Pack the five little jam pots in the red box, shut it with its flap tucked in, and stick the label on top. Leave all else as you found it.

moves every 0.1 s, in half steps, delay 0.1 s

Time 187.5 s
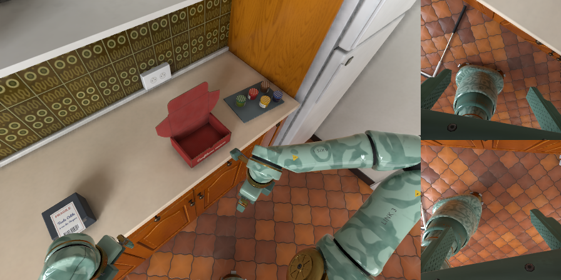C558 R535665306500600499556500583110e601584295 L441667258500600500557500582110e423620188

hold
B501497499
B503491496
R502500502 L502500502 B505482491
B507472486
B509464483
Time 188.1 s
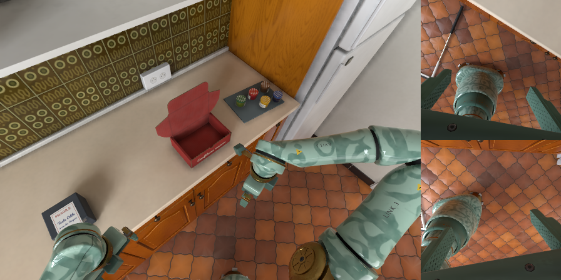C558 R540665313501600500558500581110e606584301 L445667267500600500559500581110e425620198

B511456479
B512450476
B514445474
B515441472
B515438471
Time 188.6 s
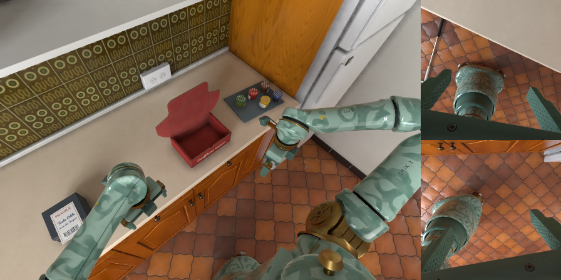C558 R565665342501600499566500575110e627584321 L465667306500600500567500574110e437620235

B515438471
B515439471
B514441472
B514445474
B513450476
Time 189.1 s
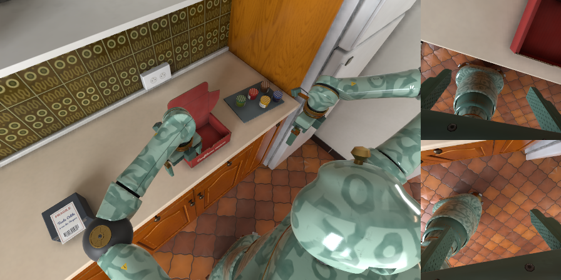C558 R591665366500600499573500568110e653584341 L488667340500600500573500568110e455620276

B511457479
B509465483
B507473487
B505482492
B502491496
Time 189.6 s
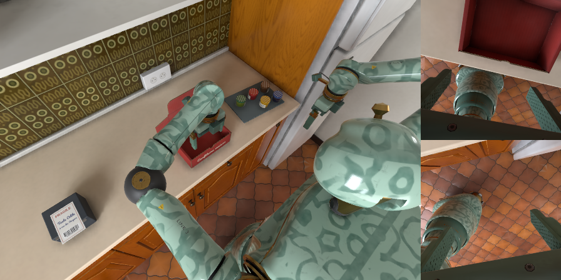C558 R607666380500600499577501564110e668584351 L504667360500600500577500563110e466620297

hold
hold
hold
hold
hold
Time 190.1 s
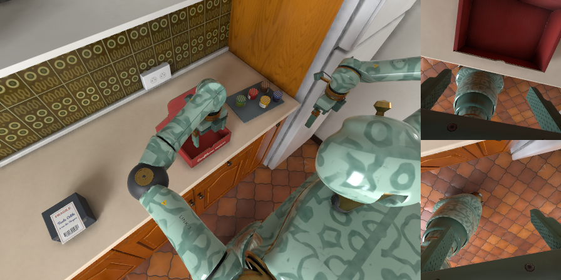C558 R608665380500600499577500564110e669584351 L504667360500600500577500563110e467620298

hold
hold
E513499
E540497
E575494
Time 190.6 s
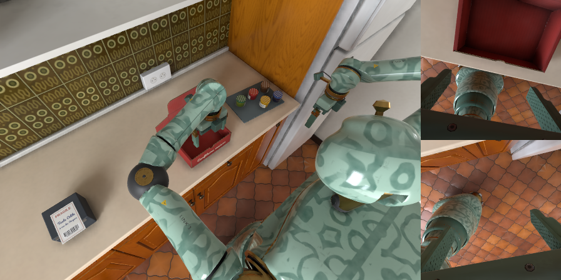C558 R608665380500600499577500564110e668584351 L504667360500600500577500563110e467620298

E606491
E626490
E631490
E620491
E593492
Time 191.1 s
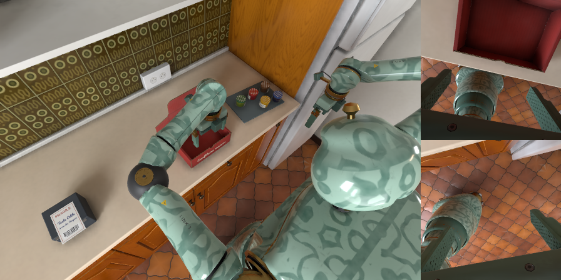C558 R608665380500600499577500564110e668584351 L504667360500600500577500563110e467620298

E557495
hold
hold
hold
hold
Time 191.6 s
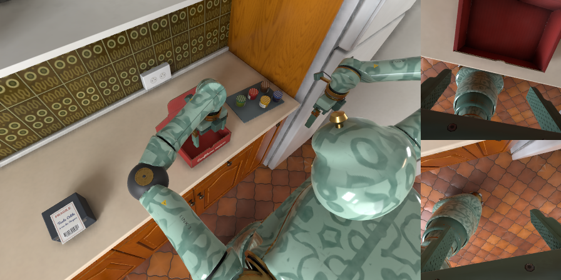C558 R608665380500600499577500564110e668584351 L504667360500600500577500563110e467620298

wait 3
R499500499499502501500
R491500498498506506500
R480500496496512510500e503506503
R470498495495518517500e503506503
R460496494491526522500e507510504
R450494490488532529500e509516505
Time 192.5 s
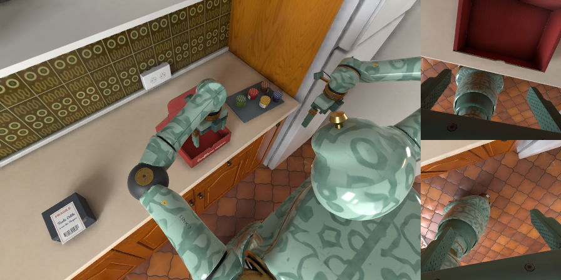C558 R602665379490599496583510555110e669586352 L504667360500600500577500563110e467620298

R440490492484538534500e510520506
R430482494478546537500e512524508
R423472496471552541500e512528511
R416462501466558547500e513530509
R414450510459564549500e513534512
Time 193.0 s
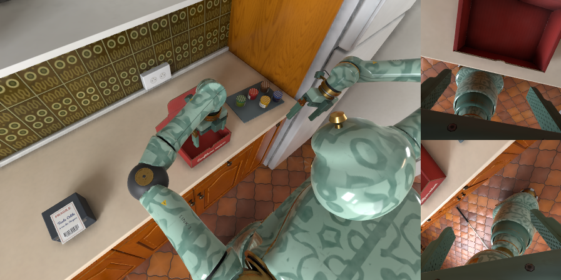C558 R584660378456589488588545512110e672592355 L504667360500600500577500563110e467620298

R415440518449570551500e514538515
R415428529440572553500e512540516
R423418542430574555500e508540518
R435412555420576557500
R451412571413576559500
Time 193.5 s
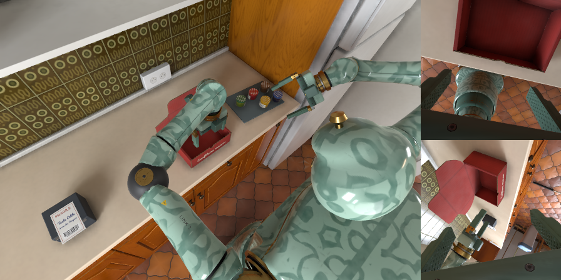C558 R562642385415552493542560432110e674602360 L504667360500600500577500563110e467620298

R466416584403572561500
R480426595396570563500
R495440605391568563500
R510460610385564564500
R521482609384562565500
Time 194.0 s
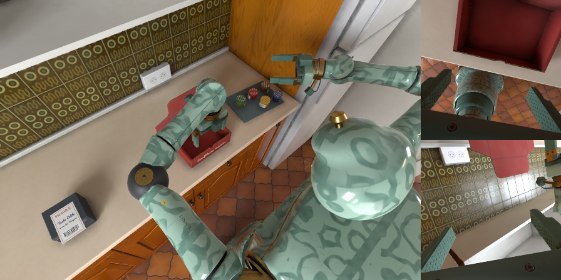C558 R556624410404510528471473408110e674614365 L504667360500600500577500563110e467620298

R529508606382560564500e492548525
R533532596382558564500
R532554582383556562500
R529572563387556558500
R527588542391554553500
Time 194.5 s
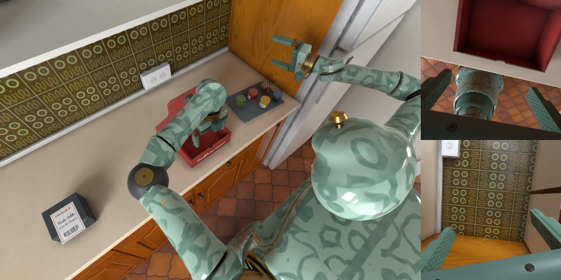C558 R563631435425515565484401505110e670626372 L504667360500600500577500563110e467620298

R523596523397554547500
R517598505400554540500
R515596489407552533500e473528524
R517588478417550525500e478522518
R520576472426550517500e480520517
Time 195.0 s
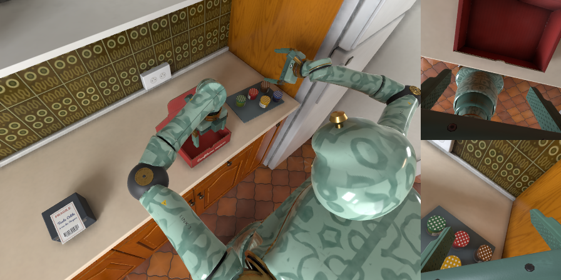C558 R568656438447555565539448576110e664634378 L504667360500600500577500563110e467620298

R523568467434548508500
R526552467442544502500
R529540470452540497500
R528530471460534494500
R527520473466530494500
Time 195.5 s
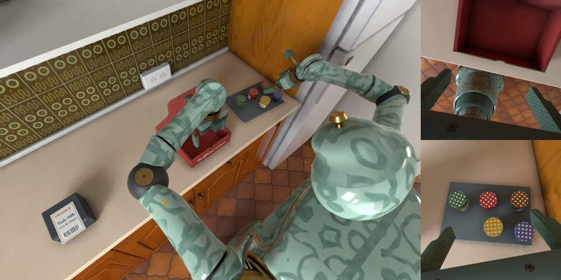C558 R575671430467583545572491569110e660637381 L504667360500600500577500563110e467620298

R523516477471526493500
R519510482480520493500
R515506484484514494500
R512504487488510495500
R508502491493508496500
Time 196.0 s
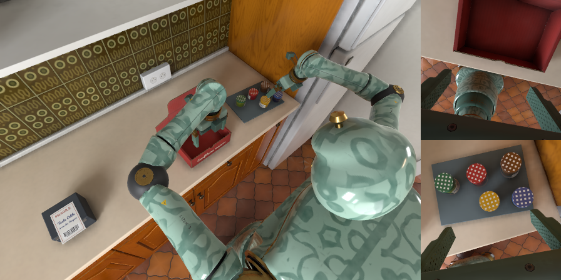C558 R580675425481593530584500554110e657638383 L504667360500600500577500563110e467620298

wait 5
R501498499
hold
hold
R479504506500498500460 L482500484
R453512514500496500460 L460500467
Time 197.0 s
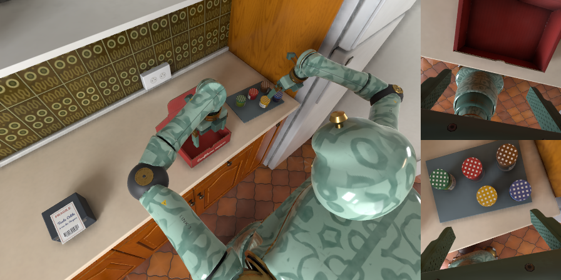C558 R580675425482594529585500553089e656639384 L503667359500600500577500563110e466620297

R428518521500494500479 L438500453
R415522524500492500500 L426498442
R410524527500490500500 L422498437
R407524527500490500500 L422498437e452510428
R408526526501492501500 L420500437e457514428
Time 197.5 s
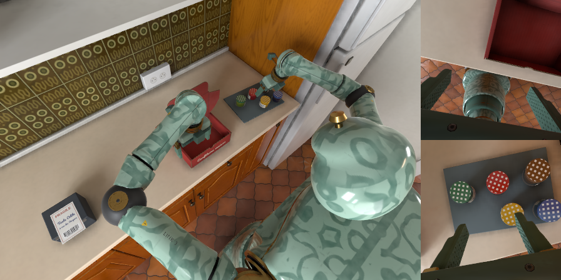C558 R560681431480594527581500558068e633648392 L486667346500600501577500563110e452621279

R415528524501492501500 L420500437e461512423
R443534516 L420500437
R472538507 L424498441
R492526503503498500500 L440498450
L458498463
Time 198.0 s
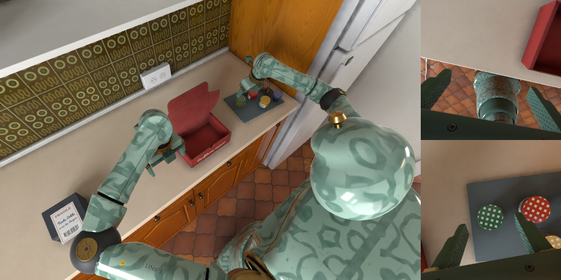C558 R544690435479594526578500562068e620654392 L464667328500600501577499563110e444623259

R500498500501500501500 L478500480
R501498499
L500498500
hold
hold
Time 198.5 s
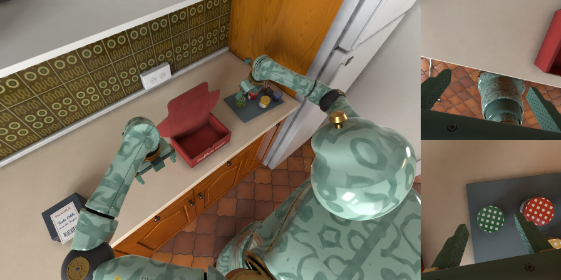C558 R544690435479594527578500562068e621654392 L461667326500600500577500563110e444624256

hold
R495514503
R491530508
R492542506
R497546503
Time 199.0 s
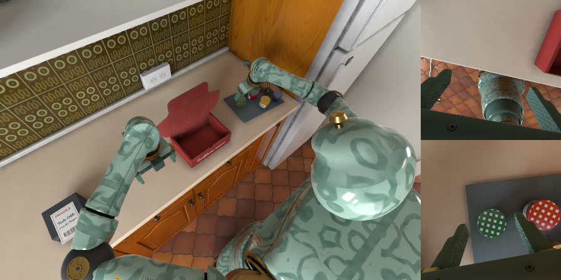C558 R542696436479594527578500562068e619656392 L461667326500600500577500563110e444624256

R500542500
R500532500
R500518500
hold
hold
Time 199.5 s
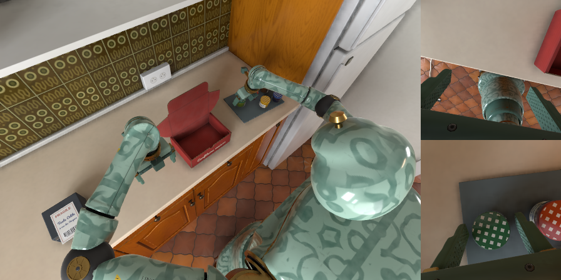C558 R542703436479594527578500562068e619660390 L461667326500600500577500563110e444624256

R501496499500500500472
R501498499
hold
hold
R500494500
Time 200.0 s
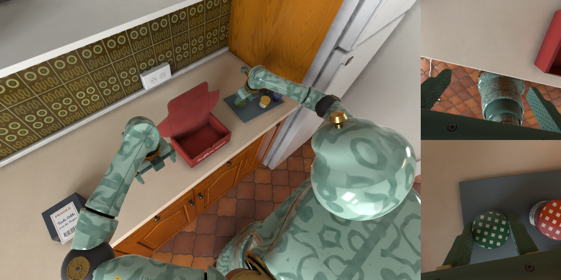C558 R542703436479594527578500562047e619659390 L461667326500600500577500563110e444624256

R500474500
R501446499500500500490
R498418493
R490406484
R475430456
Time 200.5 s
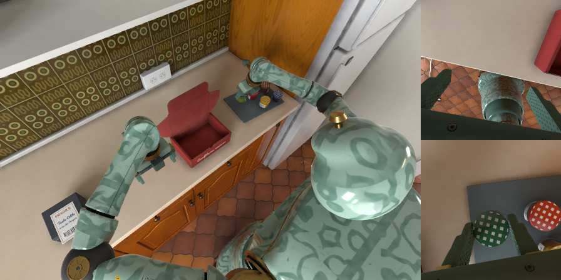C558 R541688435479594527578500562049e618653393 L461667326500600500577500563110e444623256

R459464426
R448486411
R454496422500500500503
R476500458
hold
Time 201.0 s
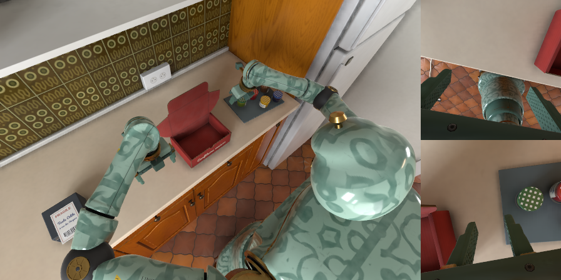C558 R532683417479594527578499562040e612651394 L461667326500600500577500563110e444624256

hold
R515508519500500500528
R532516539
R549524559
R555528570
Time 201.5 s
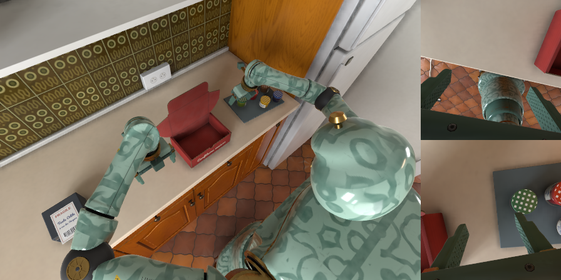C558 R537686425479594527578500562068e617652393 L461667326500600500577500563110e444624256

R549526562
R535518545499500501500
R518510522
R507502507
hold
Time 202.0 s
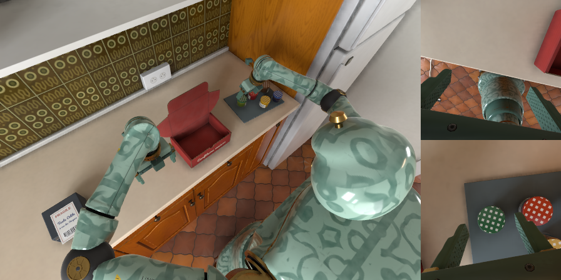C558 R545691436478594526578501562068e622654392 L461667326500600500577500563110e444624256

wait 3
R499498499
hold
hold
R500500497
hold
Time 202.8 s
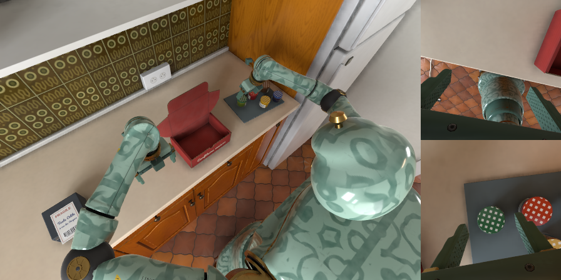C558 R545691435478594526578500562068e622654392 L461667326500600500577500563110e444624256

hold
R496512504
R492528506
R492540506
R495544503
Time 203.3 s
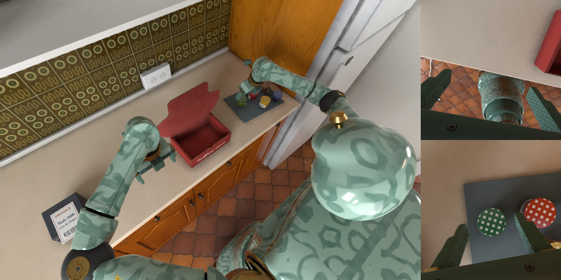C558 R544695436479594526578501562068e620656392 L461667326500600500577500563110e444624256

R499540501
R501532499
R501518499
hold
hold
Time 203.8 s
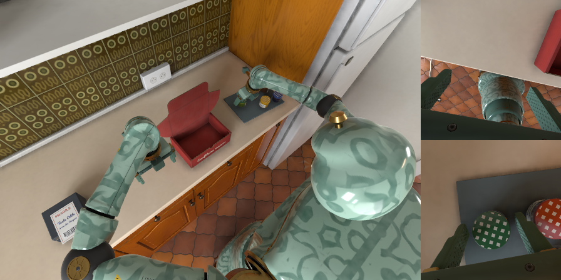C558 R543703437479594526578500562068e620659390 L461667326500600500577500563110e444624256

R499498499500500500472
hold
hold
R501498499
R501494499
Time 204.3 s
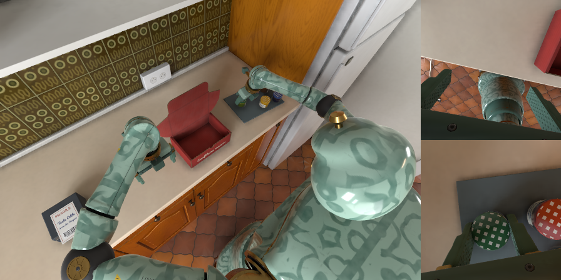C558 R543703437479594526578500562047e620659390 L461667326500600500577500563110e444624256

R501472499
R500444500500500500490
R497418495
R490408484
R473430455
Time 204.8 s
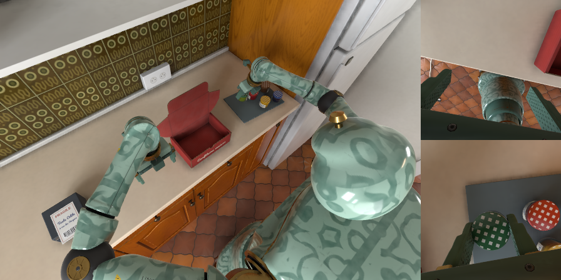C558 R542688435478594526578501562047e619653393 L461667326500600500577500563110e444623256

R457462428
R446486413
R443494407500500500500
R442498406
R442498409
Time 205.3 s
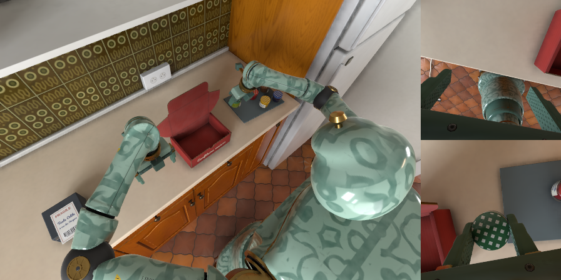C558 R529683413479594527578500562047e610651394 L461667326500600500577500563110e444624256

R441500410
R439498412e434502493
R439498412
R441498413
R452498431
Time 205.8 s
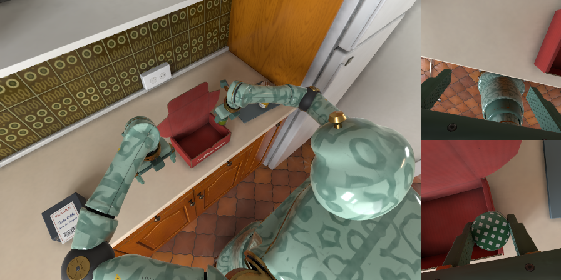C558 R513683389479594527578500562047e593650391 L461667326500600500577500563110e444624256

R467498450
R484498473
R495498490
hold
hold
R494520498500496500500
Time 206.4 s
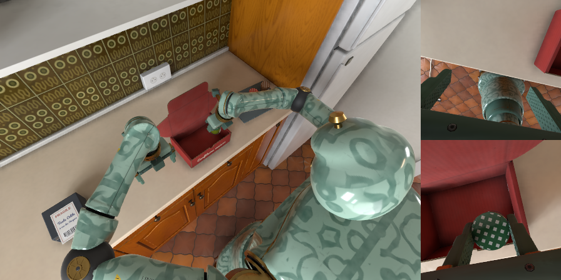C558 R509683382479594527578500562047e587649390 L461667326500600500577500563110e444624256

R491546495
R494566498e505552483
R499570499501498501500
R501558499
R503542500
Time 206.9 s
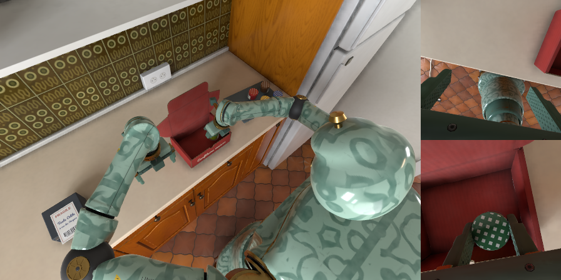C558 R507699381478594526577500564047e588660386 L461667326500600500577500563110e444624256

R503532500
R501528499
R500516500
R501504499500500500510
R503500500500500500508
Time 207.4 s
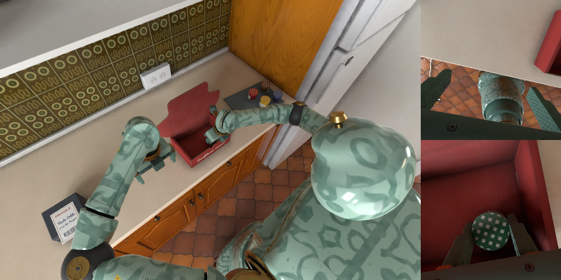C558 R507705382478594526577500564048e589663385 L461667326500600500577500563110e444623256

hold
R500500500
R500494500
R501470499
R503440500
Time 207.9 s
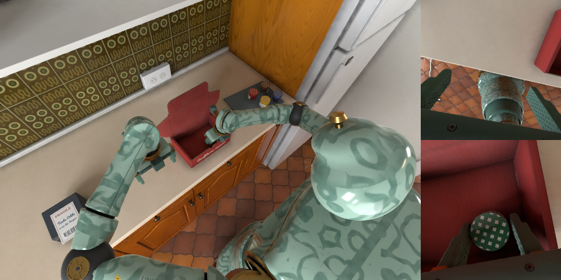C558 R507704382478594526577500564055e589662385 L461667326500600500577500563110e444624256

R507416504
R518408513500502500500
R547434534500506500500
R577468555499510499500e572482524
R593490564499512499500e590498519
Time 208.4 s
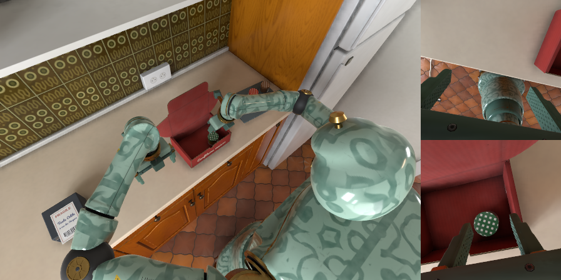C558 R514685387478594527578500562055e597651392 L461667326500600500577500563110e444623256

R596498566500512500513
R595502568500512500500
R593500566500512497500
R595502565500512497500
R595500565500510500500
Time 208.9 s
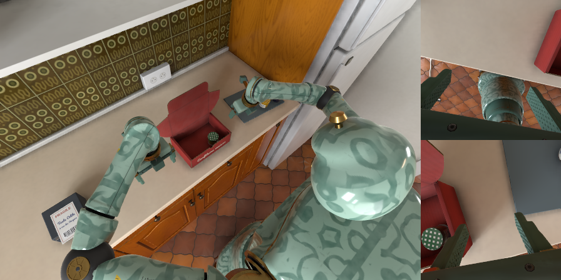C558 R539685405482594529585500553068e622650393 L461667326500600500577500563110e444624256

R595502565500510500500
R595500565501512499500
R592500565501512499500
R592500565500512500500
R595500565500512500500
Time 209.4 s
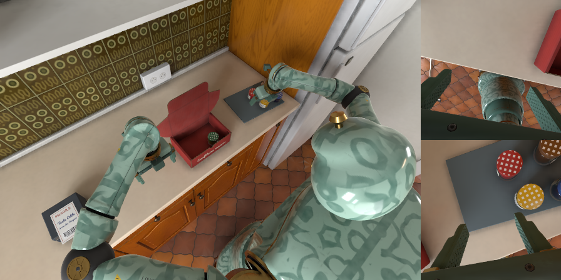C558 R564685424484594531590500544068e643646389 L461667326500600500577500563110e444624256

R595500565500512500500
R593502564500510500500
R586504560501510499500
R564518543501508499500
R537532525
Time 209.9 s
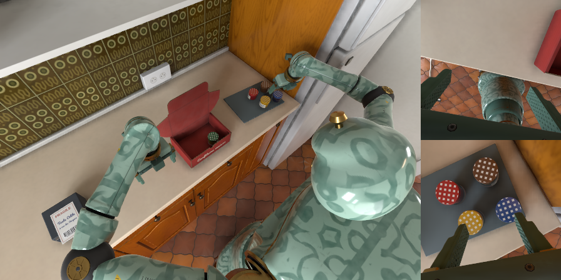C558 R587687441488594532594500535068e655641384 L461667326500600500577500563110e444624256

R515524510
R504508501
hold
R501498499500502500500
hold
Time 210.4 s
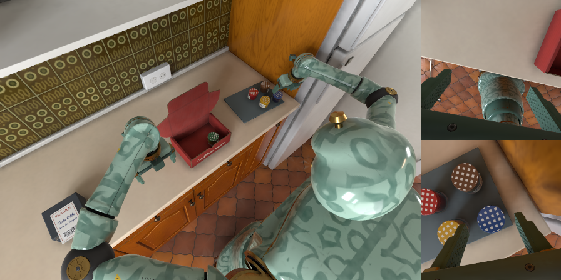C558 R591691443488594532594500534068e656641383 L461667326500600500577500563110e444623256

hold
R496514504
R492530509
R493542507
R496544504
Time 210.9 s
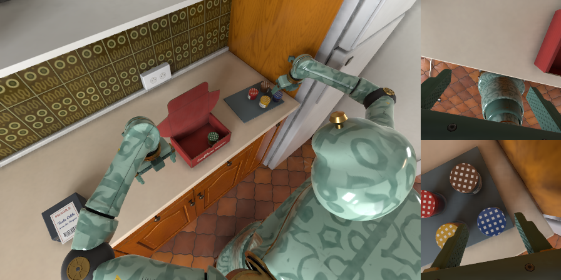C558 R589695444488594532594500534068e654644384 L461667326500600500577500563110e444624256

R500540503
R500532500
R501518499
hold
hold
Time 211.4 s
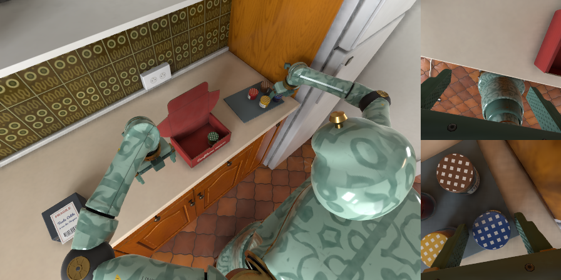C558 R589704445488594532594500534068e653646383 L461667326500600500577500563110e444624256

hold
R500498500500500500473
hold
hold
hold
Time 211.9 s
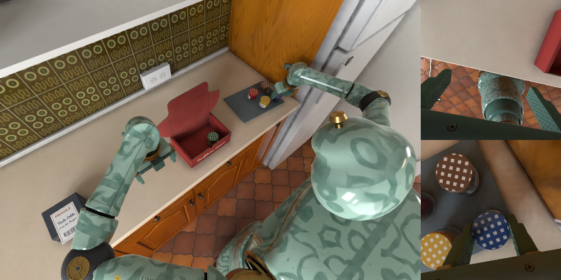C558 R589703445488594532594500534047e653646384 L461667326500600500577500563110e444624256

R499484499
R499458499500500500490
R497428497
R490406491500498500500
R466416478500496500500
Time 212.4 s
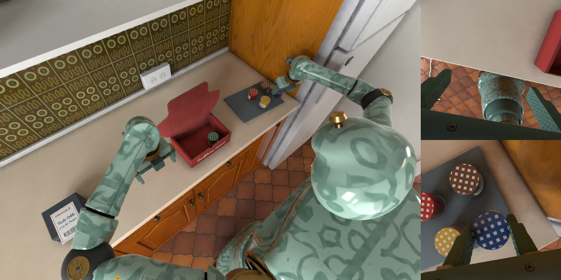C558 R587687444488594532594500535046e653643384 L461667326500600500577500563110e444623256

R434450460500494500500
R411480450500492500500
R402494445500492500500
R402498442500492500500
R404498442500490500500
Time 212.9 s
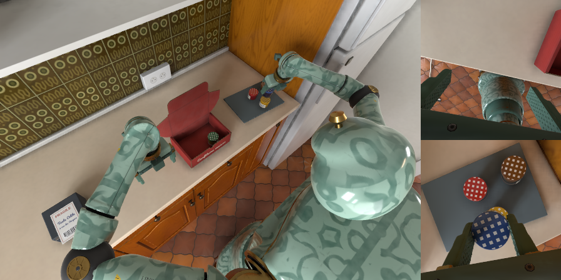C558 R566683431486594531591500540046e641646390 L461667326500600500577500563110e444623256

R404498442499490501500
R402498442499490501500
R403498444500492500500
R403498444500492500500
R404498442500490503500e411512504
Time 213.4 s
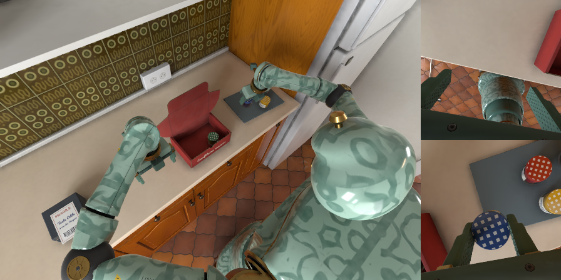C558 R540683415484594530588500548046e619649394 L461667326500600500577500563110e444623256

R404498442500490503500e411512498
R404498442500492500500e409506494
R403496444500492500500
R403498444501490501500
R404498442501490501500
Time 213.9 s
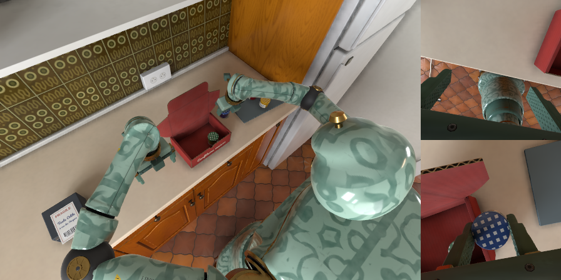C558 R514683400481594528584500555046e594650391 L461667326500600500577500563110e444623256

R404498442499490501500
R406496443499492501500
R406498443501492501500
R404498442501490501500
R415496449500492503500
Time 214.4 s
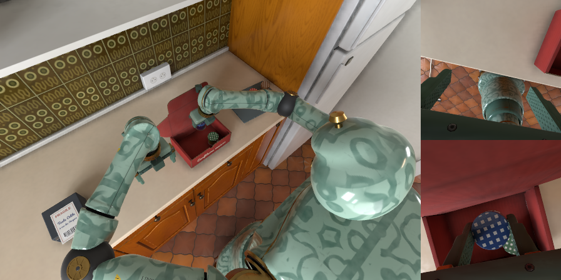C558 R488683384480594527579499562046e569648380 L461667326500600500577500563110e444623256

R434498460500494503500
R457498476500494503500
R482498490
hold
hold
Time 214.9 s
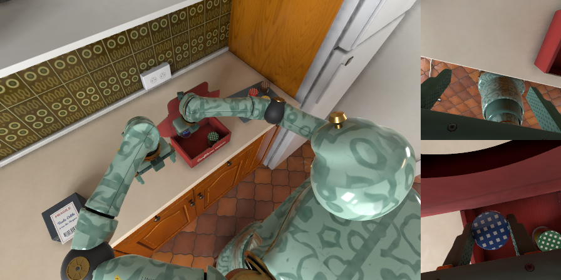C558 R478683378477594526576501564046e561646374 L461667326500600500577500563110e444623256

hold
hold
R503522503
R504546504500502500500
R503564503
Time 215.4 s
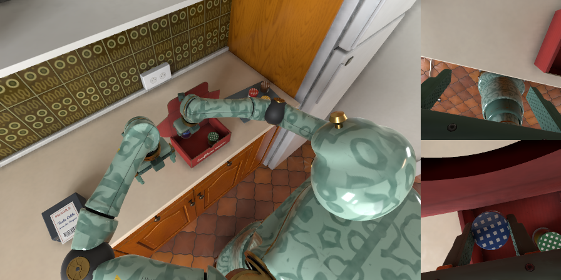C558 R479688379478594526577500564046e562649374 L461667326500600500577500563110e444624256

R500568500
R500558497
R501542499
R501530499
R501526499
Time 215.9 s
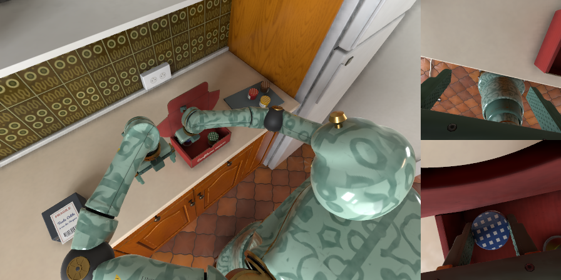C558 R478702379478594526577501564046e563656372 L461667326500600500577500563110e444623256

R501516499
R500504500500500500510
R500502500500500500509
R501496499
R503470500
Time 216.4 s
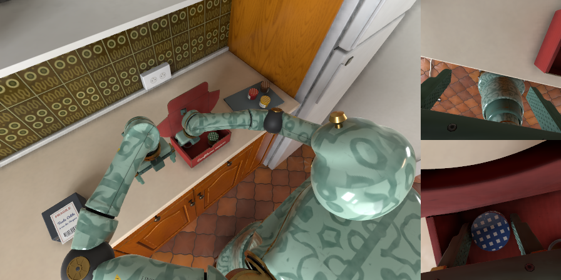C558 R478705379478594526577500564055e563657371 L461667326500600500577500563110e444624256

R503442500
R507418504
R518408510
R547432528
R577466546499498499500
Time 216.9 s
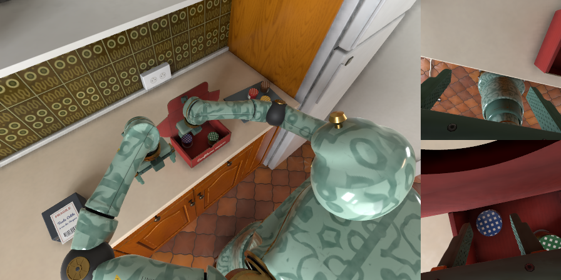C558 R483686382477594527577500564055e566650377 L461667326500600500577500563110e444623256

R593488555499496499500
R594498557
R594502557501498499500
R596500558
R598500558499498499500e594510524
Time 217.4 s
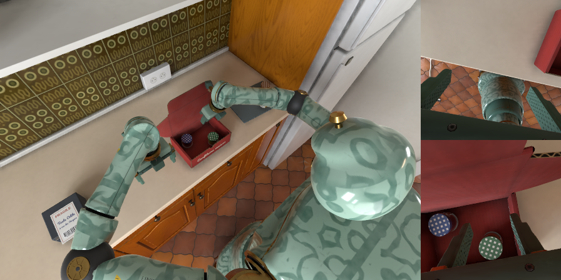C558 R507684397477594526575500566055e590652390 L461667326500600500577500563110e444624256

R597500556499498499513
R597502556500498497500
R597502556500498497500
R597502556500498500500
R594502557500498500500
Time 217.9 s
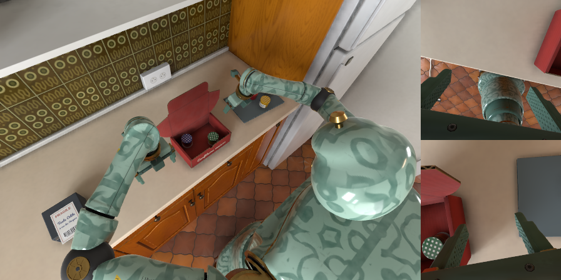C558 R533685413476594525574501568068e616652393 L461667326500600500577500563110e444623256

R594500557
R595500555501498499500
R595502555
R595502555500498500500
R593502555499496499500
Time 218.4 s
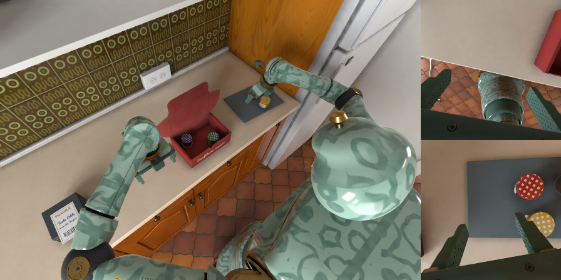C558 R558685428476594525572500569068e638649390 L461667326500600500577500563110e444623256

R588504551
R563520537
R535532520
R515524508
R504508501
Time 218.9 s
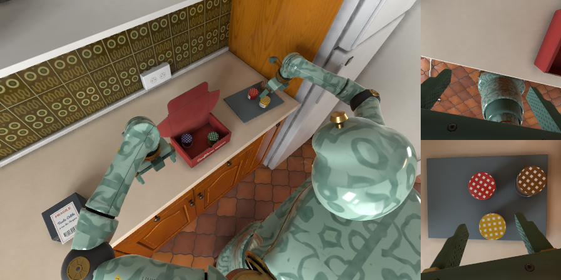C558 R572691437476594524571500570068e647648387 L461667326500600500577500563110e444623256

hold
hold
R500514494
R499530489e502516494
R501540490
R500544494
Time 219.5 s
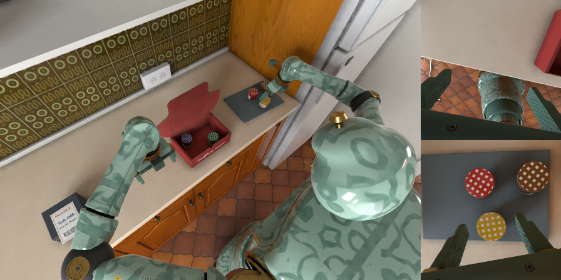C558 R572695436476594524571500570068e647651386 L461667326500600500577500563110e444623256

R500540497
R501532499
R500518500
hold
hold
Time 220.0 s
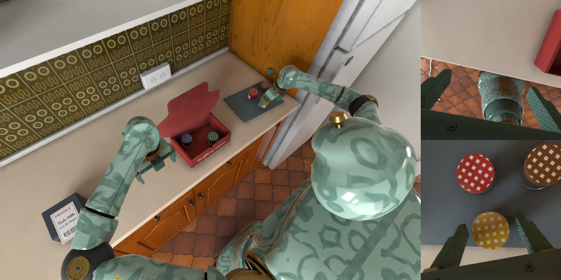C558 R572703436476594524571500570068e647653385 L461667326500600500577500563110e444623256

R501498499501500501472
hold
hold
hold
R500494500
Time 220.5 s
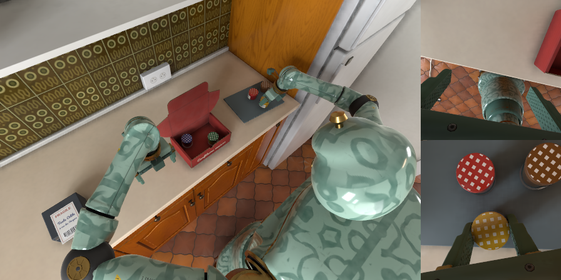C558 R572703436476594524571500570047e648653385 L461667326500600500577500563110e444623256

R500472500500500500490
R499446499
R497422495
R488410489500498500500
R460430473500494500500
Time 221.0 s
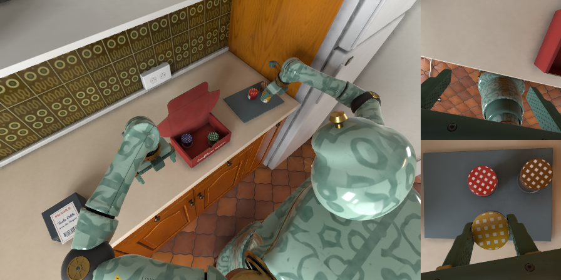C558 R571688435475594525571500571047e647648386 L461667326500600500577500563110e444623256

R431460455499492499500
R416484444500492500500
R413494442500492500500
R413498442500490500500
R411496440499490501500
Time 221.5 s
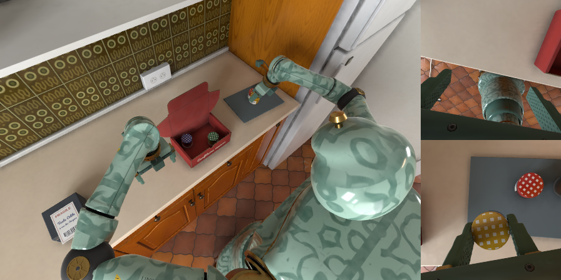C558 R550683420474594522565500576047e632651391 L461667326500600500577500563110e444623256

R411498440499490501500
R414498440500490500500
R414498440500490500500
R414498440501490501500
R413498442500490503500e416510495
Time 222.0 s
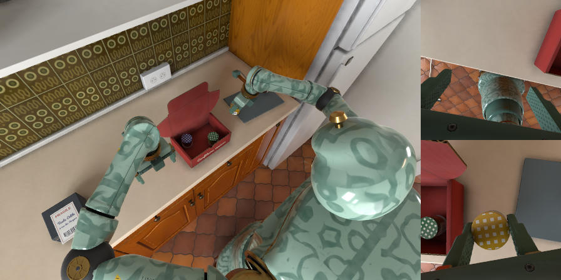C558 R527683404472594520558500581047e611652393 L461667326500600500577500563110e444623256

R413496442499492501500e413510490
R414498440500492500500
R414496440501490501500
R416498441500490503500
R419498444499490501500
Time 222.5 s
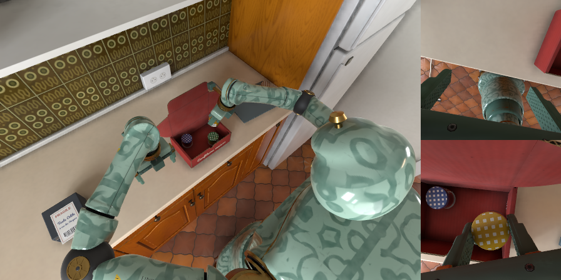C558 R501683387470594517550500587047e588653388 L461667326500600500577500563110e444623256

R433498455500492500500
R451496465
R476498482
R494498495
hold
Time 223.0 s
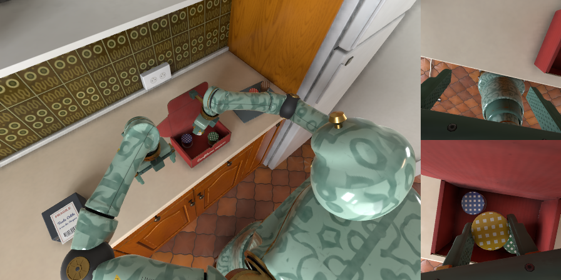C558 R492683380470594516548500588047e577652384 L461667326500600500577500563110e444623256

hold
R501498499500498500500
hold
R501512499
R501534501
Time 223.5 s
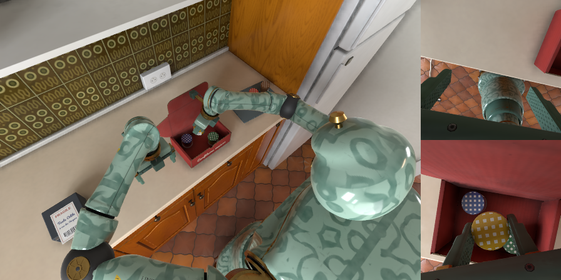C558 R492684380470594516547500588047e577653384 L461667326500600500577500563110e444623256

R501556501
R500568500
R501564499
R501550499
R503536500
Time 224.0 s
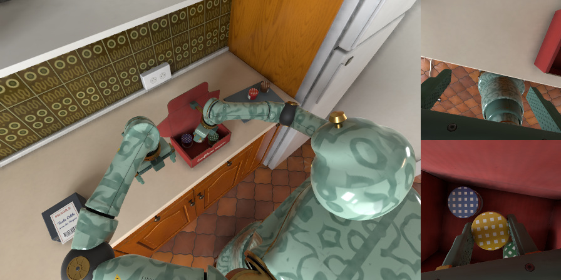C558 R492700381470594516547500588047e579662381 L461667326500600500577500563110e444624256

R501530499
R501520499
R501508499
R501502499500500500510
R500502500500500500508
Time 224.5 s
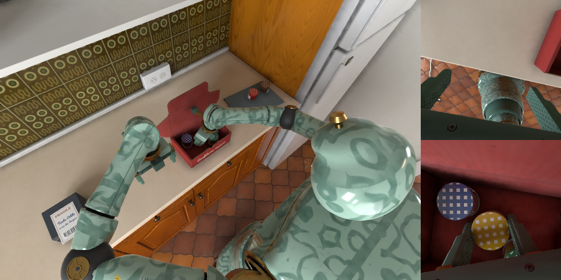C558 R492705381470594516547500588057e580664380 L461667326500600500577500563110e444623256

R500500500
hold
R501484499
R501458499
R503432503500502500500
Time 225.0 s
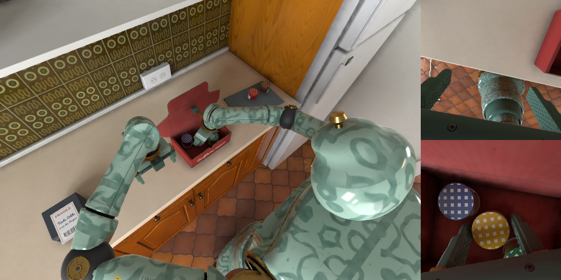C558 R492699381470594516547500588055e580662381 L461667326500600500577500563110e444624256

R506412505e492460515
R525418520500506500500
R552448544500514500500
R573478562499518499500
R582492570499520499500
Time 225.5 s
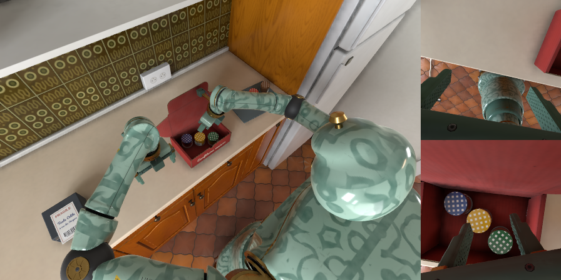C558 R504685391471594519556500583055e587654388 L461667326500600500577500563110e444624256

R582498570500522500500
R582500570500522500500
R582500570499520499513
R581500572499520499500
R578500575501522499500e560500505
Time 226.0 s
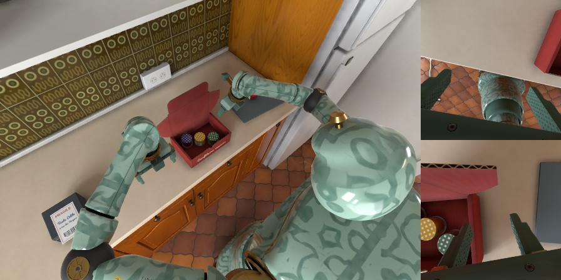C558 R523685409475594523570501571068e607653393 L461667326500600500577500563110e444624256

R576500578501522499500
R574502579501520499500
R573500581500520500500
R571500579500520500500
R571502579500522500500
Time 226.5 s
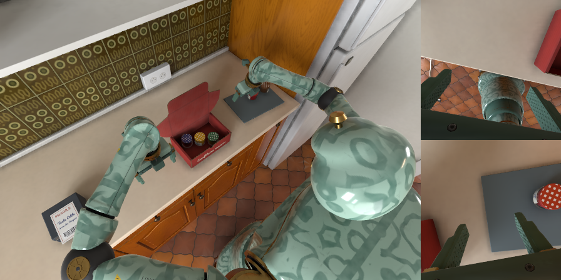C558 R543685431480594528582501557068e620651393 L461667326500600500577500563110e444624256

R570502578500522500500
R571502579501520499500
R558510564501516499500
R535528539503510500500
R517530517503506500500
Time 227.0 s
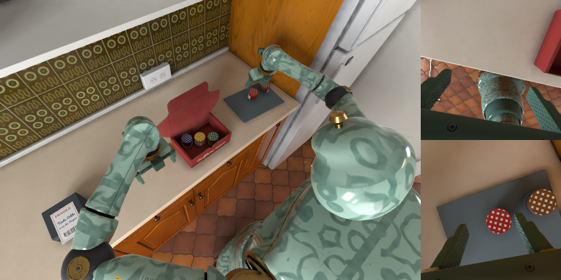C558 R558689449485594531590500543068e625651393 L461667326500600500577500563110e444624256

R506514505
R500502500500500500500
hold
hold
R500512494
R501528490
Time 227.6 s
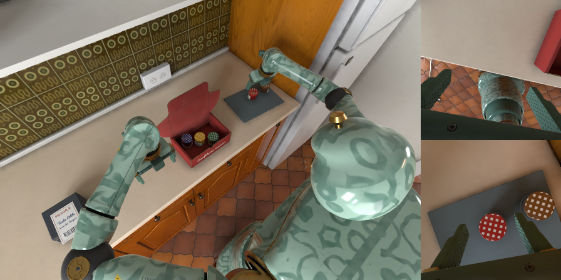C558 R559691450486594531591500542068e626652392 L461667326500600500577500563110e444624256

R501540493
R501544496
R500542497
R500532497
R501518499
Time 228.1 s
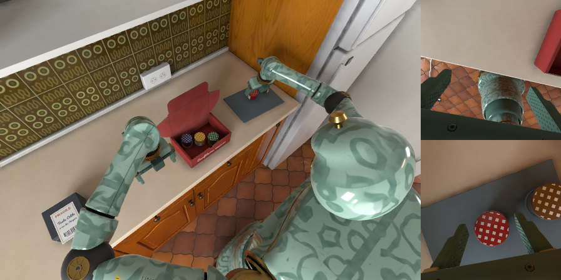C558 R559702449486594531591500542068e626656391 L461667326500600500577500563110e444624256

hold
hold
R500498500500500500472
hold
hold
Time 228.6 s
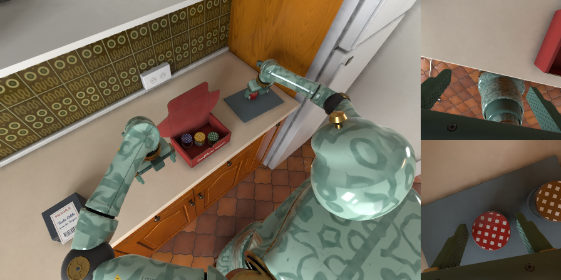C558 R559703449486594531591500542047e626657391 L461667326500600500577500563110e444624256

hold
R500494497
R500470497
R500440497500500500490
R494414492
R483406480
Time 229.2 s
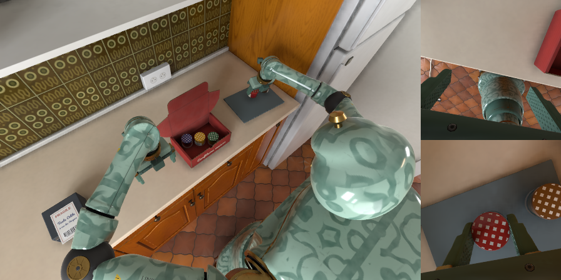C558 R558692448486594531591500542047e626652392 L461667326500600500577500563110e444624256

R460432454
R438468429
R425490415500500500500
R424496414
R424498414
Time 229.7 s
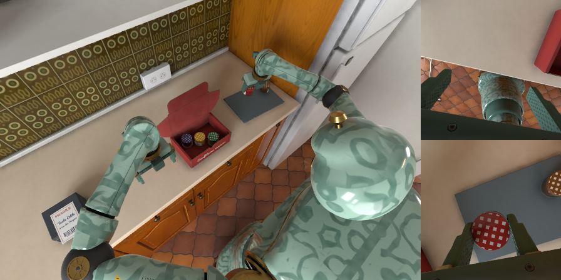C558 R545683432486594531591500542047e618650394 L461667326500600500577500563110e444624256

R424498414
R424498414
R425498413499502501500
R425498413
R425498413e423498488
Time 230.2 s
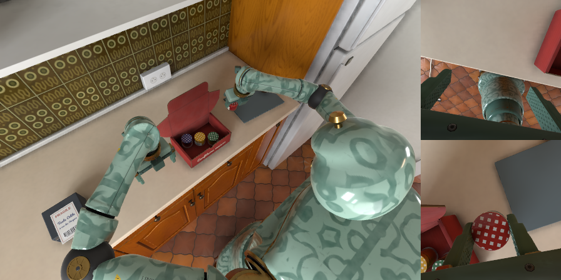C558 R523683407486594531591500541047e601649393 L461667326500600500577500563110e444624256

R427498414e420498482
R425496415e418492478
R427498414e416490474
R427498414e416490468
R427498414e414488461
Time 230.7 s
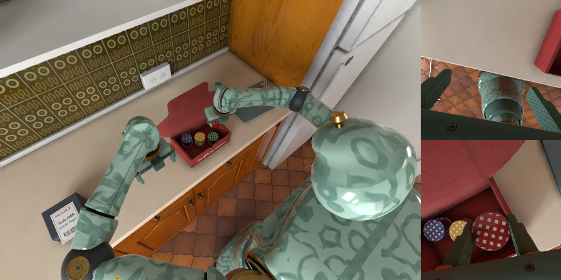C558 R505683385486594531591500541047e579647386 L461667326500600500577500563110e444624256

R428496418e419488455
R442496430e435492459
R459498450
R480498474
R494498492
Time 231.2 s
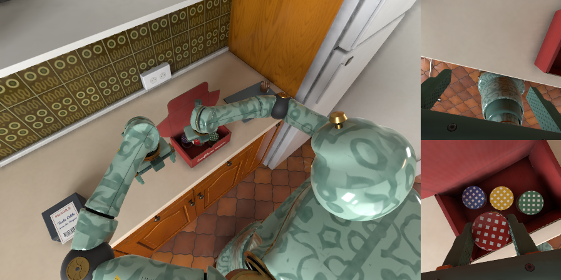C558 R490683368486594531591500541047e564645377 L461667326500600500577500563110e444623256

hold
R501498499500502500500
hold
hold
R500522500
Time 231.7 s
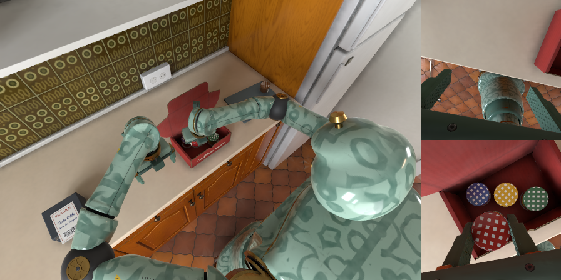C558 R490683367486594531592500540047e563645377 L461667326500600500577500563110e444623256

R500548500
R500566500
R501570499
R501560499
R501542499
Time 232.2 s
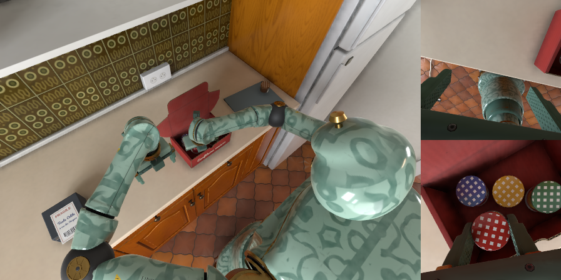C558 R489699367486594531592500540047e565655374 L461667326500600500577500563110e444623256

R501532499
R501526499
R501516499
R501504499500500500510
R501502499500500500508
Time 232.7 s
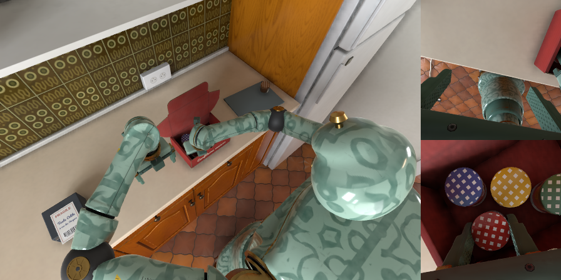C558 R490705367486594531592500540053e566658373 L461667326500600500577500563110e444623256

hold
hold
R501494501
R501470501
R501440501
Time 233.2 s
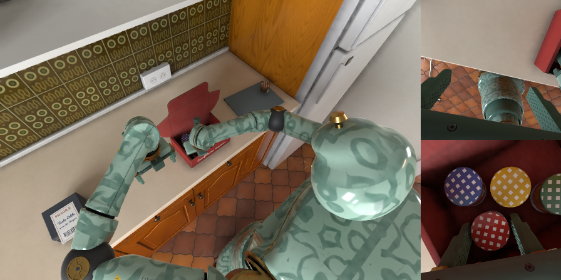C558 R490703367486594531592500540055e566657374 L461667326500600500577500563110e444623256

R506414505
R518406516
R542434543500502500500e535466539
R566470567499504499500e564492546
R579492580499504499500e581504547
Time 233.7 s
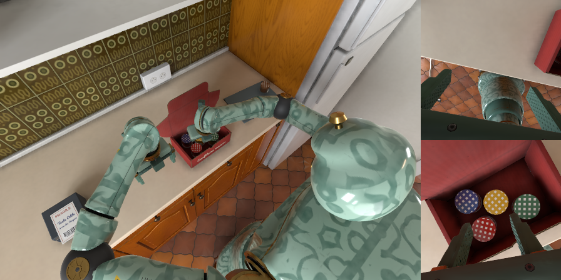C558 R498685376486594531592501539055e572647383 L461667326500600500577500563110e444624256

R582498583501504499500e586506541
R583500581501504499500e587508534
R581500580499506499500e587508529
R581500580
R581500580501504499513
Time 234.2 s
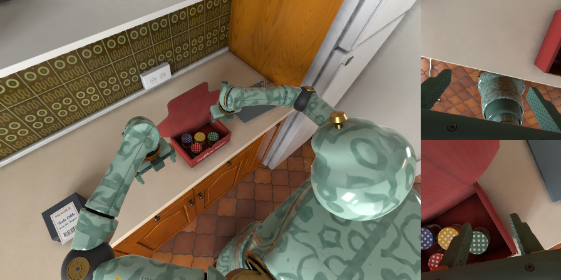C558 R519685398487594531593501536055e596649392 L461667326500600500577500563110e444624256

R580500581501504499500
R581500580501506499500
R581500580
R580500579500504500500
R579500580500504500500e561504495
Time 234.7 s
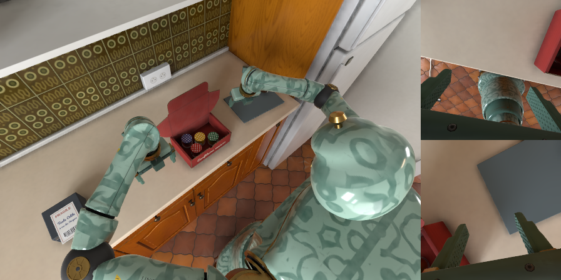C558 R540685420489594532595500532068e617649394 L461667326500600500577500563110e444624256

R580500581500504500500
R580502579500504500500
R580500579501506499500
R580500579
R580500579500504500500
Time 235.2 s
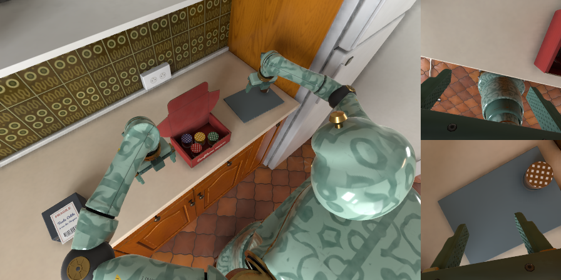C558 R561686443491594532596500528068e629649393 L461667326500600500577500563110e444624256

R580500579501504501500
R575502575503504500500
R554520553
R532532531500502500500
R512524511500502500500
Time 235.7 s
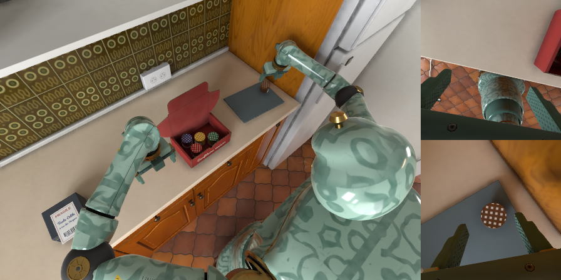C558 R578690460491594532597500526068e633649392 L461667326500600500577500563110e444624256

R503508503
hold
hold
R495514503
R491528508
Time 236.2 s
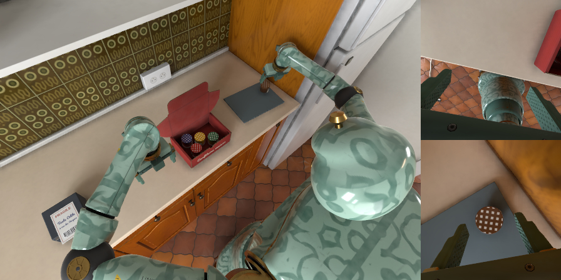C558 R577692460491594533597500525068e633650392 L461667326500600500577500563110e444624256

R491540508
R495542503
R499538501
R500532500
R500518500
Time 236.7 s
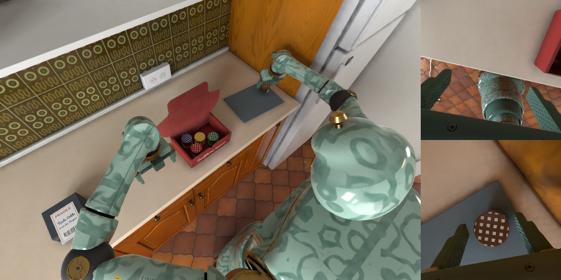C558 R576702462491594533597500526068e630654391 L461667326500600500577500563110e444624256

R500506497
hold
hold
hold
R500498500500500500472
hold
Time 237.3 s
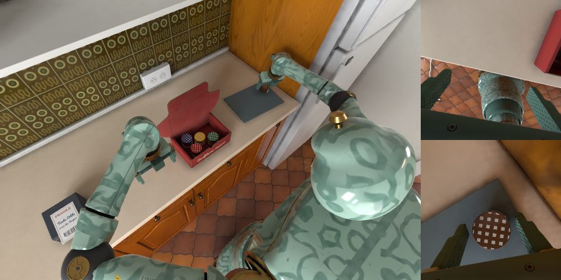C558 R576703462491594533597500525068e630654391 L461667326500600500577500563110e444624256

hold
R501500499
R501484499
R501458499
R497428497501500501490
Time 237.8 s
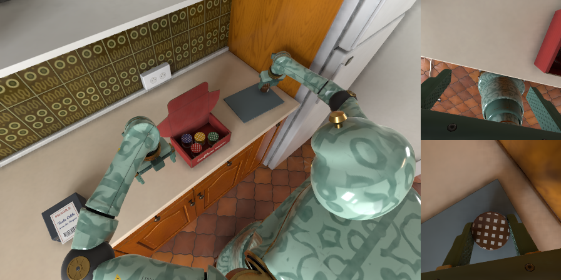C558 R576700462491594533597500525047e631653391 L461667326500600500577500563110e444624256

R492406491
R474416472
R447448448
R426480429
R420492421499498499500
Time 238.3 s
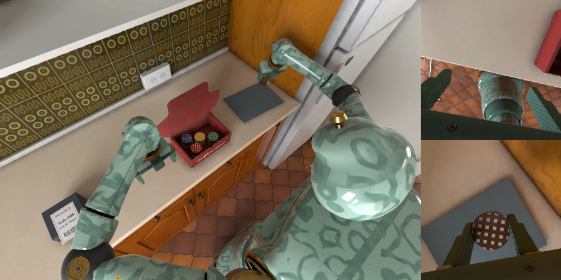C558 R566683451491594534597500525047e629648393 L461667326500600500577500563110e444624256

R420498421
R421500420
R420500419
R420498421499498501500
R420498421
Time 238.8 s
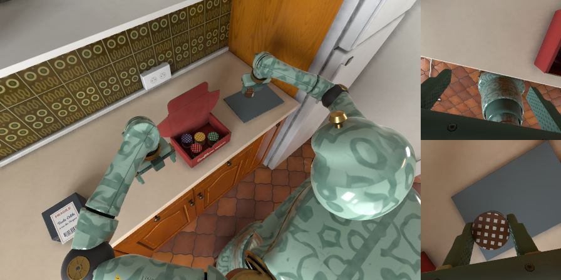C558 R545683430491594533596500526047e618649394 L461667326500600500577500563110e444624256

R420498421500498500500
R419498423
R418498427
R414498432499498501500
R411498437
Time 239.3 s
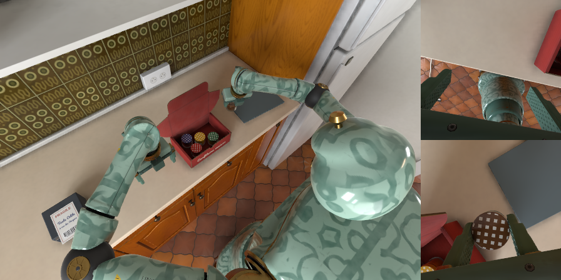C558 R523683410491594533596500527047e599648393 L461667326500600500577500563110e444624256

R407498442e409500476
R406498443
R418498451501498501500
R434498463
R459498477
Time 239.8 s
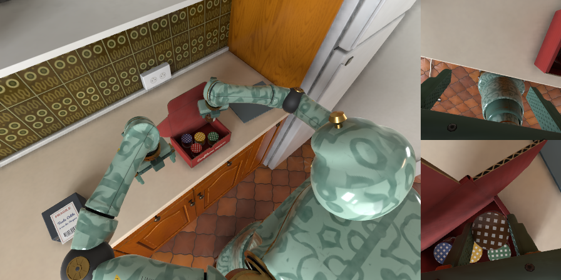C558 R499683395491594533596500528047e576647385 L461667326500600500577500563110e444623256

R482498490
hold
R503498500
hold
R501510501 L499498501503504500460
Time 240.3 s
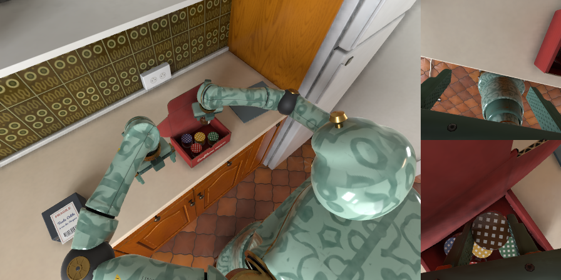C558 R498683395490594533596500529047e575646384 L461667326500600500578500563110e444623256

R500534500 L495498509506512500460
R500556500 L491498516508520499460
R500570500 L487496521511528499460
R501566499 L486494522514532499500
R501550499 L484494524515532498500
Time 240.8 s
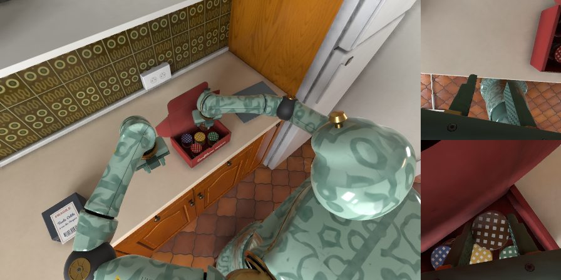C558 R498698395490594533596500528047e575655382 L458666331502600509589495546040e443627256

R503536500 L486496525515534498500
R501530499 L486496525516534500500
R501520499 L487494523516532500500
R501508499 L487494523515532498500
R501504499499500499510 L486496525515532498500
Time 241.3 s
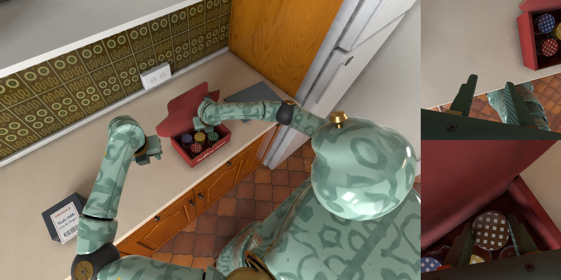C558 R498704395490594533596500529047e576658381 L454665338509597522599488512040e444633257

R501504499499500499508 L486496525515532498500
R500488500 L487494523514532499500
R500456500 L489494522516534500500
R503424500500498500500 L489494522517534499500e507526514
R504402501500496500500 L487494523515532498500
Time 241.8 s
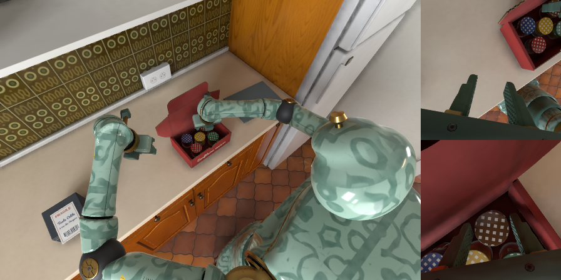C558 R498696395490594533596500529055e576654382 L450664344518593531598487482040e445639259

R512410505501488501500 L487494523514532499500
R525436511502476504500 L489494522516532500500
R535462515502466504500 L490494523517532499500
R536476516502462504500 L490494523515532498500
R536484516500462506500 L492496525514532499500
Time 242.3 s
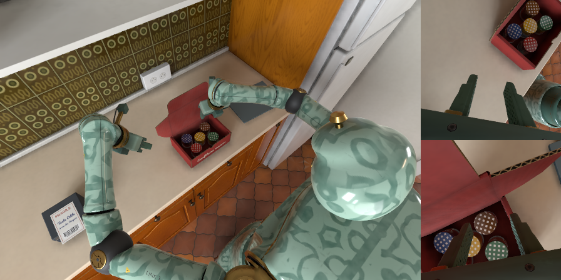C558 R506681398478593529584503554055e586649389 L446662351531588536586491449040e447642265

R536486516500462506500 L496500531514532499500
R536486516503462505500e556520509 L505504539516532500500
R538486515503462505500 L516510546516532500500
R536486513500462506500 L517512544514528499500
R536484513500462506500 L516510536511522499500
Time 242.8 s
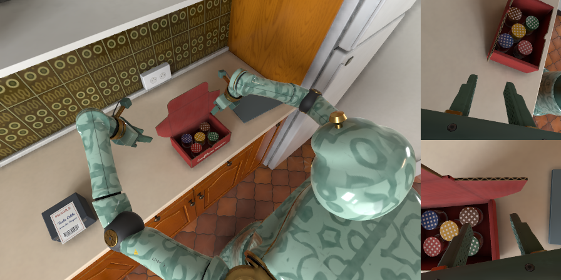C558 R514677402464591521562506578055e601654392 L448664361542583537569498427040e452643278

R536484513503462505500 L511506523507514501500
R538484515503462505500
R535484515500462506485
R529484515500462506500
R521482521503462505500
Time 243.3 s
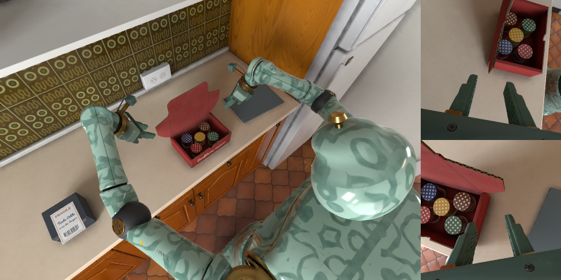C558 R524673407453588506527507596040e614655392 L450665364544582537564500423040e454643281

R514480526503464505500
R510478528502464504500
R508478531502462504500e487496502
R508478531502462507500e482496503
R506478529502462507500
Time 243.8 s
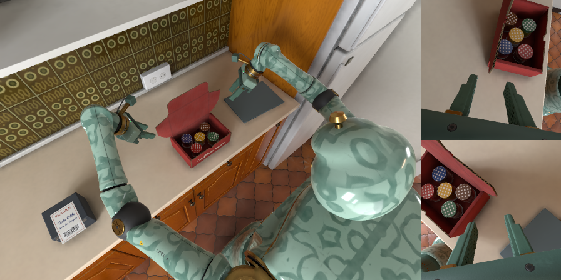C558 R526668415450586492495507600040e613653393 L449665364544582537564500423040e454643281

R506476529503462505500
R506478529503462505500
R499482526502462507500
R488490516503462505500
R473500506503464505500
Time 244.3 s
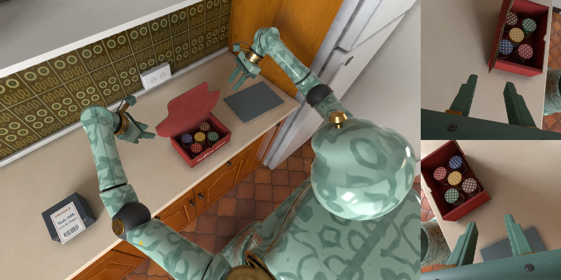C558 R525663422451583473456503590040e604648394 L450665364544582537564500423040e454643281

R461510495503464505500
R458512490502468504500
R465510491502474504500
R477506493503484503500
R491502498
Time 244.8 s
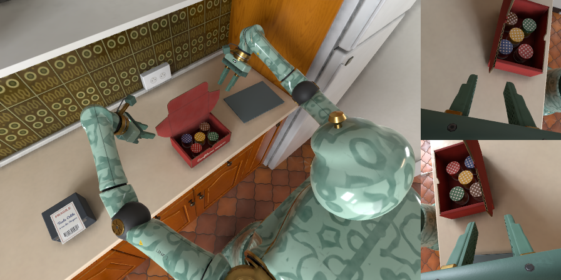C558 R517666420456582463436500577040e590643392 L449665364544582537564500423040e454643281

hold
R501500499500500500500
R501500499
hold
hold
hold
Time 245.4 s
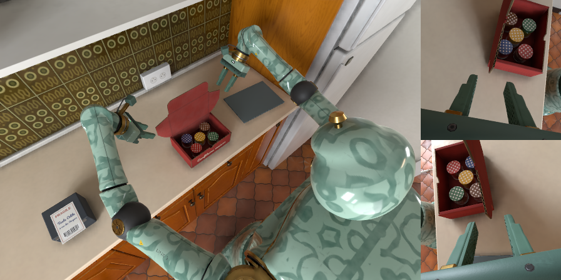C558 R516666420456582463436500577040e589643392 L449665364544582537564500423040e454643281

R501496501 L501498499
hold
hold
hold
R491518489 L515514510
R483538480500502500500 L528532522500502500500
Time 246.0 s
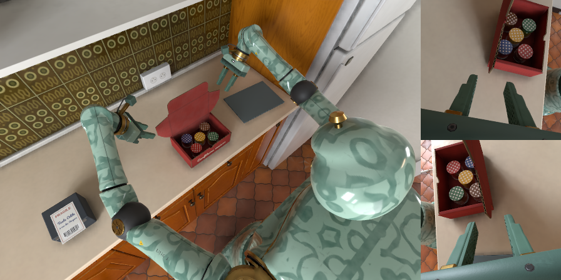C558 R516667420456582463436500577040e589644391 L451666365544582537564500423040e455644281

R480546477 L531542525
R481538483 L527540518
R487522488 L515522508
L506506502
hold
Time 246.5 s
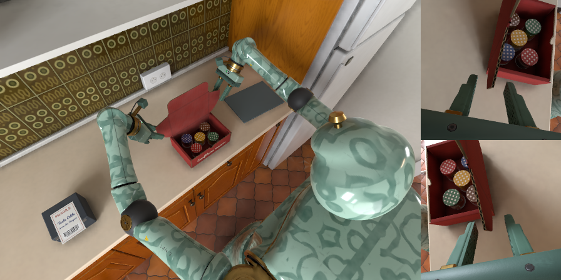C558 R512675416456582463437500577040e588650390 L456674369544582536564500423040e457648284

R503498500500500500460 L501498499500500500460
hold
hold
hold
R501498499501502501500 L501500499500498500500
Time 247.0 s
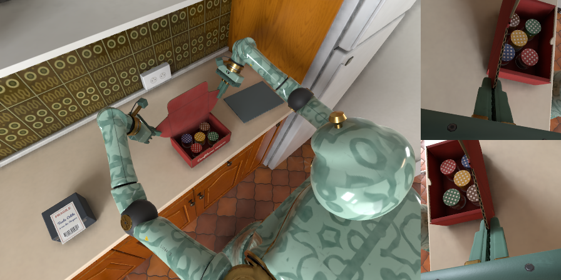C558 R512675416456582463437500577002e588650390 L456674369544582537564500423002e457648284

R503498497501508501500 L503500497500492500500
R504498496500516500500 L505500494500484500500
R507498493500526500500 L508500491500474500500
R508498488500534500500 L512500489500468500500
R510498485500538500500 L513500488500466500500
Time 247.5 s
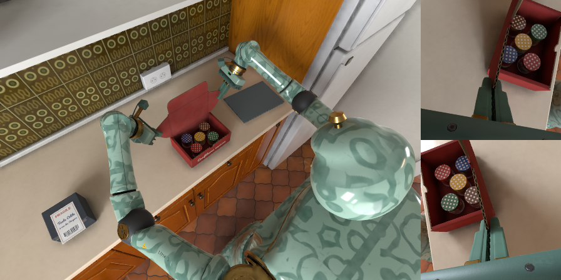C558 R513675414449582473452500588002e596656390 L457674368536582544577501436002e454653277

R508498485499538499500 L515500489500464500500
R506498484499536499500e532524494 L515500489499464499500
R506498484499536499500 L515500492499464499500
R503498484500536500500 L515498492500464500500
R503498484500536500500 L515500492500464500500
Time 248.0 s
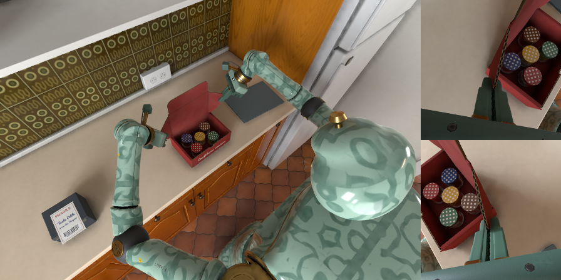C558 R514675410443582491485500599002e606662389 L461674366519582554594500466002e452656268

R503498484499538499500 L515498495500464500500
R500498484499538499500 L514498496499462499500
R500498484499536499500 L515498498500462500500
R500498484499536499500 L515498498500464500500
R498498485500538500500 L514498499500464500500
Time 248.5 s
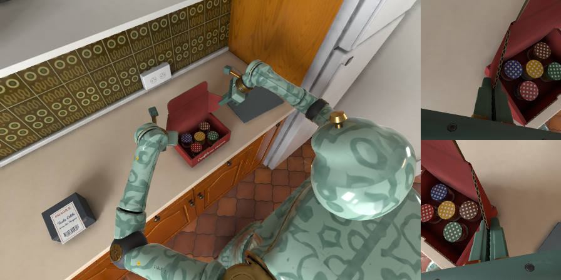C558 R514675406443582511519500598002e609663389 L465674365500582558600500500002e451656267

R498498485500538500500 L514498499500462500500
R496498486500536500500 L516498500500462500500
R495498488499536499500 L514498502499462501500e512498529
R493498486499538499500 L513498503499462501500
R493498486500538500500 L513500503501462501500
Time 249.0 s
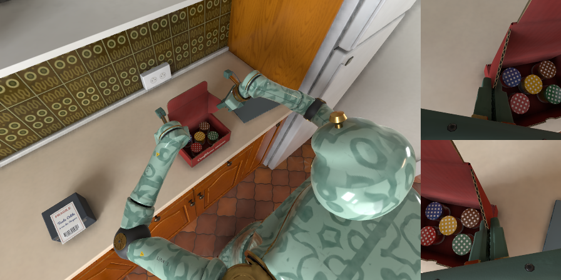C558 R513675402451582529552501586002e605662389 L469674366481582554594499534002e454655273

R493500486503536503500 L514502502503462503500
R495502485506536505500e471508490 L514504502506462505500
R496504483509536508500 L516506500510464509500
R497506482513534512500 L515508498515466510500
R502510483515530516500 L515510495521470513500
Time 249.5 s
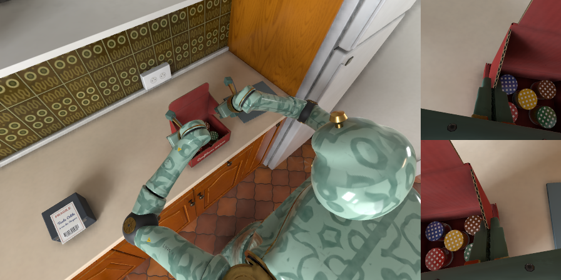C558 R511676398458576550576500565002e598665386 L474675366460576551578499563002e458656281

R505512483520526520500 L515514492524474516500
R507516483524520524500 L515518489528480520500
R510520485527514524500 L512520487530486521500
R511522488527510524500 L509522487528490522500
R512524489528504522500 L508524485527496524500
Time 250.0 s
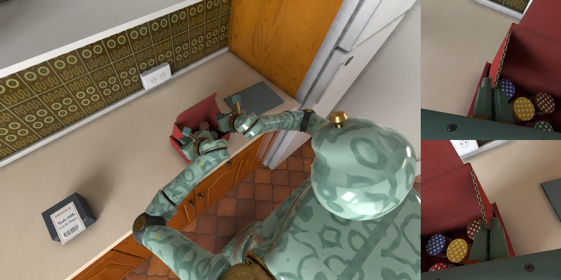C558 R512681393452553570584506553002e602673382 L478680364441553561569494572002e462664279

R515522492529498518500 L503522484524502524500e493514478
R515520495526492513500 L500520484520508523500
R511514499516496506500 L499512489511504515500
hold
R504502501500502500500
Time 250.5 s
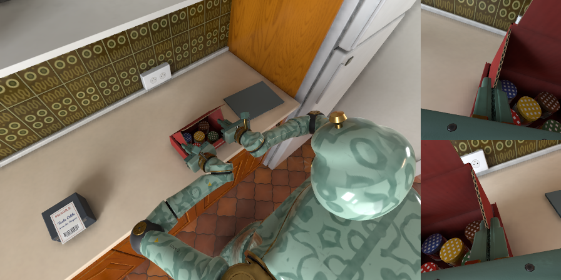C558 R514685392443534575581506559002e610674382 L479684362437534570573495568002e460666275

L497500497
hold
R501498499500500500500
hold
hold
hold
R501498499500500500500
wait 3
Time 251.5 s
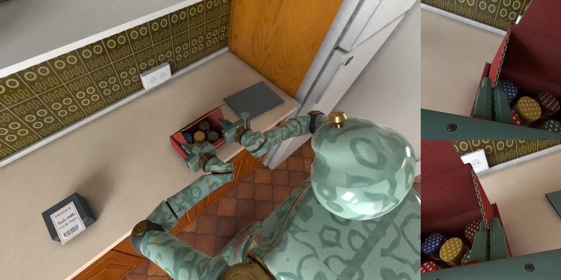C558 R514685392443535574580505559002e610674383 L479684362437535570573494568002e460666275

R501498499500500500512
hold
hold
R512500487500504500500
R530498466
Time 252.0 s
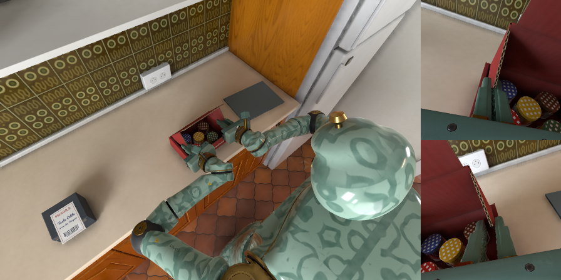C558 R516685390444535575581505558014e610675382 L479685362437535569572495569002e460666275

R537492464500494497500
R534486479499480492500e545468521
R525480498499472489500e558438538
R516478512499466486500
R514480518499464483500
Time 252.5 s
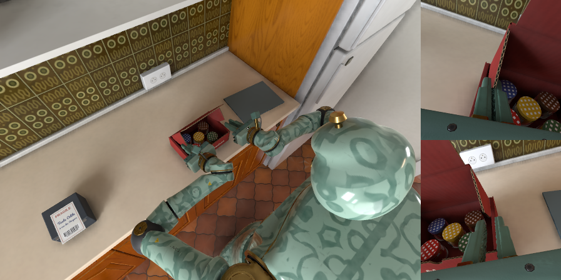C558 R523681388432541561566498575014e623666387 L479684362437535569572495569002e460666275

R514478518498464485500
R514478518498464485500
R514478518498462485540
R510476519499462483540
R506474521499462483536
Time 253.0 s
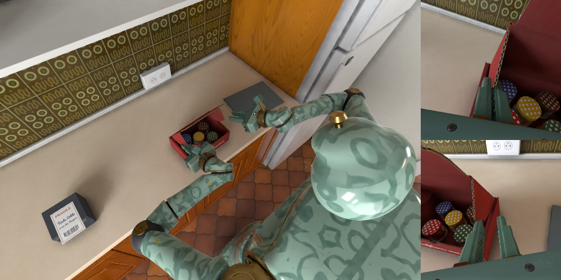C558 R526676392423551539540492591050e638647390 L479685362437535569572495569002e460666275

R499470523498464485500
R494468524498464487500
R493466526499464486500
R493466526499464486500
R492466525498464485500
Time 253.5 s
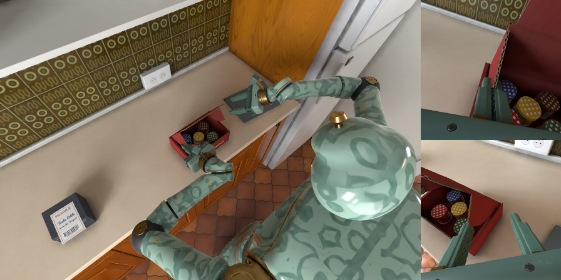C558 R525667400423563510504489599056e640635392 L479685362437535569572495569002e460666275

R492466525499464483500
R493466523500462484500
R494466522499462486500
R490468518499464486500
R485470511499464486500
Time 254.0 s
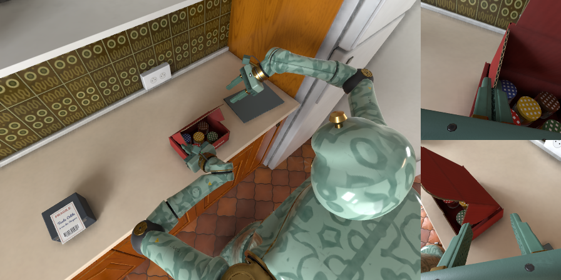C558 R523659406432572487472491596056e629630395 L479684362437535569572495569002e460666275

R473474495498464485500
R459478480498464485500
R448482468500464484500
R444482461500466484500e403468495
R435486450499474489500
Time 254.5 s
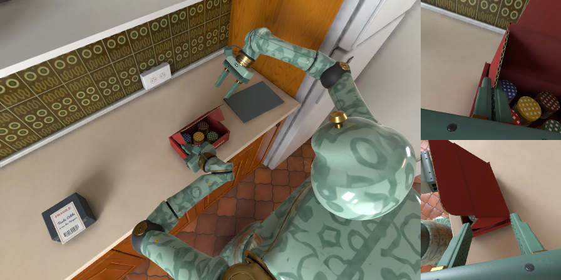C558 R510653399453581465439499579056e605624396 L479684362437535569572495569002e460666275

R423490440500486494500
R427500435 L499498499500504503500
R445506438 L496498496498510506500
R473516446 L497498495499510507500
R499526453
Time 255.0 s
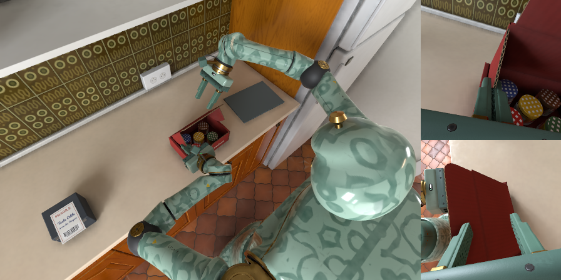C558 R496654385456582463436500577056e590623393 L478685361440535572576499565002e458664273

R513536461 L501498499501500501500
R518546471e525520508
R512556481
R505556491
R500546500
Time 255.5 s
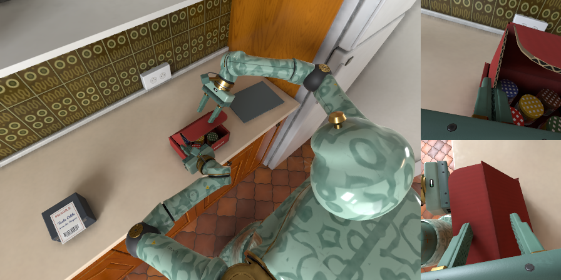C558 R498665379455582463436500577055e595629395 L478685361439534572576498565002e457664273

R497534503501498499495
R495520506504500501500
R495512509507500504492
R495508509507500507500
R495506509507500507500
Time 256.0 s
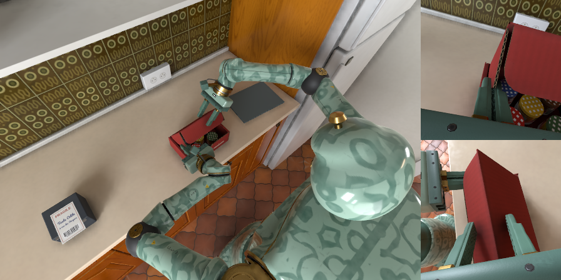C558 R497670380454582465435496576043e595632395 L478685361439535571576499565002e458664273

R496504507506502505500
hold
hold
R499500504503500500493
hold
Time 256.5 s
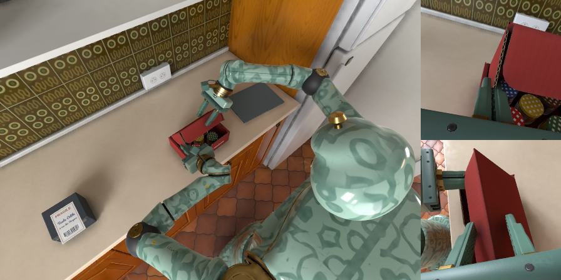C558 R497670380453582467436494576039e595632395 L478685361439535571576499565002e458664273

hold
hold
L503498500501502501512
hold
hold
hold
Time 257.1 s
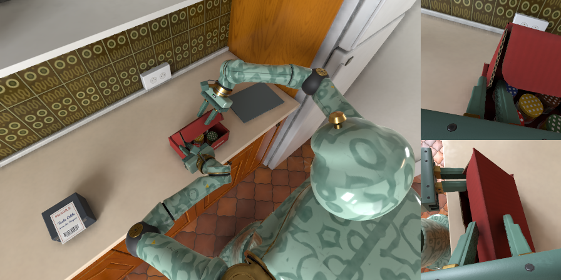C558 R497670380453582468436493576037e595632395 L478684361439535572576499565014e458664273

L502500494
L518498476e504510493
R503504500503500503500 L531494456e508522485
R509514492512500511500 L526492435e501526469
R515522486521500516500 L510492426500500497500e490520454
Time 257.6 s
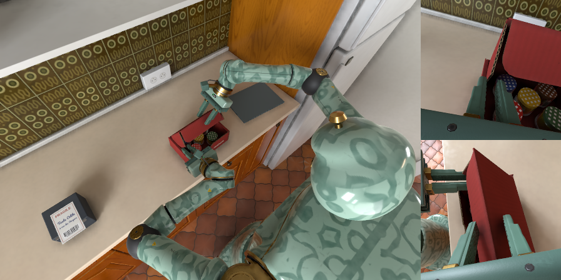C558 R497671380451581469436490576037e597633395 L483684355440534572577499564014e458668269

R516528482527500518500 L481488443496502489500e471488445
R515530484527500521500 L458486469490504481500e457456446
R515532486525500520500 L458486490484506473500e458440457
R515532486525500520500 L470486503482508468500
R513534488525500520500 L476484509484508467500
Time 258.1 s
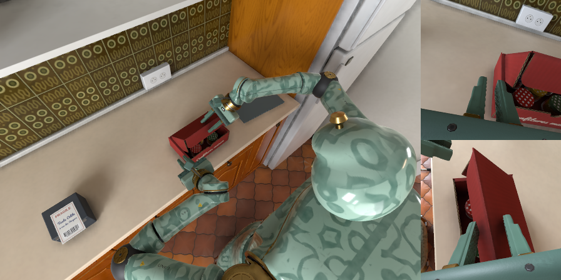C558 R501677376436576487441462571037e608638396 L476680344450549571578491562014e449658257

R512534489525500520500 L478482507484508467500
R509534492527500521500 L476482506484510467500
R508532491521502516500 L476484506484510467500
R505524491500502500500 L479484506484510467500
R504518490481500483509 L479482506485512471486
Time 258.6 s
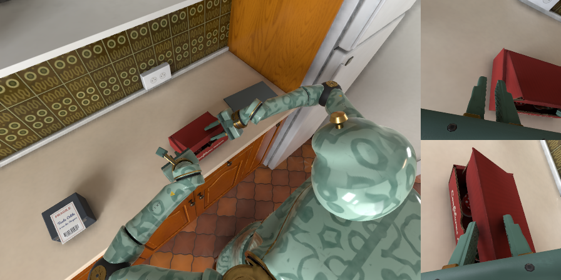C558 R503686373424565501449439561038e614648395 L470676346474571565578476557014e444647250

R505512488472498475500 L482484505486520480500
R506510487469498475509 L488488508487530491500
R508508485470500476500 L493492507493534502500
R509510487470500476505 L498496506495534509500
R508512488473500479500 L499498504495534512500
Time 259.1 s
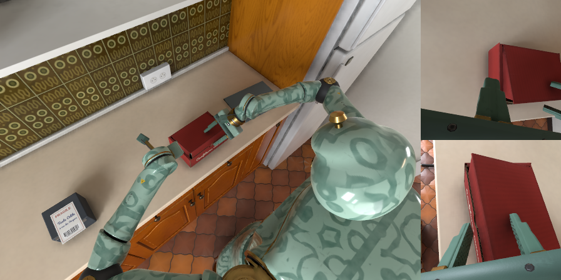C558 R505688370439578483439468573060e608642396 L467673348497580560587473541000e443643248

R505516491478500483500e482492500 L498498506495536512500
R505518494487498488500 L498498506496536510500
R504518496 L499496504495536509500
R503520497498500496500 L499498504494534510500
R501516499 L499498504495534512500
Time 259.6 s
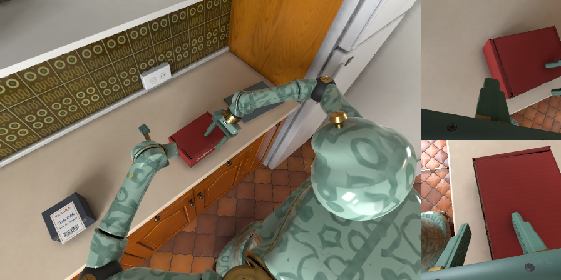C558 R506693369448581472436485575060e606642395 L466673350508583555598483510000e444642251

L499498504496536510500
R501502499 L499498504496536510500
R501488499 L496498504495534512500
R501468499 L496498504495534512500
R500446500 L499496504495536509500
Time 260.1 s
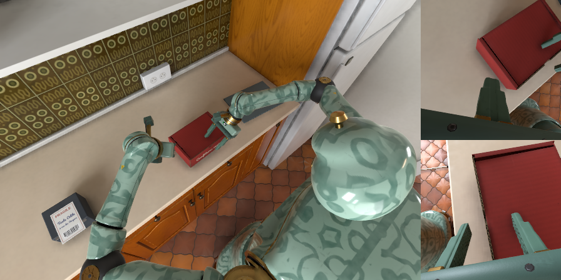C558 R506692369449581472436486576060e606641395 L465673351517586547597493478000e444641256

R500440500 L497496503495536509500
R500448500 L496498504495534512500
R501462499 L496498504495534512500
R501480499 L497498503496534510500
L496498502496534510500
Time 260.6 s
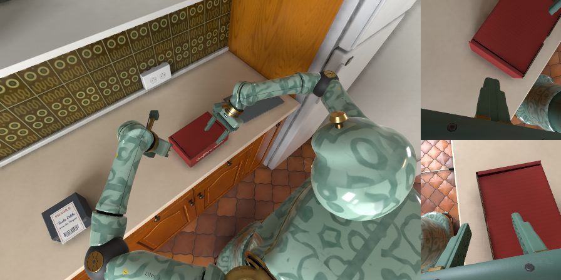C558 R506680369449581472436486576060e606635396 L464672352522590537585500447000e446640262

L495498503495534512500
L495498503494532510500
L497496503496526507500
L499498501498520506500
hold
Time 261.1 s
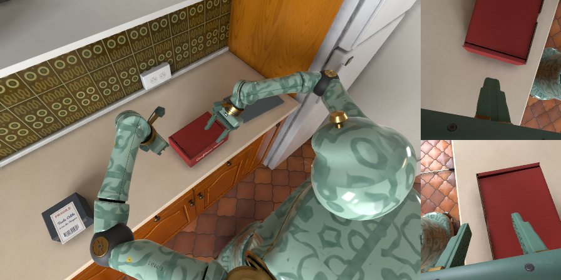C558 R506680369449581472436486576060e606635396 L463672353524594526565504424000e447638268

hold
hold
B499503502
B495512507
B491523513
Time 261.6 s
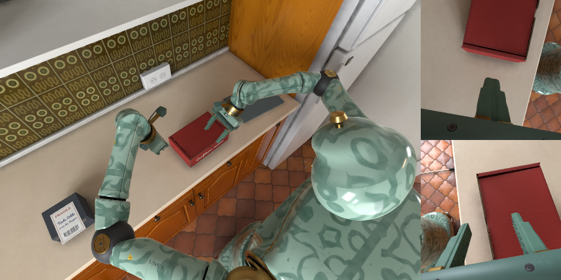C558 R505680368449581472436486575060e603635394 L462672352523594525565504424000e446638265

R497496492500500500500 B487532518
R497498494 B485538521
B484540523
B484539522
B486534519
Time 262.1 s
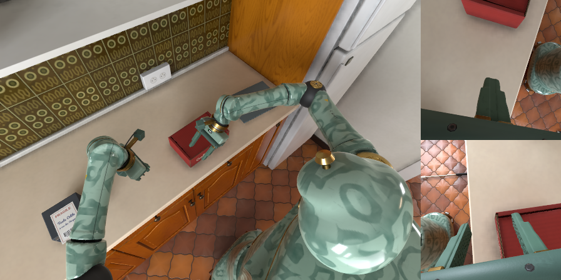C558 R488680344451581468430486571060e584635377 L447672325522594527570504429000e437638237

B490526515
B494515509
hold
hold
hold
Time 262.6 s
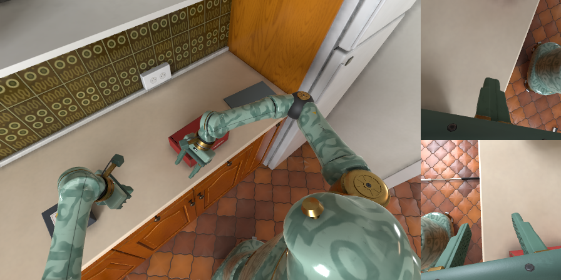C558 R481680332452581466428486568060e577635370 L440672311521594528573504432000e434638226

hold
hold
hold
hold
R509498522500502497460 L493498493500492494540
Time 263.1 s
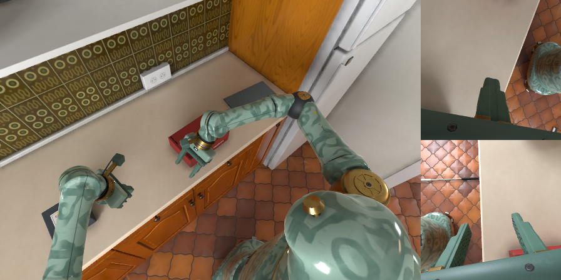C558 R481680332452581466428486568060e577635370 L440672312521594528573504432000e434638226

R516496548503504495460 L485498484499482490540
R525494572503504492460 L479496476501474486532
R531494588505504490480 L475496472501470483500
R533494594506506489500 L470496470500468482500
R533492597505506488500 L470496470500466482500
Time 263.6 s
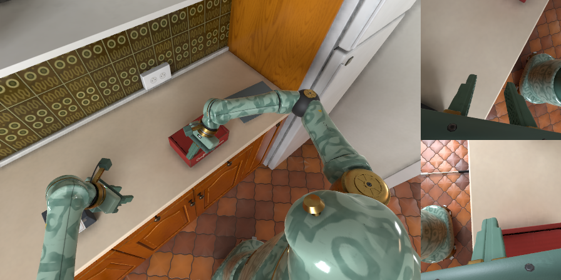C558 R486679349457585470430489570000e583633372 L435671306525591533585495448042e433638217

R533492597505506488500 L470496470500466482500
R533492597505506488500 L472496472501468480500
R533494594506506489500 L470496473501468480500
R533494594506506489500 L469496471500468482500
R532494595506508489500e489482499 L470496470500468482500
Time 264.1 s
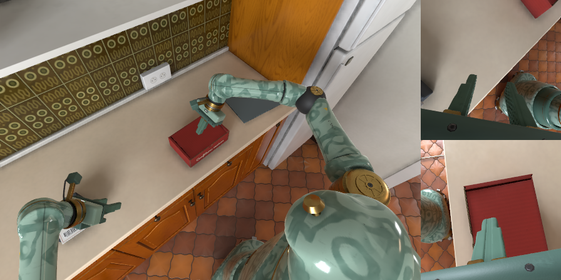C558 R495677375465590476433493574000e585630372 L427670299530586542595479477042e432639207

R531492591506506489500 L469496471500466482500
R526494574505504490500 L469496471501466480500
R519496551502504493500 L469496471501468480500
R510498526 L469496471500468482500
L469496471500468482500
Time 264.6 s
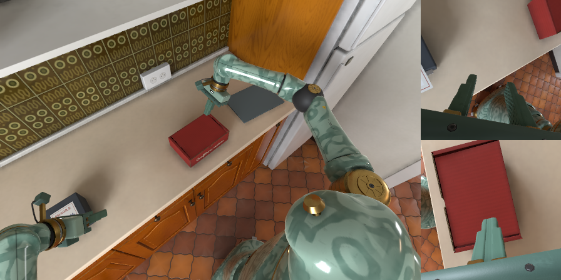C558 R501676395471593480435496576000e581628371 L417669290530580552591460509042e433639197

L470496470500468482500
L469496471500466482500
L469496471500466482500
R500498500501500499500 L468496470501468480500
L468496470501468480500
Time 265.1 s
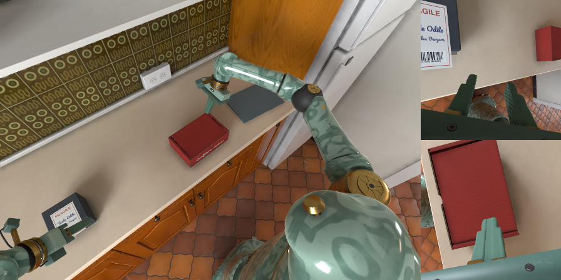C558 R501676395471594480436496576000e581628371 L410669283527575560578446533042e434638189

L468496470500466482500
L469496471500466482500
L469496471500468482500
L466496471500468482500
L466498471500466482500
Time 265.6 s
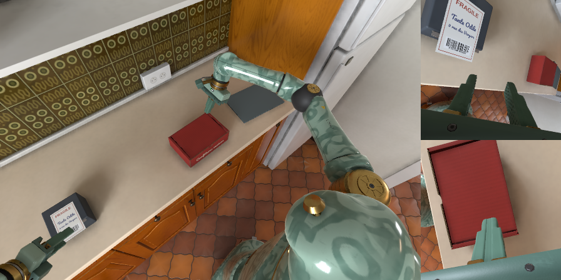C558 R501676395471594481435496576000e580627371 L401668275520571567553434553042e436637182

L468504470501468480500
L469512471504470480500
L472536474507472478500
L474558477511474477500
L482562483512480481500
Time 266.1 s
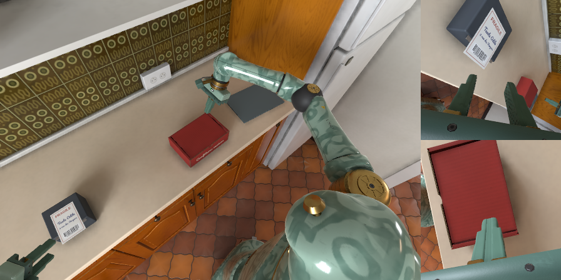C558 R501676395471594481435496576000e580627371 L393673268514565575522424562042e438640177

L489552488509488486500
L495528494506494492500
L499508499
hold
hold
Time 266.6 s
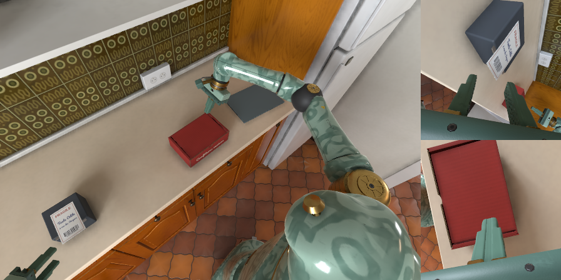C558 R501676395471594481435496576000e580627371 L390683266513559580510419558042e439643176

hold
hold
R499500499
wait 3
L500510518500504500500
L500522535500506500500
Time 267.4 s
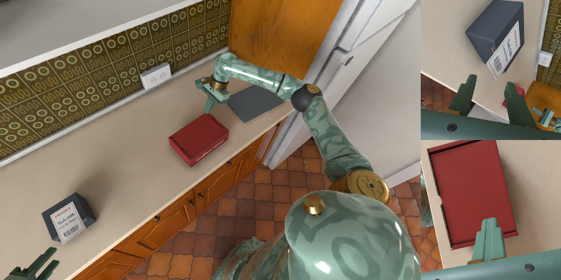C558 R501676395471594481435496576000e580627371 L390683267514559580510419558042e439644178

L501528543
L502528538500502500500e491510535
L505524533
L507520529
L505512517
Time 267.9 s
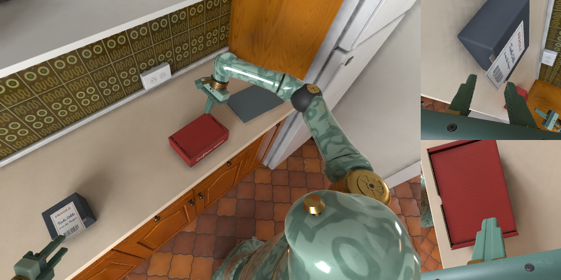C558 R501676395472594481435496576000e580627371 L391690277516559579511419557042e436647187

L503502506499500501460
L501494499499500501460
L500492497500500500460
L501492504503500500488
L501502504
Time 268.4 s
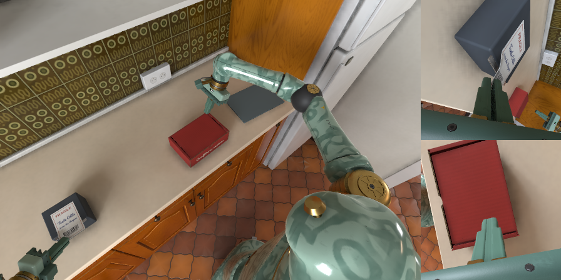C558 R501675395471594481435496576000e580627371 L391689278516558580512419557002e436647187

L502482509
R500500500 L504460513
L506442516
L505428514
L504428513
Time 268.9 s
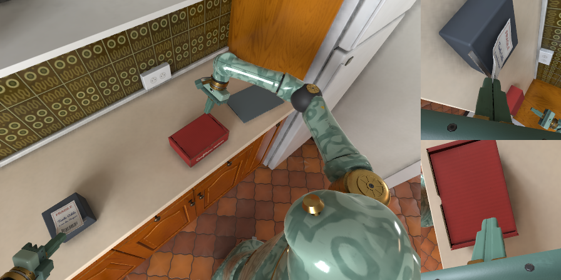C558 R501676395471594481436496576000e580628371 L391678281516559579512419557000e435643187

L506430516
L521440527
L543454542
L564476556
L577492565e495492512
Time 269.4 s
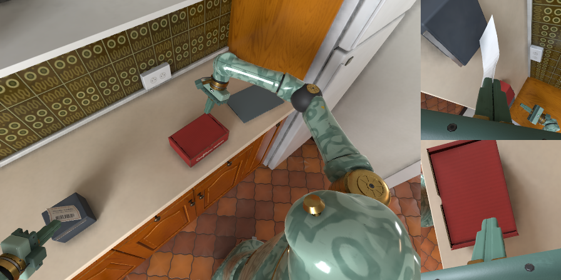C558 R501676395472594481435496576000e580628371 L398664288516559579512419558000e434639188

L583500571
L585500571501498499500
L585500571
L584500570
L584500570
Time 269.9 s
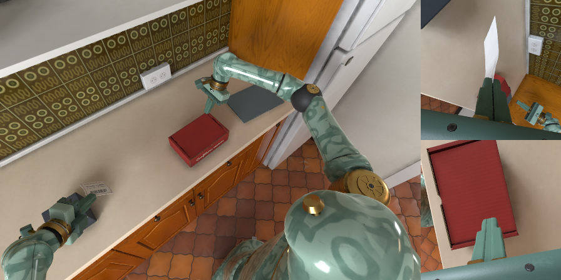C558 R501676395472594481435496576000e580628371 L420665308515559579511419558000e433638196

L584500570
L584500570
L584498570500498500500e499488565
L584498570e502484568
L583500568e507492574
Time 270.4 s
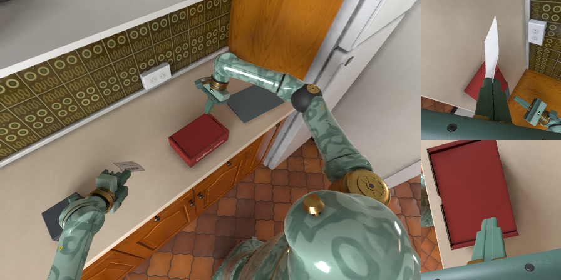C558 R501676395472594481435496576000e580628371 L442665328515559579510419558000e432636213

L584502570
L584500570
L584500570501498501500
L583500568
L584500570
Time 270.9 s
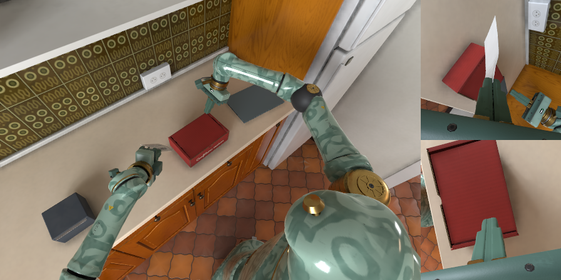C558 R501676395472594481435496576000e580628371 L464665347514559580510419558000e437636236

L584500570500498500500
L584502570e551498583
L583502568e557496581
L581500569e562498578
L579500566500498500500
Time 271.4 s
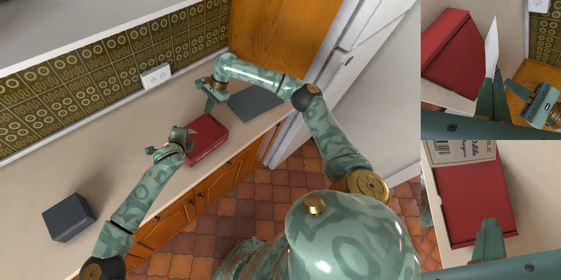C558 R501676395472594481435496576000e580628371 L487666366514559579510419558000e451636259

L565500554
L549498539
L523498520
hold
hold
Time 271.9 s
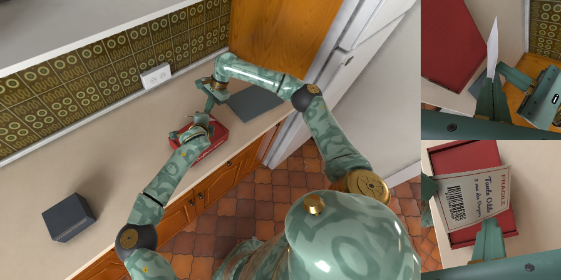C558 R501676395471594481435496576000e580628371 L500666378513559579509419559000e462636268

L499500499
hold
hold
hold
hold
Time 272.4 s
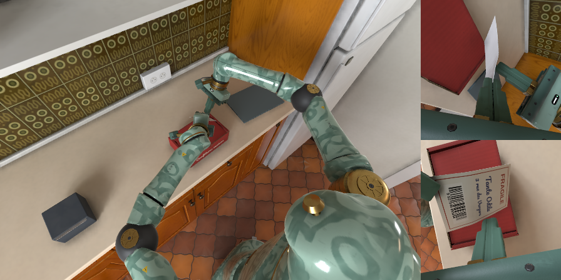C558 R501676395471594481435496576000e580628371 L500666378513559580509419558000e461636268

hold
R486512491 L499520490
R470526481 L498540483
R457536474 L496550474
R456540472501498501500 L495548467e479528476
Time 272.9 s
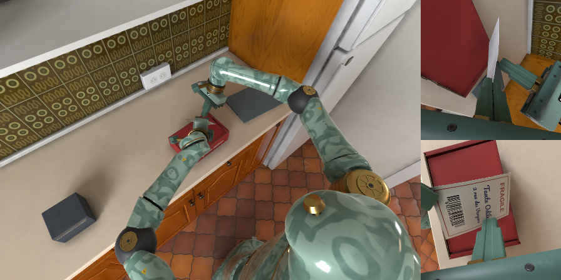C558 R495681392472594481435496576000e576630370 L499673375513559580509419558000e459641266

R467536478 L496550466e480528475
R481530485 L497552470e487532479
R490528492 L500552479
R496528496 L498544486
R499526499500500500500 L500524492
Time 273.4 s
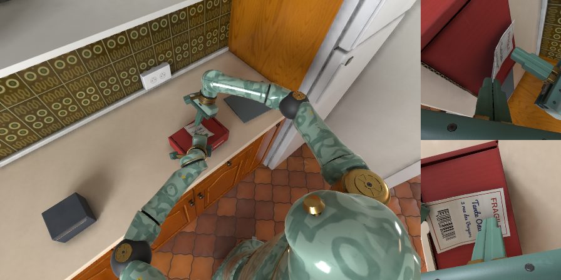C558 R490690388471594481435495576000e572635369 L498687368513559580509419558000e456649260

R499524499 L502508496500500500516
R500514497
R501508499
L499498499
L499496496
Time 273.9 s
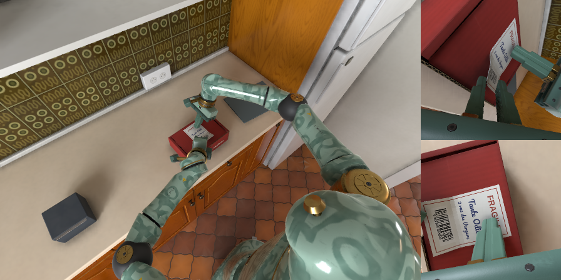C558 R490692388471594481435495576000e571636369 L498688368513559580509419558016e456650260

L497484481
L493472466500500500540
L490464456500500500540
L487460453500500500538
L477448448e458464460
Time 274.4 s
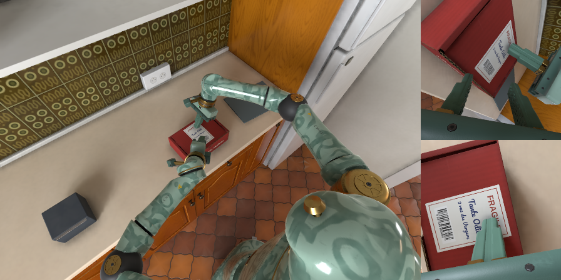C558 R490692388471594481435495576000e571636369 L496679357513559580509419558060e450648253

R500504497 L468436440e453452451
R504488486 L461430436e452448444
R507474469 L459428437
R515474451e536478510 L467438446
R520492439 L478454458
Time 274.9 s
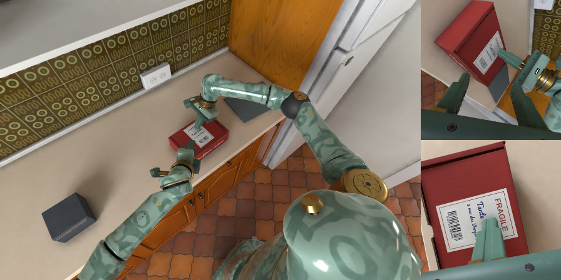C558 R491689382471594481435495576000e576633370 L487664342513559580509419558060e438636239

R517512456 L488474478
R507524481
R503518495
hold
R501498499
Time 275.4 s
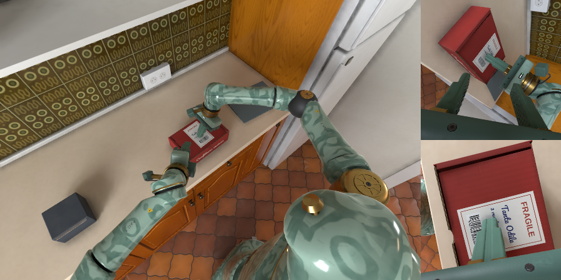C558 R494692376471594481435496576000e580634371 L485660340513559580509419558060e437633236

hold
hold
R500502500
R501504499
R500504497
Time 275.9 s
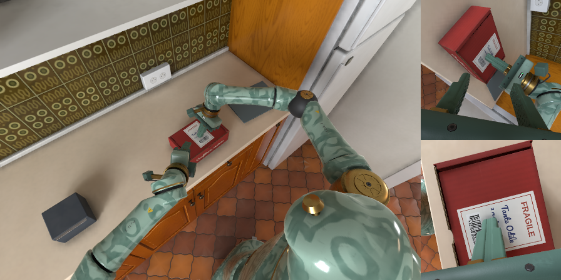C558 R494693376471594481435496576000e580635371 L486660340513559580509419558060e437633236

R501504499
R501506499
R501506499500500500522
hold
hold
hold
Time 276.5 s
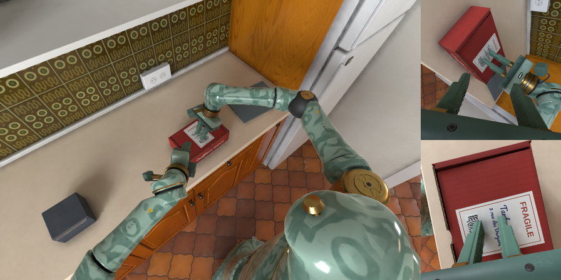C558 R493693377471594481435495576022e580635371 L486661340513559580509419558060e437633236

R500506497499500499524
R500504497
hold
hold
R503506497500500500525
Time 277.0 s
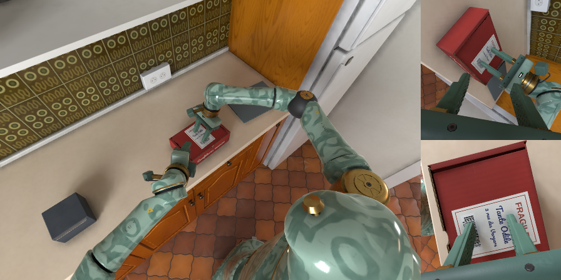C558 R493693377471594480435496576045e579635371 L486660340513559580509419558060e437633236

hold
hold
R501504499
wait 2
R501474499
R506446500
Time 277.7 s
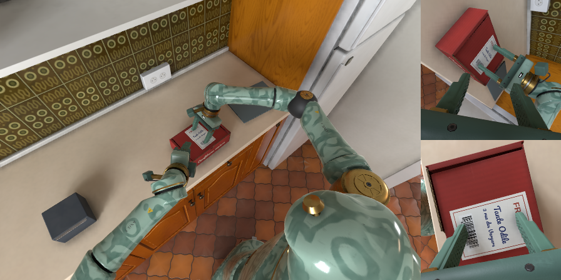C558 R494691377472594480435496576070e580634371 L486661340513559580509419558060e437633236

R525424513
R548422529
R567430547
R579444555
R583450557501500499500
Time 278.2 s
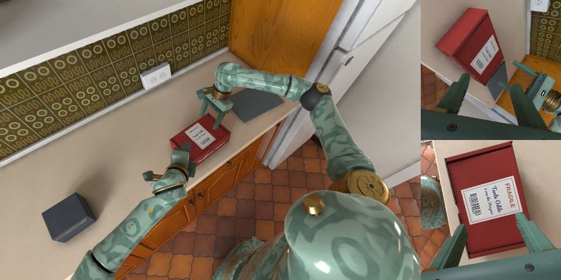C558 R507673386471594481435496576070e591626372 L486660340513559580509419558060e437633236

R579452555
R567458547
R551470535e524482497
R527484518
R510494505
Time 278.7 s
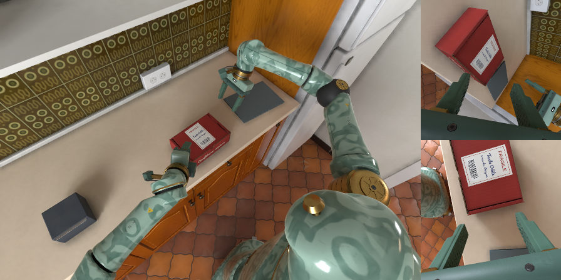C558 R521664397471594481435495576070e600622372 L486660340513559580509419558060e437633236

hold
hold
hold
hold
hold
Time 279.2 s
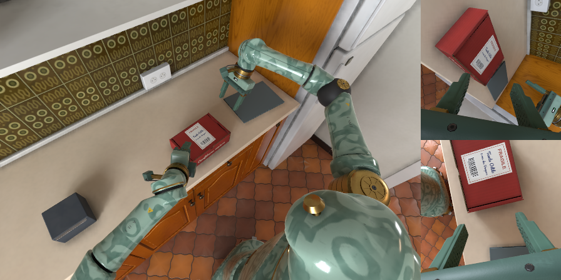C558 R522664397472594481435495576070e600622372 L486660340513559580509419558060e437633236

hold
hold
hold
hold
hold
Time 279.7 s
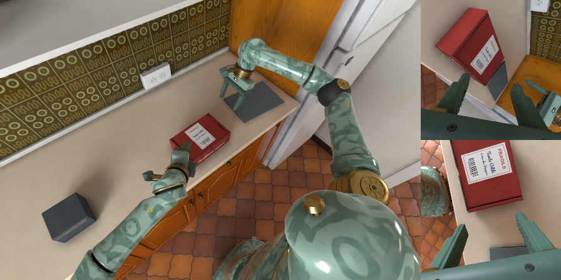C558 R522664397472594481435495576070e600622372 L486660340513559580509419558060e437633236

done
